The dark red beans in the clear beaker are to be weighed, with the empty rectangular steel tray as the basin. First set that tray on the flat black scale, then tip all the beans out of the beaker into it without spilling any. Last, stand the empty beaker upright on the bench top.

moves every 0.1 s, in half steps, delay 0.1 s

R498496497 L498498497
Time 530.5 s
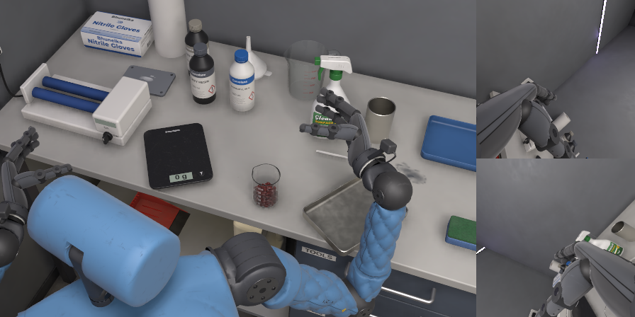C548 R533701460410484542540513591096t517487622i529606624m506607625r482607621e554781399 L395720453569495573572516433096t517513622i529394624m506393625r482393621e341783364

R499492496 L499492496e522510500
R501478494e503482493 L501476494e559518498
R501462494e506464488 L501460494e583510497
R500450493e509454489 L501450494e584494498
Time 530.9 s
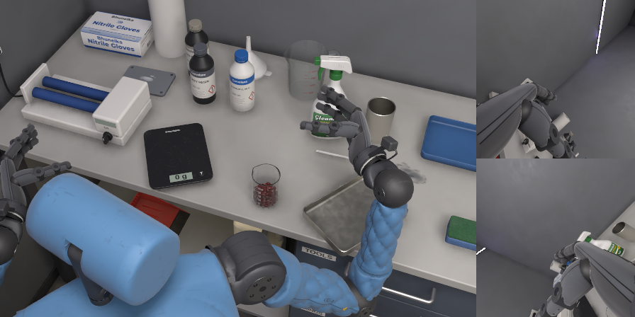C548 R534696460410484542540513591096t517487622i529606624m506607625r482607621e555776398 L395715452569495572572516433096t517513622i529394623m506393625r482393621e351785365

R498444494e513448494 L498444497e578482504
R499446498e511450495 L497448499e567474505
R497452499e505456494 L497456499e555472499
R497458499e503460493 L499460498e553470495
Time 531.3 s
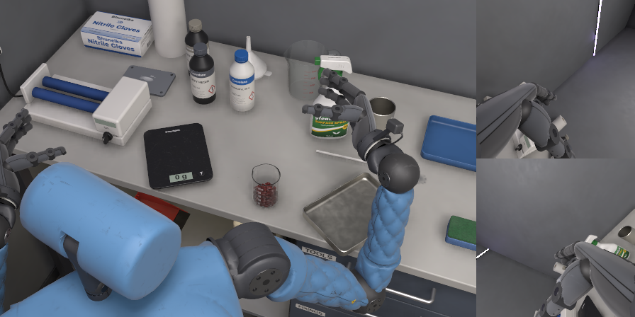C548 R534685460410484542540513591096t517487622i529606623m506607625r482607621e557765397 L395704452569495572572516433096t517513622i529394623m506393625r482393621e366779365

R496464498e497466492 L498464497e555472491
R499476498e493476490 L499478498e554480487
R499490498 L499492498e540492492
Le519502499
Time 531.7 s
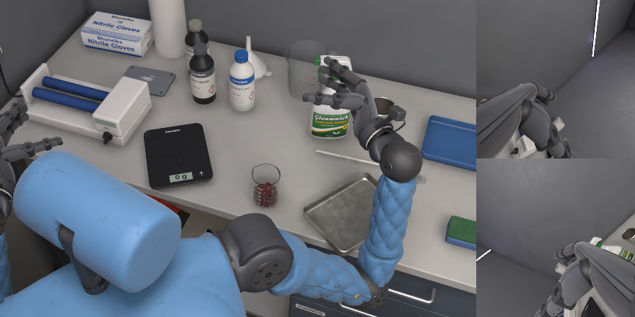C548 R534681460410484542540513591096t517487622i529606624m506607625r482607621e557760395 L395700452569495572572516433096t517513622i529394623m506393625r482393621e377775363

hold
hold
hold
R503508498502500492500t500504501i500496501m500495500r500495500 L499496496
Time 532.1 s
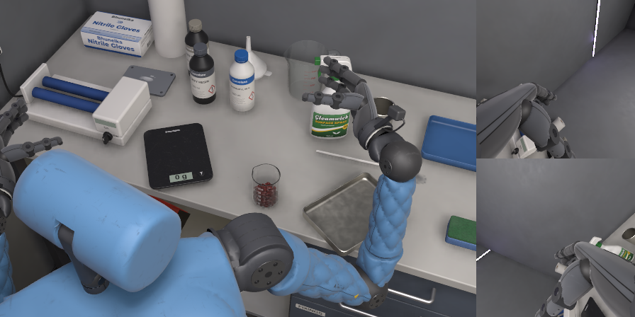C548 R533681460410484542540513591096t517487622i529606624m506607625r482607621e557760395 L395700453569495573572515433096t517513622i529394623m506393625r482393621e377775363

R507522503504500481500t500510502i499490501m500489500r501490500
R510536508502498472500t500510501i499488501m500488500r501488500
R514544510502498464500t500512500i499488500m500488500r501489500
R516546509504498463500t500511500i499489500m500488500r501488500
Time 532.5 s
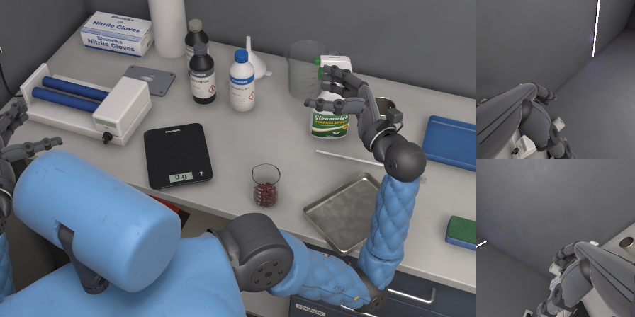C548 R536689462409501541541503591077t517499624i528592625m506594625r483593621e557761393 L395700453569495573572515433096t517513622i529394623m506393625r482393621e377775363

R516548509504498463500t500512500i499489500m500488500r501488500
R516550506503496462500t500514500i499489500m500488500r501488500
R518552505503494462500t500512500i499489500m500488500r501488500
R519552504504494463500t500510500i499488500m500488500r501488500
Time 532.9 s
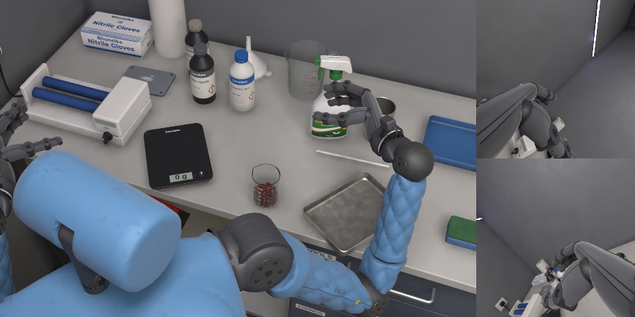C548 R540702464411526538537489592046t517515624i526578625m506578625r485578621e557761390 L395700453569495573572515433096t517513622i529394623m506393625r482393621e377775363

R518552502504494463500t500509500i499495500m500495500r500495500
R520552501503492462500t500504500i499495500m500495500r500495500
R520554498503490462500t500503500
R521554495504488463500t500499500i500498500m500499500
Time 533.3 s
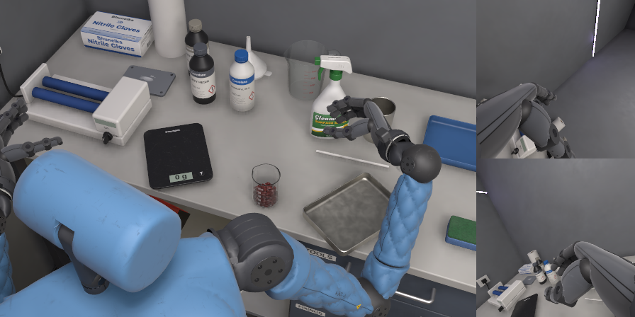C548 R545715465420549534526478594031t517522624i526570625m506570625r485570621e557761387 L395700453569495573572515433096t517513622i529394623m506393625r482393621e377775363

R521554495505488465500t500508499i500495499m500498500
R523556494505486465500t500502500i500499500m500499500
R525556490504484463500t500505499i500497499m500498499
R525554487504484463500t500498500i500502500m500500499
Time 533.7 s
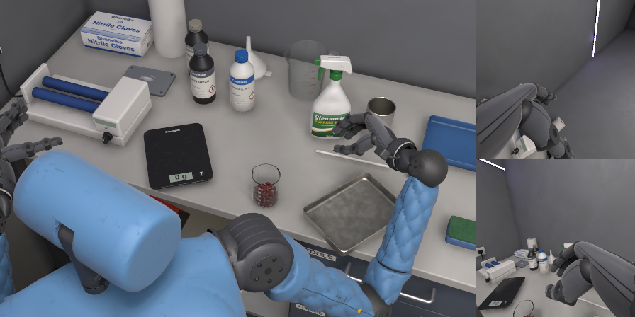C548 R551728464432568528509470595024t517527623i525567624m506568624r485569621e557762384 L395700453569495573572515433096t517513622i529394623m506393625r482393621e377775363

R526554485503484466500m500501500
R527552484505482468500m500501501
R526552482505480468500
R527552479505480468500
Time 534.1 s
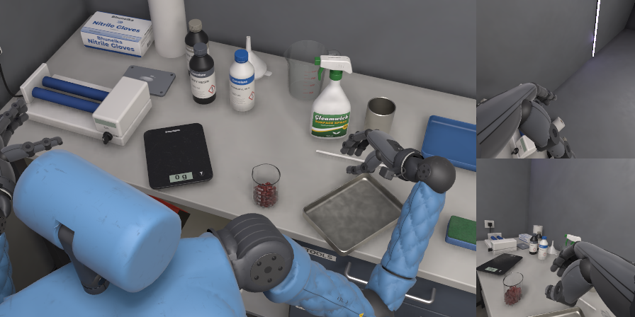C548 R557741461448582522488467594027t517525623i525569624m506569625r485569621e558762380 L395700453569495573572515433096t517513622i529394623m506393625r482393621e377775363

R529552478505480468500
R529552475505478468500
R531550474503476469500
R530548472504476471500
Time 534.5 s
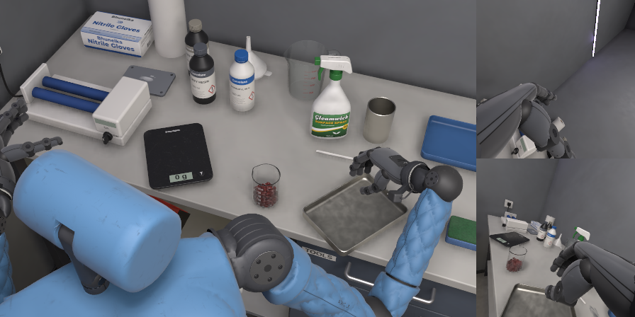C548 R564754456465592518465470589027t517525623i525569624m506569625r485569621e558761376 L395700453569495573572515433096t517513622i529394623m506393625r482393621e377775363

R531548471505476472500
R530550470505476472500
R527554469503476473500
R522564475502480479500
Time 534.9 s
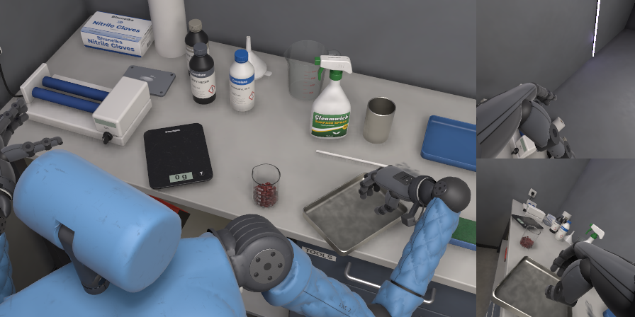C548 R572766450481597516444476579027t517525623i525569624m506569625r485569621e558761371 L395700453569495573572516433096t517513622i529394623m506393625r482393621e377775363

R515568483503486486500
R508560490
R502546496
R499524498
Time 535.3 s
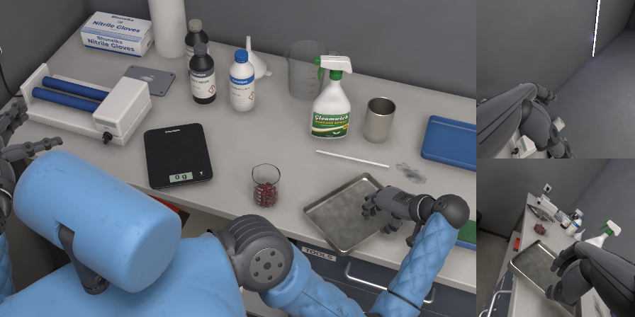C548 R574780448486598516438479575027t517525623i525569624m506569625r485569621e555763369 L395700453569495573572515433096t517513622i529394623m506393625r482393621e377775363

hold
hold
hold
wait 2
R498494497
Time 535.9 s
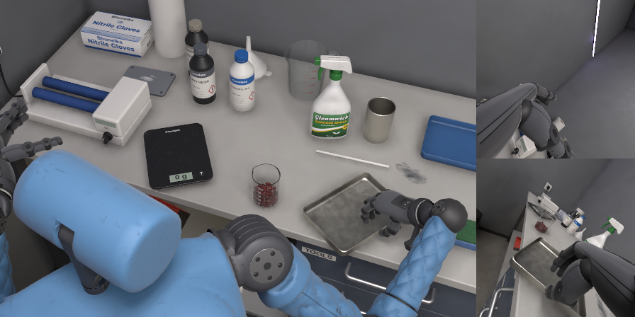C548 R574781448486598516438479575027t517525623i525569624m506569625r485569621e555763368 L395700453569495573572516433096t517513622i529394623m506393625r482393621e377775363

R499492496
R499494496
hold
hold
R508514502
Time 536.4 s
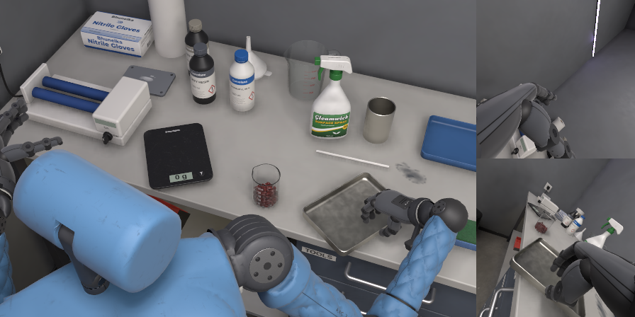C548 R574780448486598516438479575027t517525623i525569624m506569625r485569621e555763368 L395700453569495573572515433096t517513622i529394623m506393625r482393621e377775363

R515530504
R512536504
R504534499
R499524498
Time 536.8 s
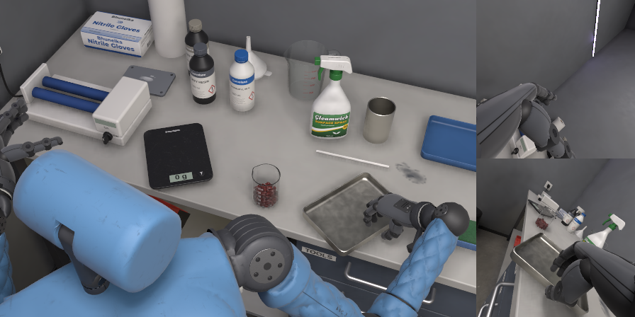C548 R577787449486598516438479575027t517525623i525569624m506569625r485569621e554764369 L395700453569495573572515433096t517513622i529394623m506393625r482393621e377775363

R498514497
hold
hold
hold
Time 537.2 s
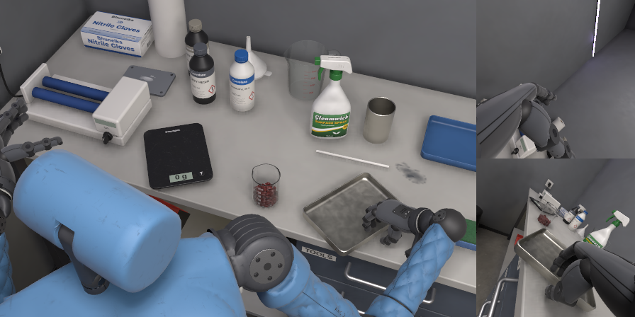C548 R576790449486598516438479575027t517525623i525569624m506569625r485569621e553764369 L395700453569495573572516433096t517513622i529394623m506393625r482393621e377775363

R499502498
R499504498
hold
R499504498
hold
Rt499500501
Rt499501501i500498500m500497500r500497500
R499500498t499504500i500496500m500494499r500494500
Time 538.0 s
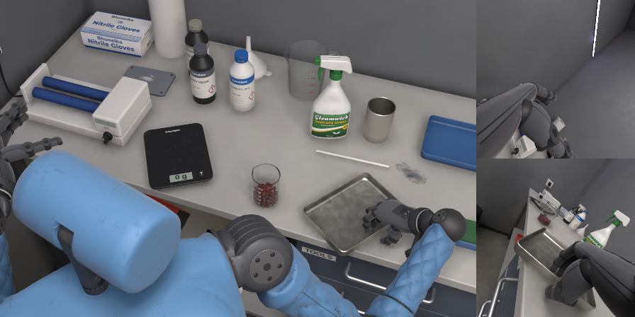C548 R577790449487598516438479575027t517525623i525569624m506569625r485569621e554764369 L395700452569495573572515433096t517513622i529394623m506393625r482393621e377775363

R499498498t500505500i500496500m500494500
Rt500505500i500496500m500495500r501494500
Rt500504500i500496500m500495500r501494500
Rt500504500i500496500m500495500r501494500
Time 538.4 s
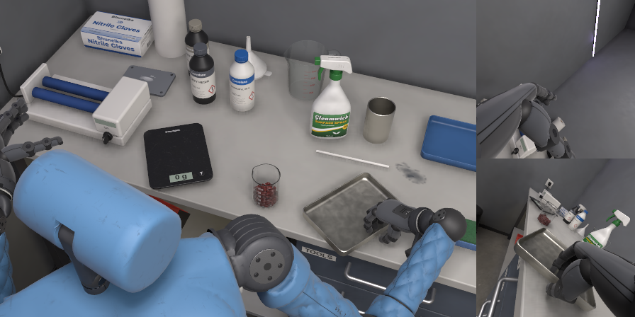C548 R577790449486598516438479575016t517530624i525564625m506562625r486562621e554764369 L395700453569495573572515433096t517513622i529394623m506393625r482393621e377775363

Rt500505500i500495500m500495500r501494500
Rt500505500i500495500m500495500r501494500
Rt500505500i500495500m500495500r500495500
Rt500505500i500495500m500495500
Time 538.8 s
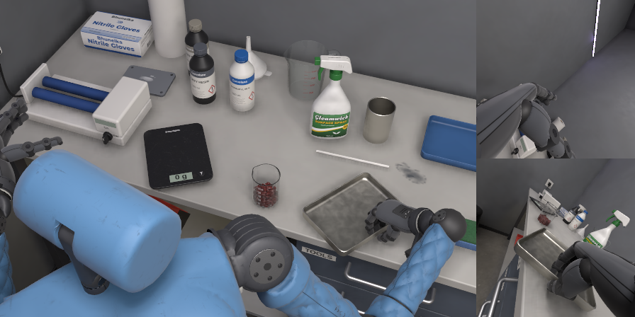C548 R576790449486598516438479575004t517536624i524558625m506555625r487554621e553764369 L395700453569495573572515433096t517513622i529394623m506393625r482393621e377775363

Rt500505500i500495500
Rt500507498i500496499m500497499r500497499
Rt503522491i499489495m500493496r500495498
Rt505535481i498481490m500489493r501493497
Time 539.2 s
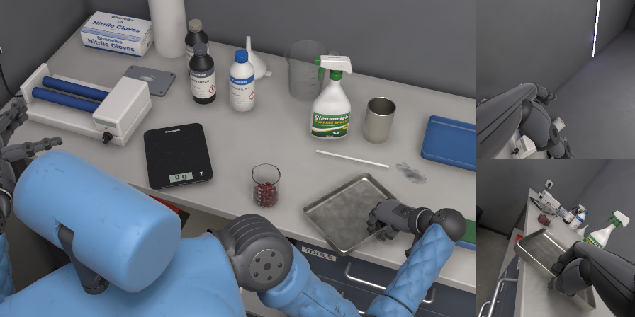C548 R576790449486598516438479575000t517538624i524555625m506553625r487552622e553764369 L395700453569495573572515433096t517513622i529394623m506393625r482393621e377775363

R499494496t506538477i498478488m500487492
R499484496508500504500t506538477i498477488m500486492r501493497
R501474497514500510500t506538478m500486493
R502468496516500513500
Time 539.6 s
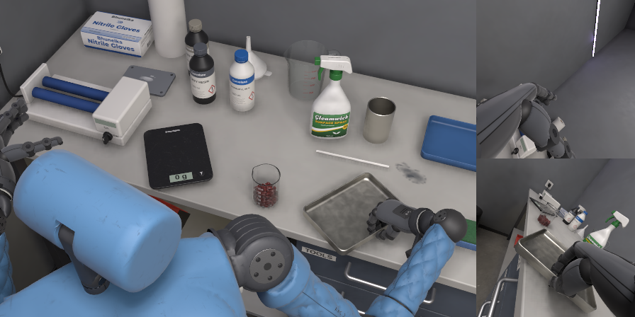C548 R576789449484597520438475574000t517541623i524554624m506553625r487551621e553765369 L395700453569495573572515433096t517513622i529394623m506393625r482393621e377775363

R501462494517500515500
R501450494521500517500
R501438494521500517500
R501440494519500516500
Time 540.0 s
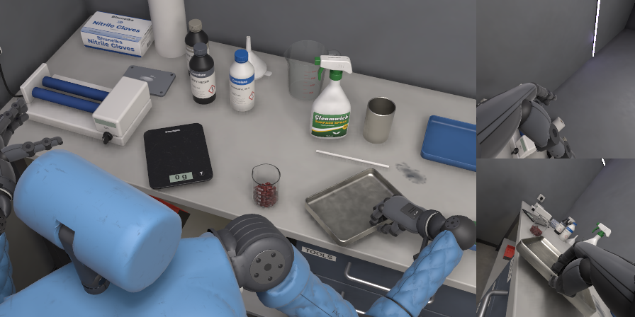C548 R577780449473591532442458570000t517541623i524555625m506553625r487551621e553765370 L395700453569495573572515433096t517513622i529394623m506393625r482393621e377775363

R499450496513500513500
R499470496509500506500
R501486497504500502500
hold
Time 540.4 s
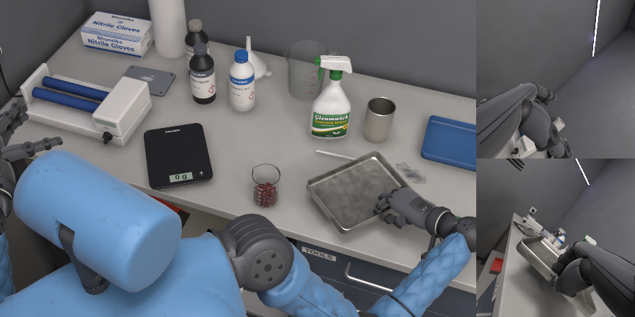C548 R577772448468586540445449566000t517541623i524555625m506553625r487551621e553765371 L395700453569495573572516433096t517513622i529394623m506393625r482393621e377775363

hold
hold
R498496497503500501500
R488488501504500502500
R471472510506502505500
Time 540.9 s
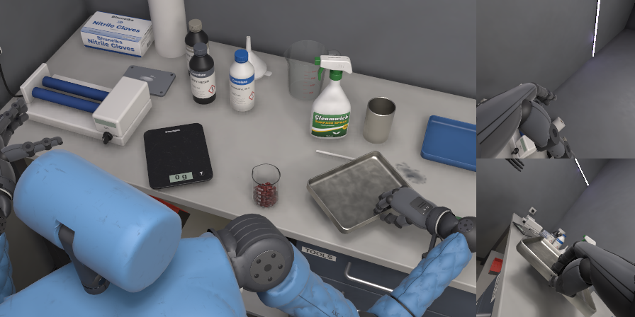C548 R576772449467586540445448566000t517541623i524555625m506552625r487551621e553765371 L395700453569495573572515433096t517513622i529394623m506393625r482393621e377775363

R449456521509502506500
R432444528512502506500
R418444532512502506500
R408456536510504508500e458530519
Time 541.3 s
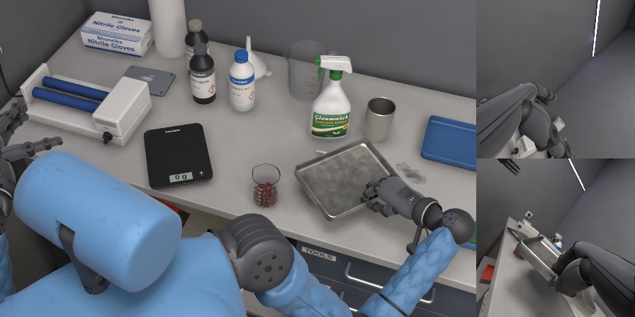C548 R564762454465582545448443564000t517541623i524555625m506552625r487551621e547770373 L395700453569495573572515433096t517513622i529394623m506393625r482393621e377775363

R406468540509504506500e453530520
R403480542507504503500e455526519
R402488541e455524516
R399492540503504501500t506537479i498475487m500486492e454522517
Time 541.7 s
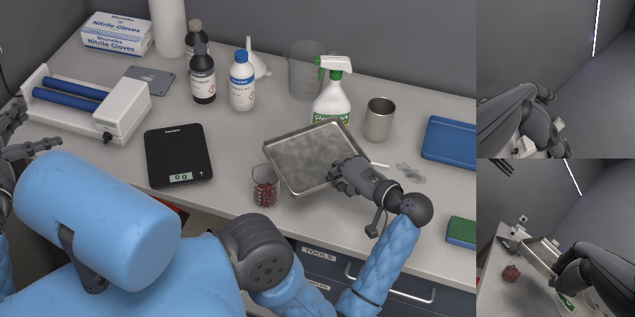C548 R543757464464579550452439563000t517541623i524555625m506552625r487551621e537776376 L395700453569495573572515433096t517513622i529394623m506393625r482393621e377775363

R400494542e453522520
R400496542503504501500e453520523
R400496542503504501500e452518526
R400496542504504499500e468510520
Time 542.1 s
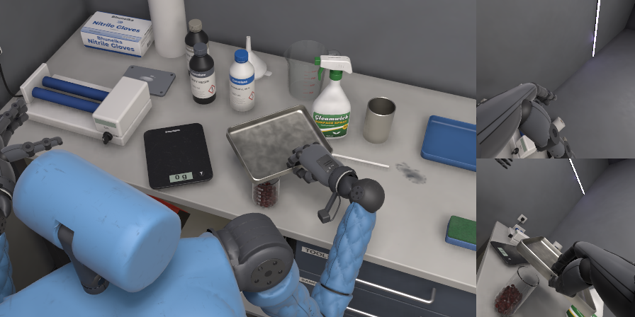C548 R522757474466579551453439564000t517541623i524555625m506552625r487551621e527780381 L395700453569495573572515433096t517513622i529394623m506393625r482393621e377775363

R400496542e481504518
R400498542502504499500e475504527
R401496544502504499500e480502531
R399496543503504501500e476502536
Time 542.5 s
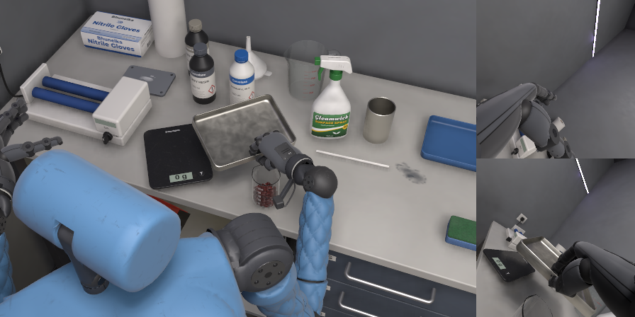C548 R500757484468579552454439565000t517541623i524555625m506552625r487551621e523781387 L395700453569495573572516433096t517513622i529394623m506393625r482393621e377775363

R400502542502504499500e477500540
R403510542499504496500e470500545
R407520542495504493500e474496547
R412534538491504494500e463496545
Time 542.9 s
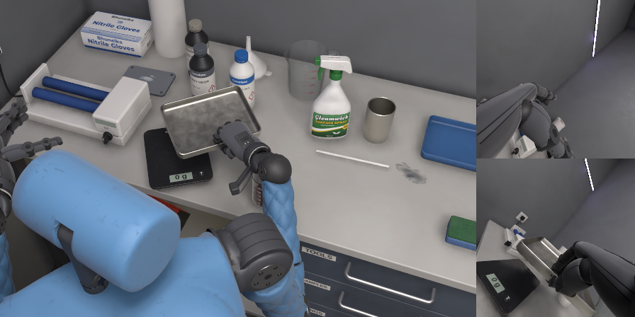C548 R478758494471580552455440567000t517541623i524555625m506552625r487551621e517781396 L395700453569495573572515433096t517513622i529394623m506393625r482393621e377775363

R420546536487502492500e466494543
R427558531483502490500e473490543
R439564528480502489500e470492538
R450566522483502490500e481492532
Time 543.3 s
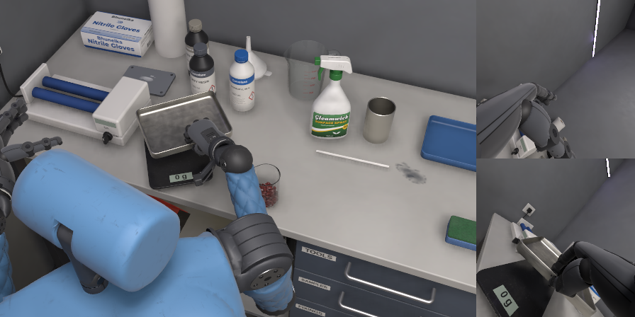C548 R462769501478587543453452574000t517541623i524555625m506552625r487551621e510779405 L395700453569495573572515433096t517513622i529394623m506393625r482393621e377775363

R467560515490502492500e499492520
R487550506
R499538498499500498500
R502526496
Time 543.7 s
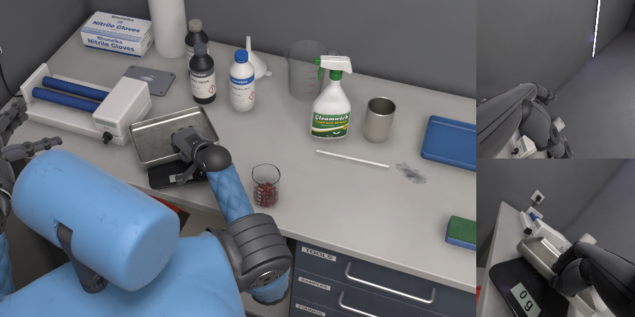C548 R456782504482591537452459578000t517541623i524555625m506552625r487551621e510779406 L395700453569495573572515433096t517513622i529394623m506393625r482393621e377775363

R501514497t506536480m500485491
hold
hold
hold
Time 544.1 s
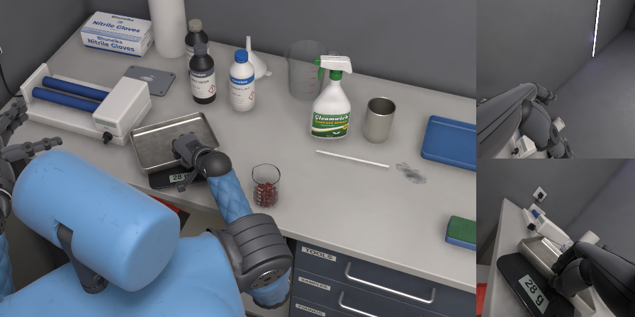C548 R456785504482592536451460578000t517541623i524555625m506552625r487551621e510779405 L395700453569495573572515433096t517513622i529394623m506393625r482393621e377775363

hold
hold
R501498497
hold
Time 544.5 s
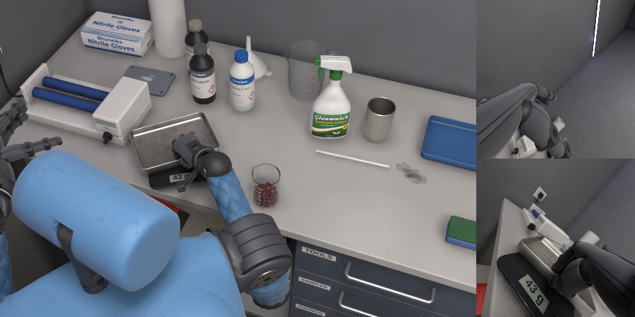C548 R456785504482592536451460578000t517541623i524555625m506552625r487551621e510779405 L395700453569495573572515433096t517513622i529394623m506393625r482393621e377775363

hold
hold
R501496497500500500500t503519492i499486494m500492496r500497499
Rt500499500i500499500m500499500r500499500
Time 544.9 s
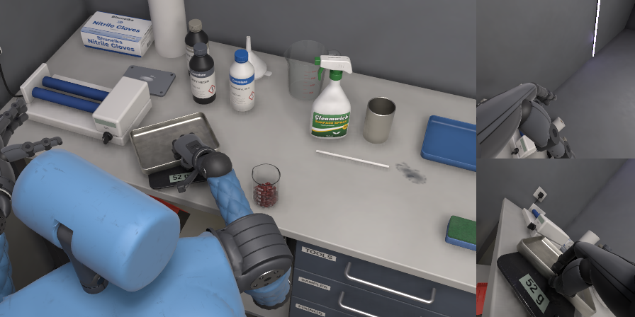C548 R456786504482592536451460578000t517541623i524555625m506552625r487551621e510779405 L395700453569495573572515433096t517513622i529394623m506393625r482393621e377775363

R500496500500500500500i500501500m500501500r500501500
Rt500499500i500502500m500502500r500502500
Rt500500499m500502499r500503500
R499494496t500499499i500502499m500503499r500503500
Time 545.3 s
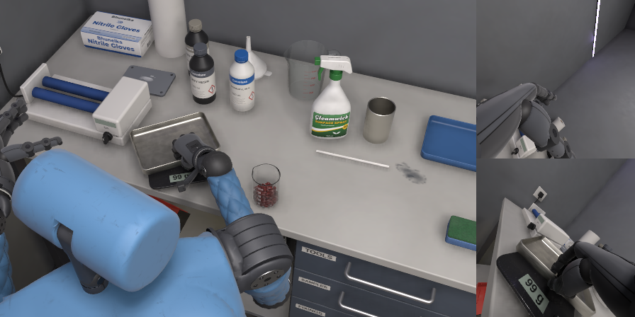C548 R456786505482592536451460578002t517537624i524558625m506554626r487553622e510779406 L395700453569495573572515433096t517513622i529394623m506393625r482393621e377775363

Rt500492500i501507500m500509500r499508499
R501490497t500486501i501513500m500514500r499514500
R501470497t500483501i502516500m500515500r498517500
R504448499t500483500i502516500m500516500r498517500
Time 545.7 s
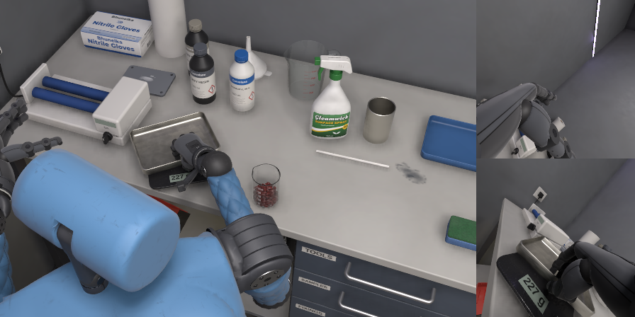C548 R456784504482592536451460578023t517527624i525568625m506566625r486564621e510779406 L395700453569495573572515433096t517513622i529394623m506393625r482393621e377775363

R518432502497506507500t500483500i502516500m500517500r498518500
R536426507494512516500t500482500i502517500m500518500r499515500
R553430510491516523500t500482500i502517500m500518500r498518500
R564438512488518525500t500482499i501514500m500518499r498519500
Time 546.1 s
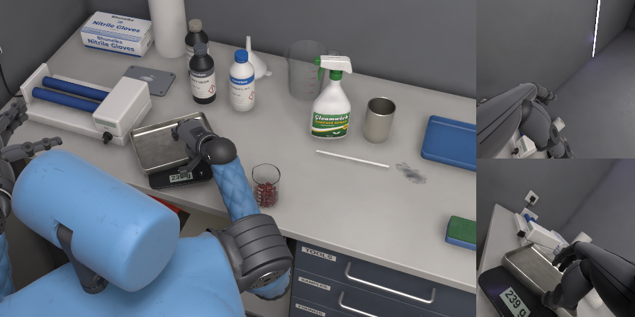C548 R461770506477591534459459582067t517505624i527590625m506588625r484586622e511777411 L395700453569495573572515433096t517513622i529394623m506393625r482393621e377775363

R569446508487518526500t500485498i501511499m500516499r499516500
R570452500488518528500t500491498i501508498r499509499
R569462491489520527500m500505500r500505499
R569470484488520525500
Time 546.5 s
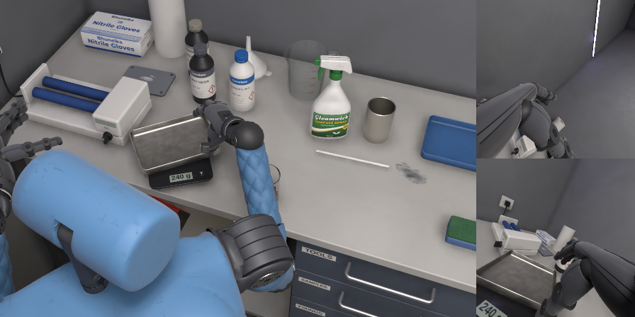C548 R476759507463588530480461590096t517488622i529604624m506606624r482605621e514775413 L395700453569495573572515433096t517513622i529394623m506393625r482393621e377775363

R570476478487520526500r500502500e504506488
R571480473487520526500e503508483
R571488466487520526500e506510477
R572494460489520527500
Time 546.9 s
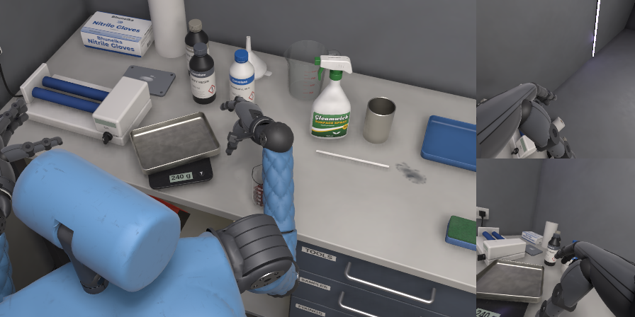C548 R491754502450582528501468595096t517488622i529606623m506607625r482607621e516777409 L395700453569495573572515433096t517513622i529394623m506393625r482393621e377775363

R571498456489520527500
R571504448487518526500
R571514441487518526500
R572520436488518525500e524512433
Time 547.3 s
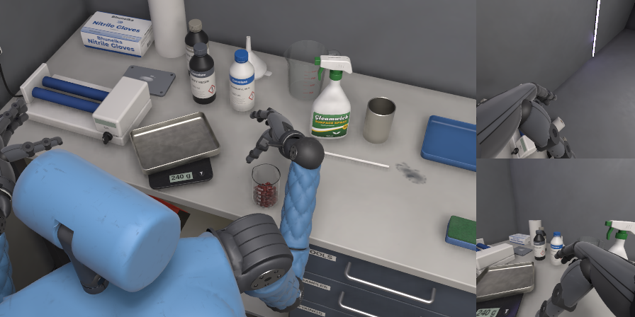C548 R507755492438573530521479595096t517487622i529606623m506607625r482607621e517780399 L395700453569495573572516433096t517513622i529394623m506393625r482393621e377775363

R569526431488518525500e542506413
R568530429490518524500e552498396
R559536430489516522500e551490387
R547536438490514521500e546480393
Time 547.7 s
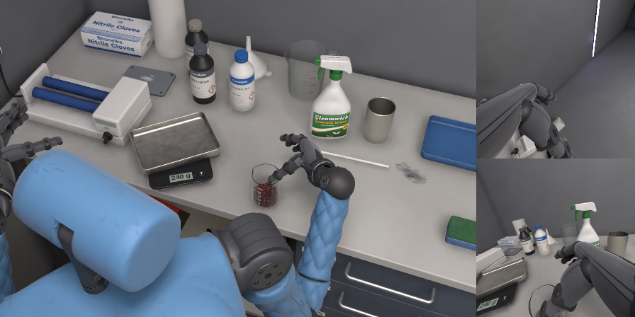C548 R522761478429563533537493593096t517487622i529606623m506607625r482607621e528780377 L395700452569495572572516433096t517513622i529394623m506393625r482393621e377775363

R516532467495510513500e531482425
R488526494e518488463
R483514504498500501500e508496490
Re503498501
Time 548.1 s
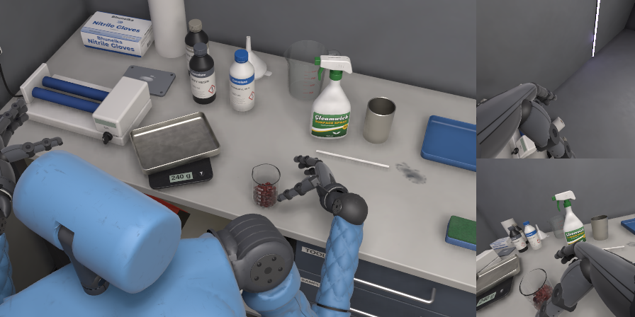C548 R524768472426558535542500591096t517487622i529606623m506607625r482607621e532777366 L395700453569495573572515433096t517513622i529394623m506393625r482393621e377775363

hold
hold
hold
hold
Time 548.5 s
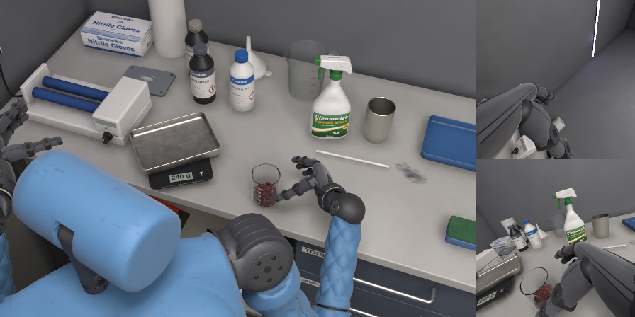C548 R524768473426558535542500591096t517487622i529606623m506607625r482607621e532777366 L395700453569495573572515433096t517513622i529394623m506393625r482393621e377775363

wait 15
R486508505t500503501i500497501m500496500r500496500e507496495
R474520511e509494492
R466526514e498500497
R463528516e496502501
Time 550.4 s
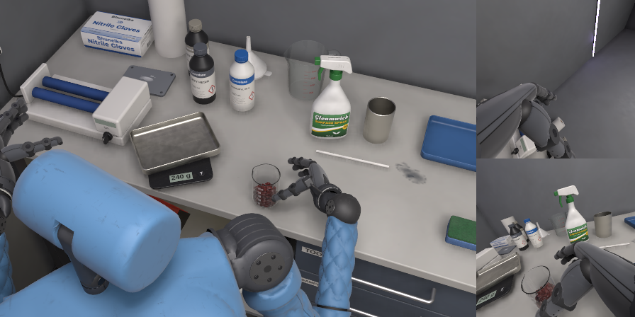C548 R520772474426558534542500591096t517490623i529603624m506604624r482603621e533776365 L395700453569495573572516433096t517513622i529394623m506393625r482393621e377775363

R461526517e501500502
R464524515e495504503
R469522512e487508506
R476516507e495504503
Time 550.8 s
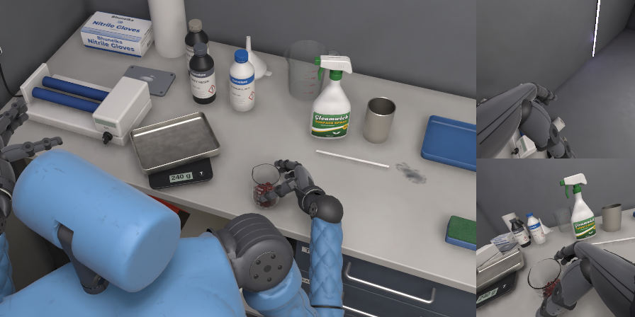C548 R513778478426558534542500591096t517490623i529603624m506603625r482603621e532777366 L395700453569495573572515433096t517513622i529394623m506393625r482393621e377775363

R485506503e503498501
Re503498501
hold
hold
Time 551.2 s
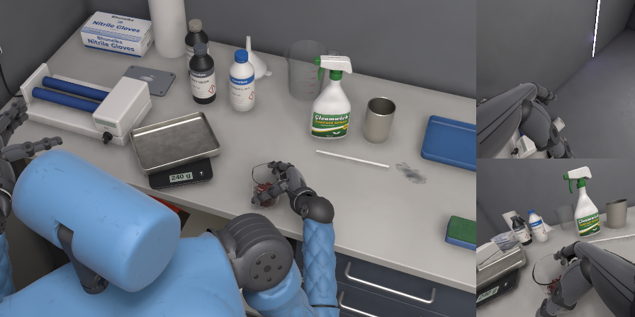C548 R510780479426558535542500591096t517490623i529603624m506603625r482603621e532777366 L395700452569495573572515433096t517513622i529394623m506393625r482393621e377775363

Rt500506501i500495501m500497500r500497500
Rt500508501i499493501m500495500r500495500
Rm500495500r500495500
Rt500504500i500496500m500495500r500495500
Rt500503499i500497499m500495500r500495500
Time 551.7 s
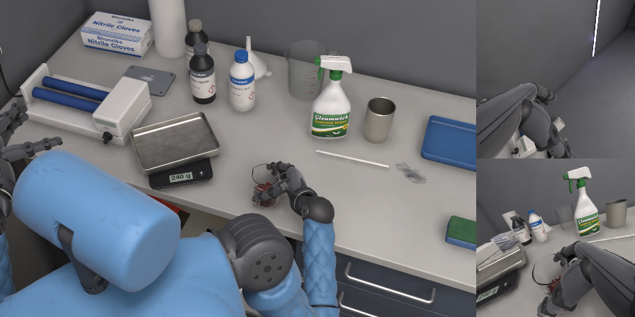C548 R510780479426558535542500591082t517498624i528596625m506598624r483598621e532777366 L395700453569495573572515433096t517513622i529394623m506393625r482393621e377775363

Rt499503499i500497499m500495500r500495500
Rt499505500i500496500m500495500r500495500
Rt500507500i499494500m500495500r500495500
Ri499494500m500495500r500495500
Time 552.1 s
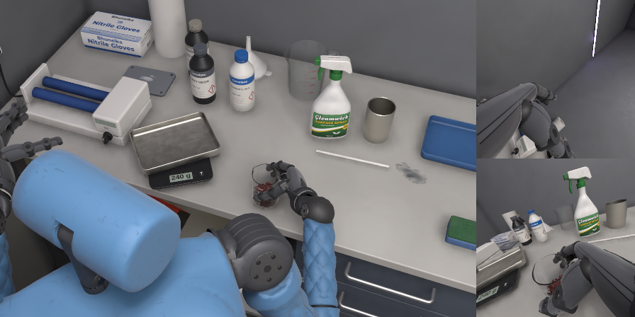C548 R510780479426558535542500591072t517503623i528591625m506592624r483591621e532777366 L395700453569495573572515433096t517513622i529394623m506393625r482393621e377775363

Rt500505500i500495500m500495500r500495500
Rt500501500i500500501m500499500r500495500
Rt501516500i499491501m500496500r500495500
Rt502533495i499482498m500492499
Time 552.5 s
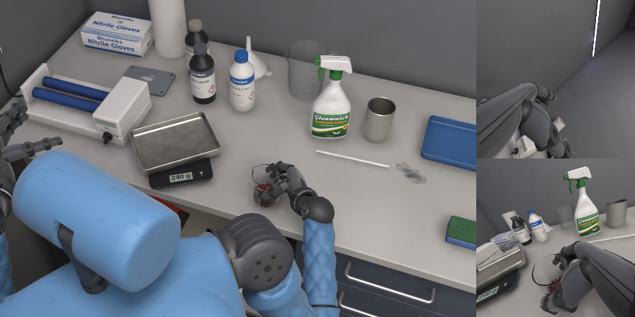C548 R510780479426558535542500591065t517506623i527588625m506589625r484585621e532777366 L395700453569495573572515433096t517513622i529394623m506393625r482393621e377775363

Rt503545489i498474496m500487498r500494500
R501494497r500493500
R501482497t504544489i498473496m500486498
R499466498
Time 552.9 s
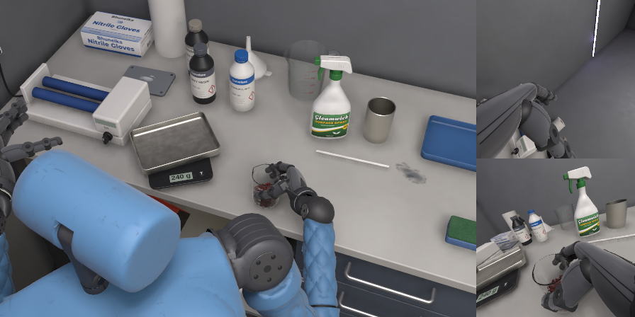C548 R510780479426558534542500591061t516509624i527587625m506588624r484585621e532777366 L395700453569495573572515433096t517513622i529394623m506393625r482393621e377775363

R499452498
R501448497
R499454496
R498466497
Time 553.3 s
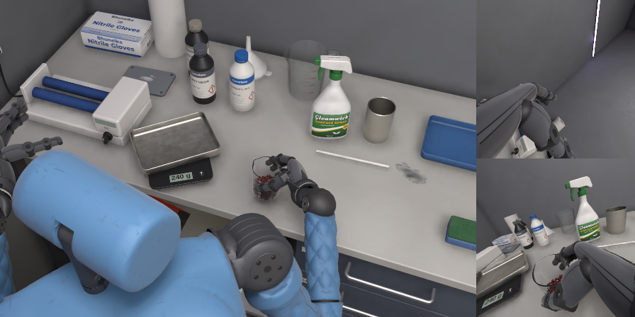C548 R510770479426558535543500591061t516509624i527586625m506588624r484584621e535776370 L395700453569495573572515433096t517513622i529394623m506393625r482393621e377775363

R499482498
hold
hold
hold
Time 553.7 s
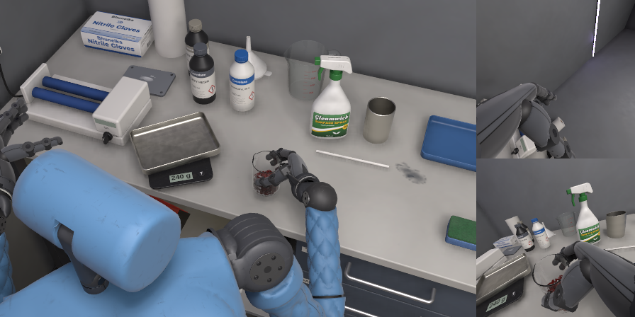C548 R510768479426558535542500591061t516509624i527586625m506588624r484584621e536776370 L395700453569495573572515433096t517513622i529394623m506393625r482393621e377775363

hold
R498496497
hold
R498494497t506544488
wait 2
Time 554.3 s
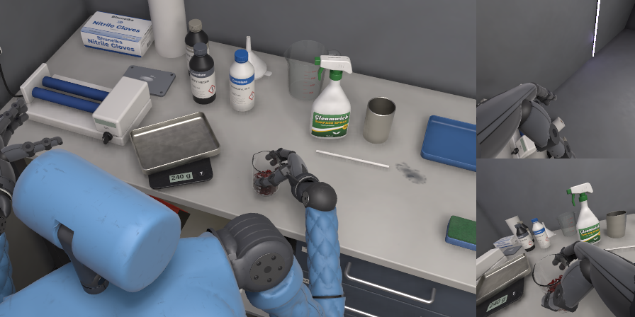C548 R510767479426558535542500591061t516509624i527586625m506588624r484584621e536776371 L395700453569495573572515433096t517513622i529394623m506393625r482393621e377775363

hold
R483480514499498491500
R464464532496496483500
R446458549495492475500
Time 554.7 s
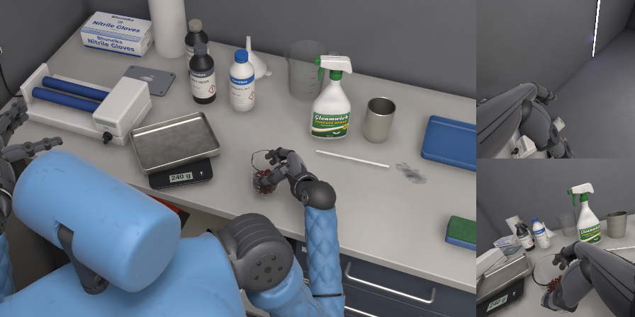C548 R507765482428561533541499591061t517509624i527586625m506588624r484584621e537776378 L395700452569495573572516433096t517513622i529394623m506393625r482393621e377775363

R437462560493490468500
R432470566492488464500
R429482566492488464500
R429488566492490464500
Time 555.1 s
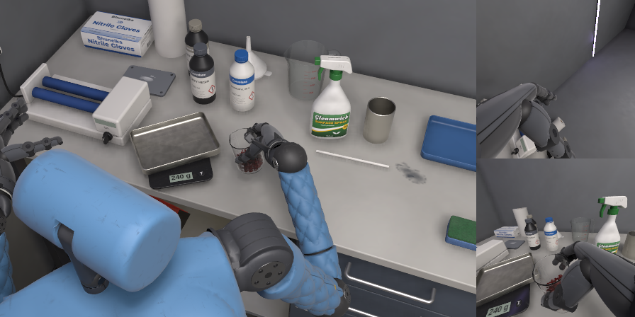C548 R494760495443579524533496594061t517509624i527586625m506588624r484584621e539769406 L395700453569495573572515433096t517513622i529394623m506393625r482393621e377775363

R429492566492490464500
R429492566492490464500
R428494564492488464500
R432498559492488464500
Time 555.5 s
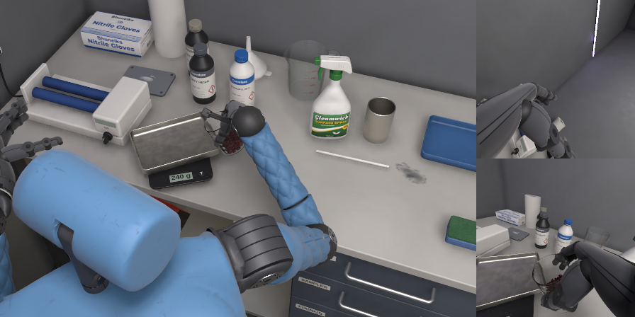C548 R480759510465593515525494597061t517509624i527587625m506588624r484584621e530759430 L395700453569495573572515433096t517513622i529394623m506393625r482393621e377775363

R438502550492490464500
R450506540493490466500
R460512527495490465500
R475520513497492463500
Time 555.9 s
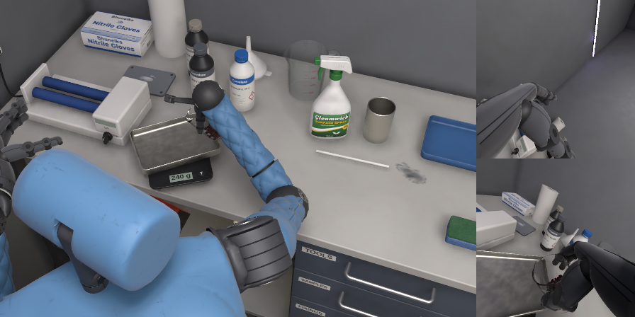C548 R469761521491599507516495599061t517509624i527587625m506588624r484584621e516750443 L395700453569495573572515433096t517513622i529394623m506393625r482393621e377775363

R485524503497494463500
R489520498497496463500
R489514498498494462500
R487510499498494462500
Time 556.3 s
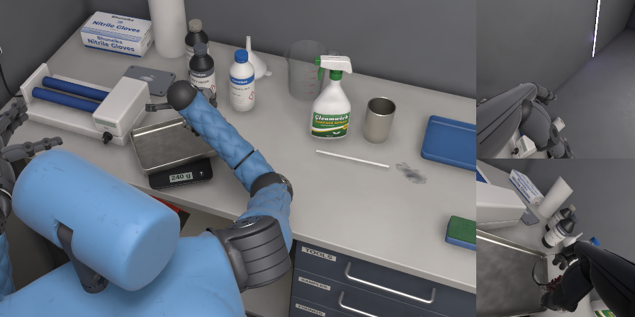C548 R467767522519598504510494599061t518509624i527587625m506588624r484584621e509747446 L395700453569495573572515433096t517513622i529394623m506393625r482393621e377775363

R486512500498494462500
R486512500499496464500
R487512499501496466500
R489508498500496468500
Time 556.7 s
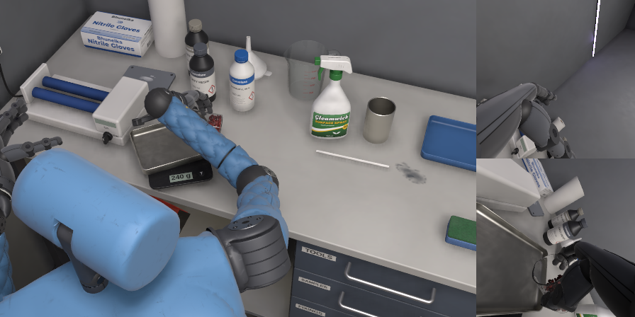C548 R465770523545589504505493600061t518509624i527587625m506588624r484584621e501744448 L395700453569495573572515433096t517513622i529394623m506393625r482393621e377775363

R489506498500496471500
R488500496500496476500
R491498497500496478500
R491494497501496480500
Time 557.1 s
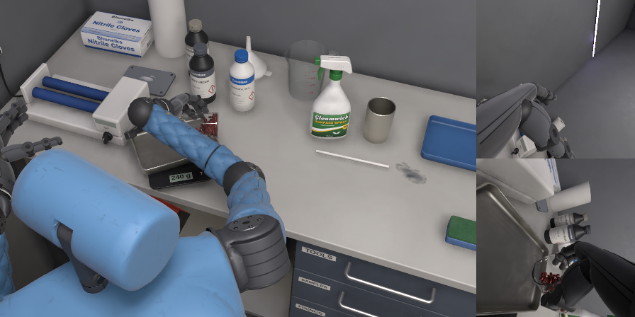C548 R463771523563578506500493600061t518509624i527587625m506588624r484584621e495743449 L395700453569495573572515433096t517513622i529394623m506393625r482393621e377775363

R492494498501498480500
R491494497499498481500t503544488r500494499
R491494497499498481500
R492492498501498480500
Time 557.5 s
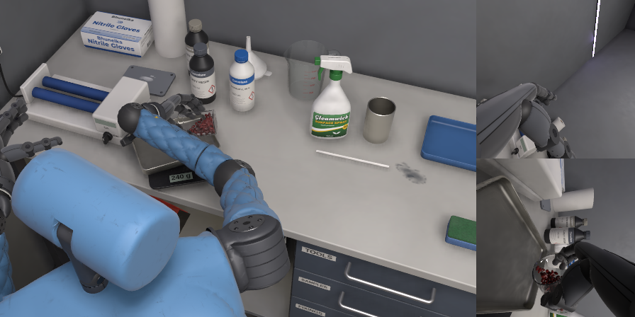C548 R462770523573568507497493600061t518509624i527587625m506588624r484583621e490741449 L395700453569495573572515433096t517513622i529394623m506393625r482393621e377775363

R491492497501496480500
R491492497502496482500
R491490497502498482500
R493492497499498481500
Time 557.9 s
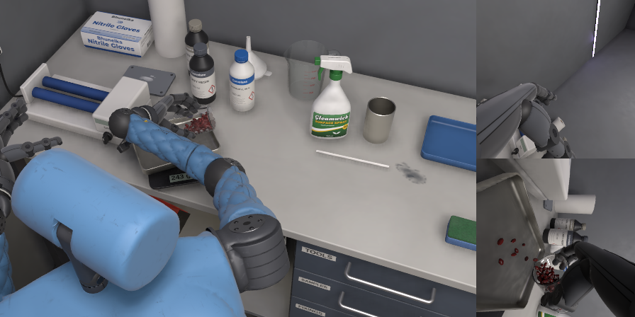C548 R460769524582556509494493600061t518509624i527586625m506588624r484584621e485740449 L395700453569495573572515433096t517513622i529394623m506393625r482393621e377775363

R491492497499498481500
R491492497502498482500
R491492497502496482500
R492494496502496482500
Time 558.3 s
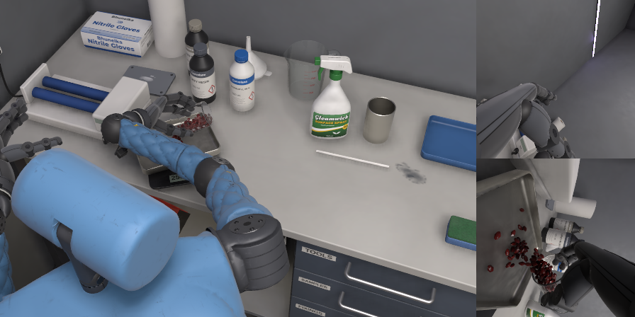C548 R458768524589544510492494599061t517509624i527586625m506588624r484584621e480738448 L395700453569495573572515433096t517513622i529394623m506393625r482393621e377775363

R492494496501498484500
R498496497500498490500
R501496497
hold
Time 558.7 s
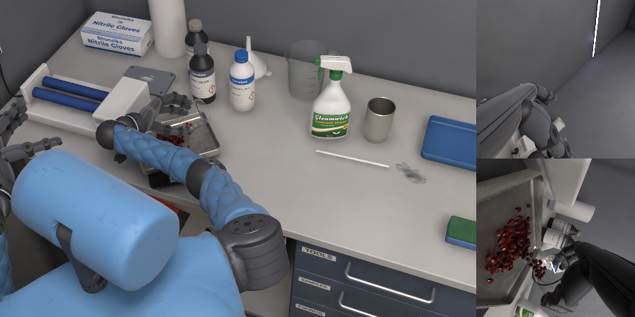C548 R457767524593535512489494599061t517509624i527586625m506588624r484584621e478738448 L395700452569495573572515433096t517513622i529394623m506393625r482393621e377775363

hold
hold
hold
R502496496
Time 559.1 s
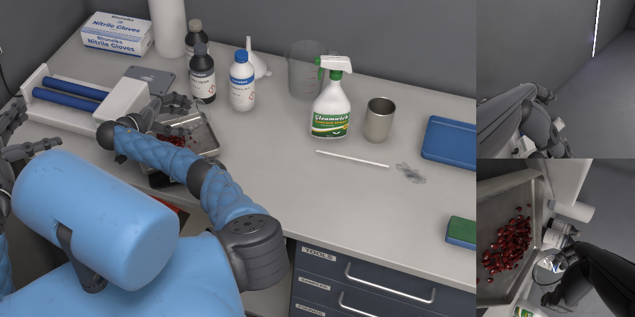C548 R457767524593535512489494599061t517509624i527586625m506588624r484584621e478738448 L395700452569495573572515433096t517513622i529394623m506393625r482393621e377775363

hold
R502498496
hold
Rt502544488i498474496
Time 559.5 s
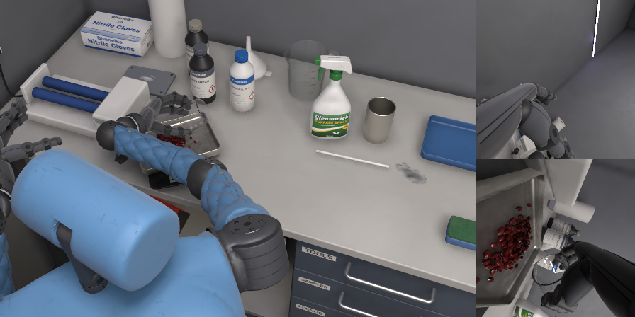C548 R458767523593535512489494599061t517509624i527586625m506588624r484584621e478738448 L395700452569495573572515433096t517513622i529394623m506393625r482393621e377775363

hold
R503496498501502504500
R508494497499502513500
R512494496499504523500
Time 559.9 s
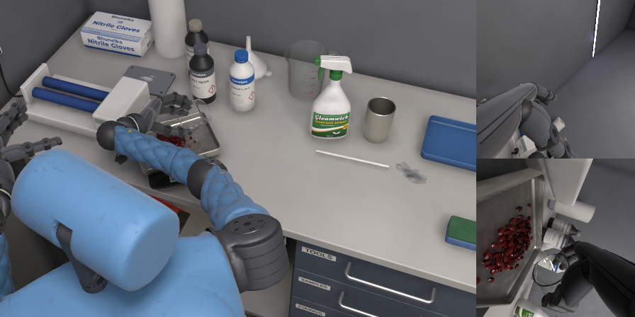C548 R458767523592537512490494599061t516509624i527586625m506588624r484584621e479739448 L395700452569495573572515433096t517513622i529394623m506393625r482393621e377775363

R515494497499504530500
R516494499499504534500
R518494498499506537500
R518492498499506537500e542502508
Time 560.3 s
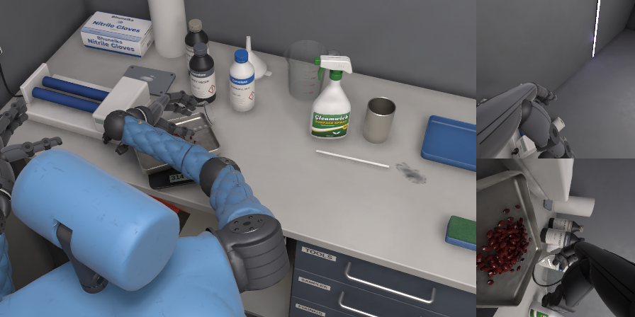C548 R461767523581558509495493600061t516509624i527586625m506588624r484584621e488740449 L395700452569495573572515433096t517513622i529394623m506393625r482393621e377775363

R518490498501504536500
R518490498501504536500t505544488r500493500
R517488496501506536500
R515486494501506536500
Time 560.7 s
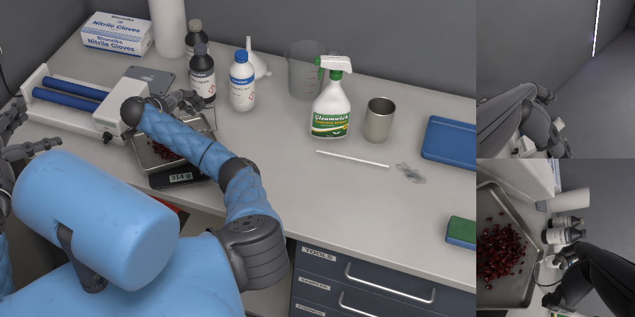C548 R464767523562578506500493600061t516509624i527586625m506588624r484584621e498742450 L395700453569495573572515433096t517513622i529394623m506393625r482393621e377775363

R516488491501506536500
R523490487503506537500
R528492481505506535500
R532492473505506535500
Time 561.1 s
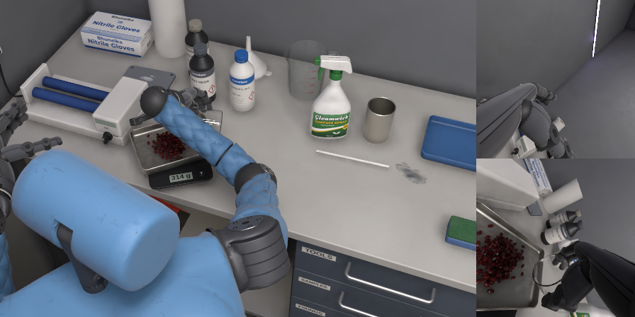C548 R467766521538592505507492599061t516509624i527586625m506588624r484584621e508746447 L395700453569495572572515433096t517513622i529394623m506393625r482393621e377775363

R538492467505506535500
R542494462505508535500
R544496458507508534500e570526457
R545496457508508536500
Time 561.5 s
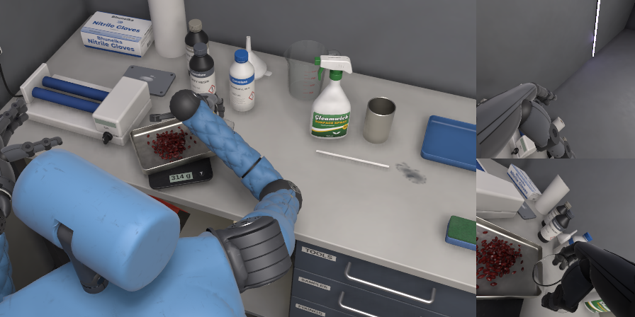C548 R475765514512599508514490599061t516509624i527586625m506588624r484584621e523753439 L395700453569495572572516433096t517513622i529394623m506393625r482393621e377775363

R547496455508508536500t506544488r500494499
R546498454507508534500
R544496455507508534500
R544496455507508534500
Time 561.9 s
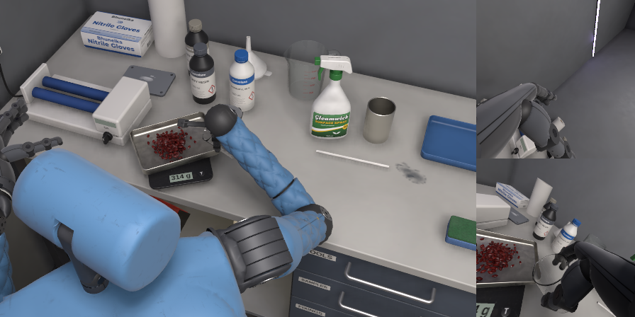C548 R484765505485598514522489597061t517509624i527586625m506588624r484584621e538759425 L395700453569495572572515433096t517513622i529394623m506393625r482393621e377775363

R544498455507508534500
R544498455507506534500
R544500455507506534500
R544500455508508536500
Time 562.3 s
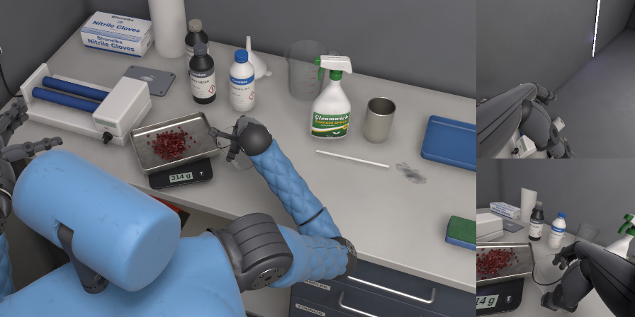C548 R493765496461590520530491595061t517509624i527586625m506588624r484584621e547765406 L395700453569495572572516433096t517513622i529394623m506393625r482393621e377775363

R544500455508508536500
R546500454508508533500
R544500455508508533500
R543506456507508534500
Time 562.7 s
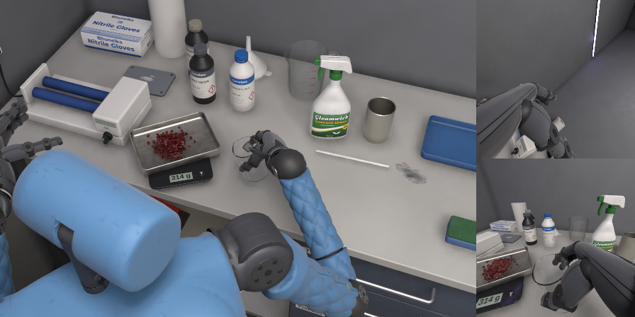C548 R502765487440575528537495593061t517509624i527586625m506588624r484584621e547770383 L395700453569495572572516433096t517513622i529394623m506393625r482393621e377775363

R539516458505508533500
R531530467505506525500
R516548481505504514500
R507552493
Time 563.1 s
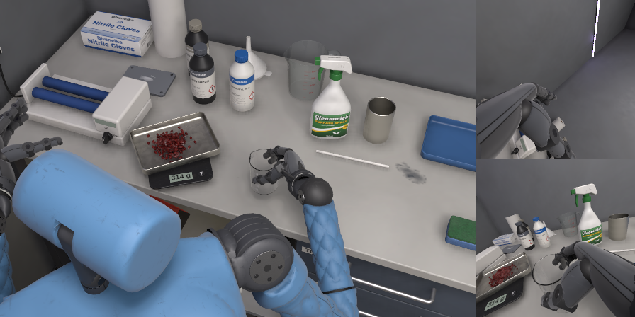C548 R510770480427559535543499590061t517509624i527586625m506588624r484584621e542772367 L395700452569495573572516433096t517513622i529394623m506393625r482393621e377775363

R501544497
R499530496
R499518496
R498510497
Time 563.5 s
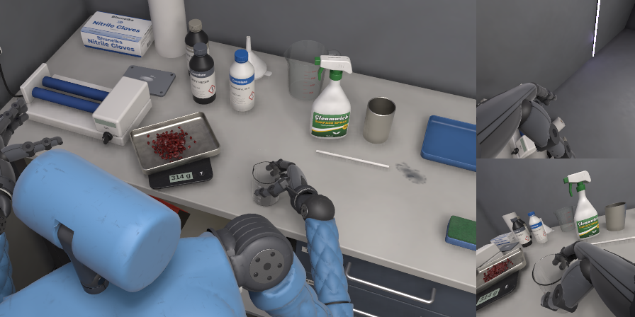C548 R510779479427558535543499590061t517509624i527586625m506588624r484584621e541772364 L395700453569495573572515433096t517513622i529394623m506393625r482393621e377775363

hold
R499498498
hold
hold
R499498498500498500500t501523497i499487500m500493500r500497500
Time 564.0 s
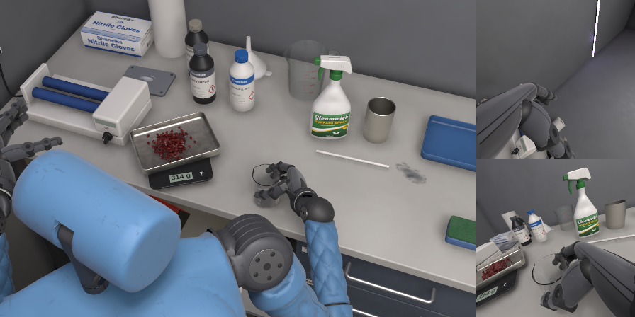C548 R510780479427558535543499590061t518509624i527587625m506588624r484584621e540772364 L395700453569495573572515433096t517513622i529394623m506393625r482393621e377775363

Rt499500500i500499500m500499500r500500501
R501498497t500499500i500501500m500501500r500501500
Rt500499500i500502500m500502500r500502500
R499496496t500499500i500502500m500502500r500503500
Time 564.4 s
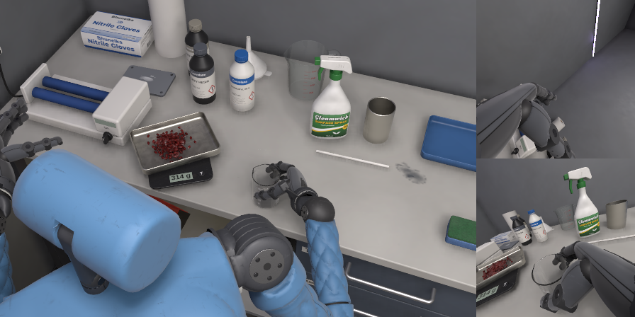C548 R510780479426558534542500591066t518506624i527588625m506589624r484585621e541772365 L395700453569495573572515433096t517513622i529394623m506393625r482393621e377775363

Rt500499500i500502500m500503500r500503500
R502494496t500492499i501507500m500508500r499508500
R507492495t500488499i501512500m500512500r499512500
R519480489t499486499i501514499m500514500r499514500
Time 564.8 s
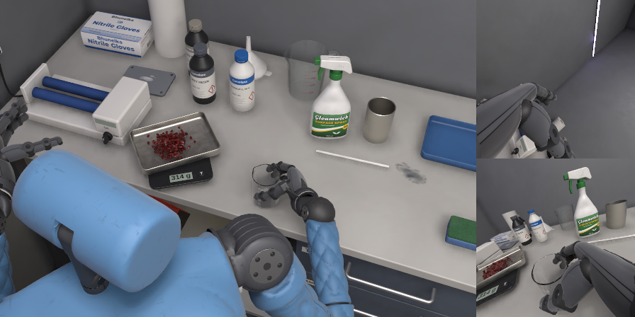C548 R511780479426558534542500591077t518501623i528594625m506596625r483591621e542772364 L395700453569495573572515433096t517513622i529394623m506393625r482393621e377775363

R534468482t499490500m500509500
R548456474r499506500
R556446469i500499500
R556434469i500498501m500498500r500501500
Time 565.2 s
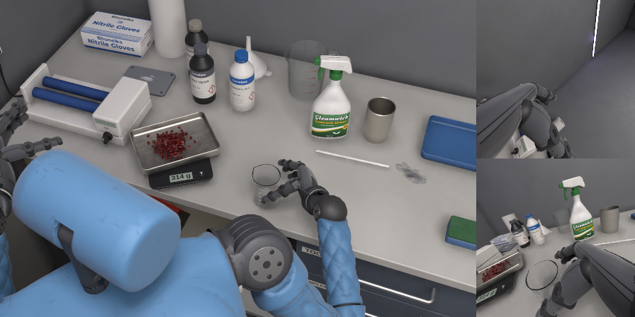C548 R519773475427558535542500591096t517489622i529606624m506607625r482604621e549766360 L395700453569495573572516433096t517513622i529394623m506393625r482393621e377775363

R556426471
R552422474
R546424475
R534438479
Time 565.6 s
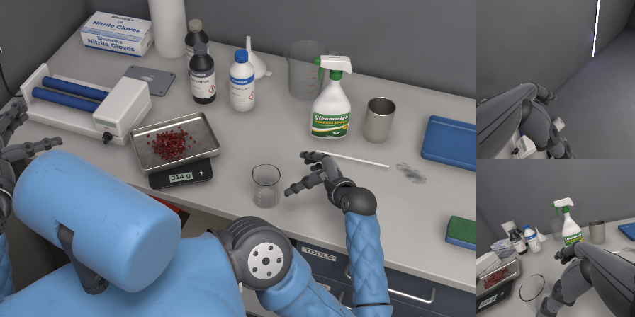C548 R531757469427558535542499591096t517489622i529604624m506605625r482604621e557758358 L395700453569495573572516433096t517513622i529394623m506393625r482393621e377775363

R523456484
R512476492
hold
hold
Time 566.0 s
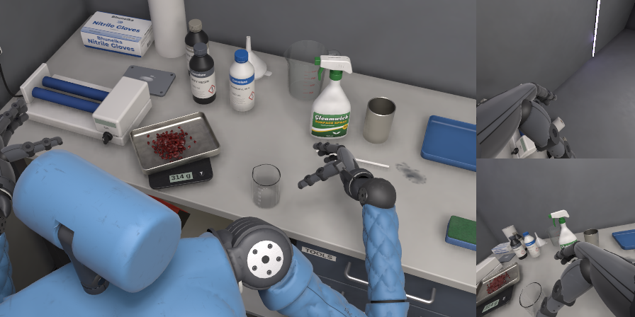C548 R536750467426558534542500591096t517489622i529604624m506605625r482604621e559756357 L395700453569495573572515433096t517513622i529394623m506393625r482393621e377775363

hold
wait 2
R498498497500502500500
hold
hold
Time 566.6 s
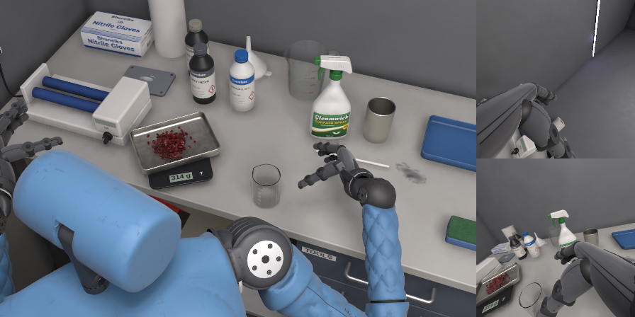C548 R536750467427558535543500590096t517489622i529604624m506605625r482604621e558756357 L395700453569495573572516433096t517513622i529394623m506393625r482393621e377775363

hold
hold
hold
hold
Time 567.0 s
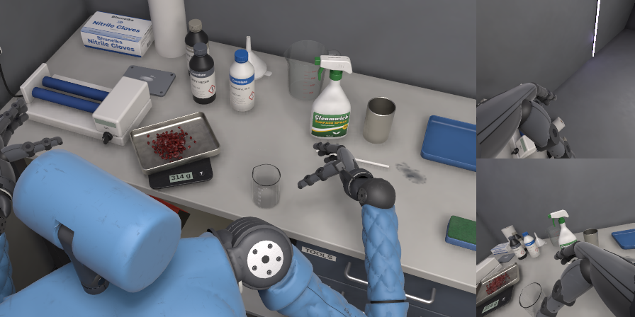C548 R536750467427558535543500590096t517489622i529604624m506605625r482604621e558756357 L395700453569495573572515433096t517513622i529394623m506393625r482393621e377775363

hold
hold
hold
hold
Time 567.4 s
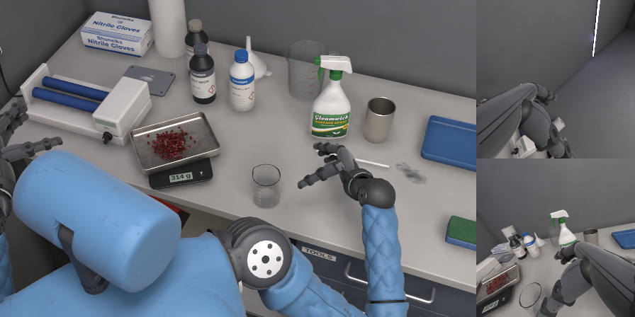C548 R536750467427558535543500590096t517489622i529604624m506605625r482604621e558756357 L395700453569495573572515433096t517513622i529394623m506393625r482393621e377775363

done
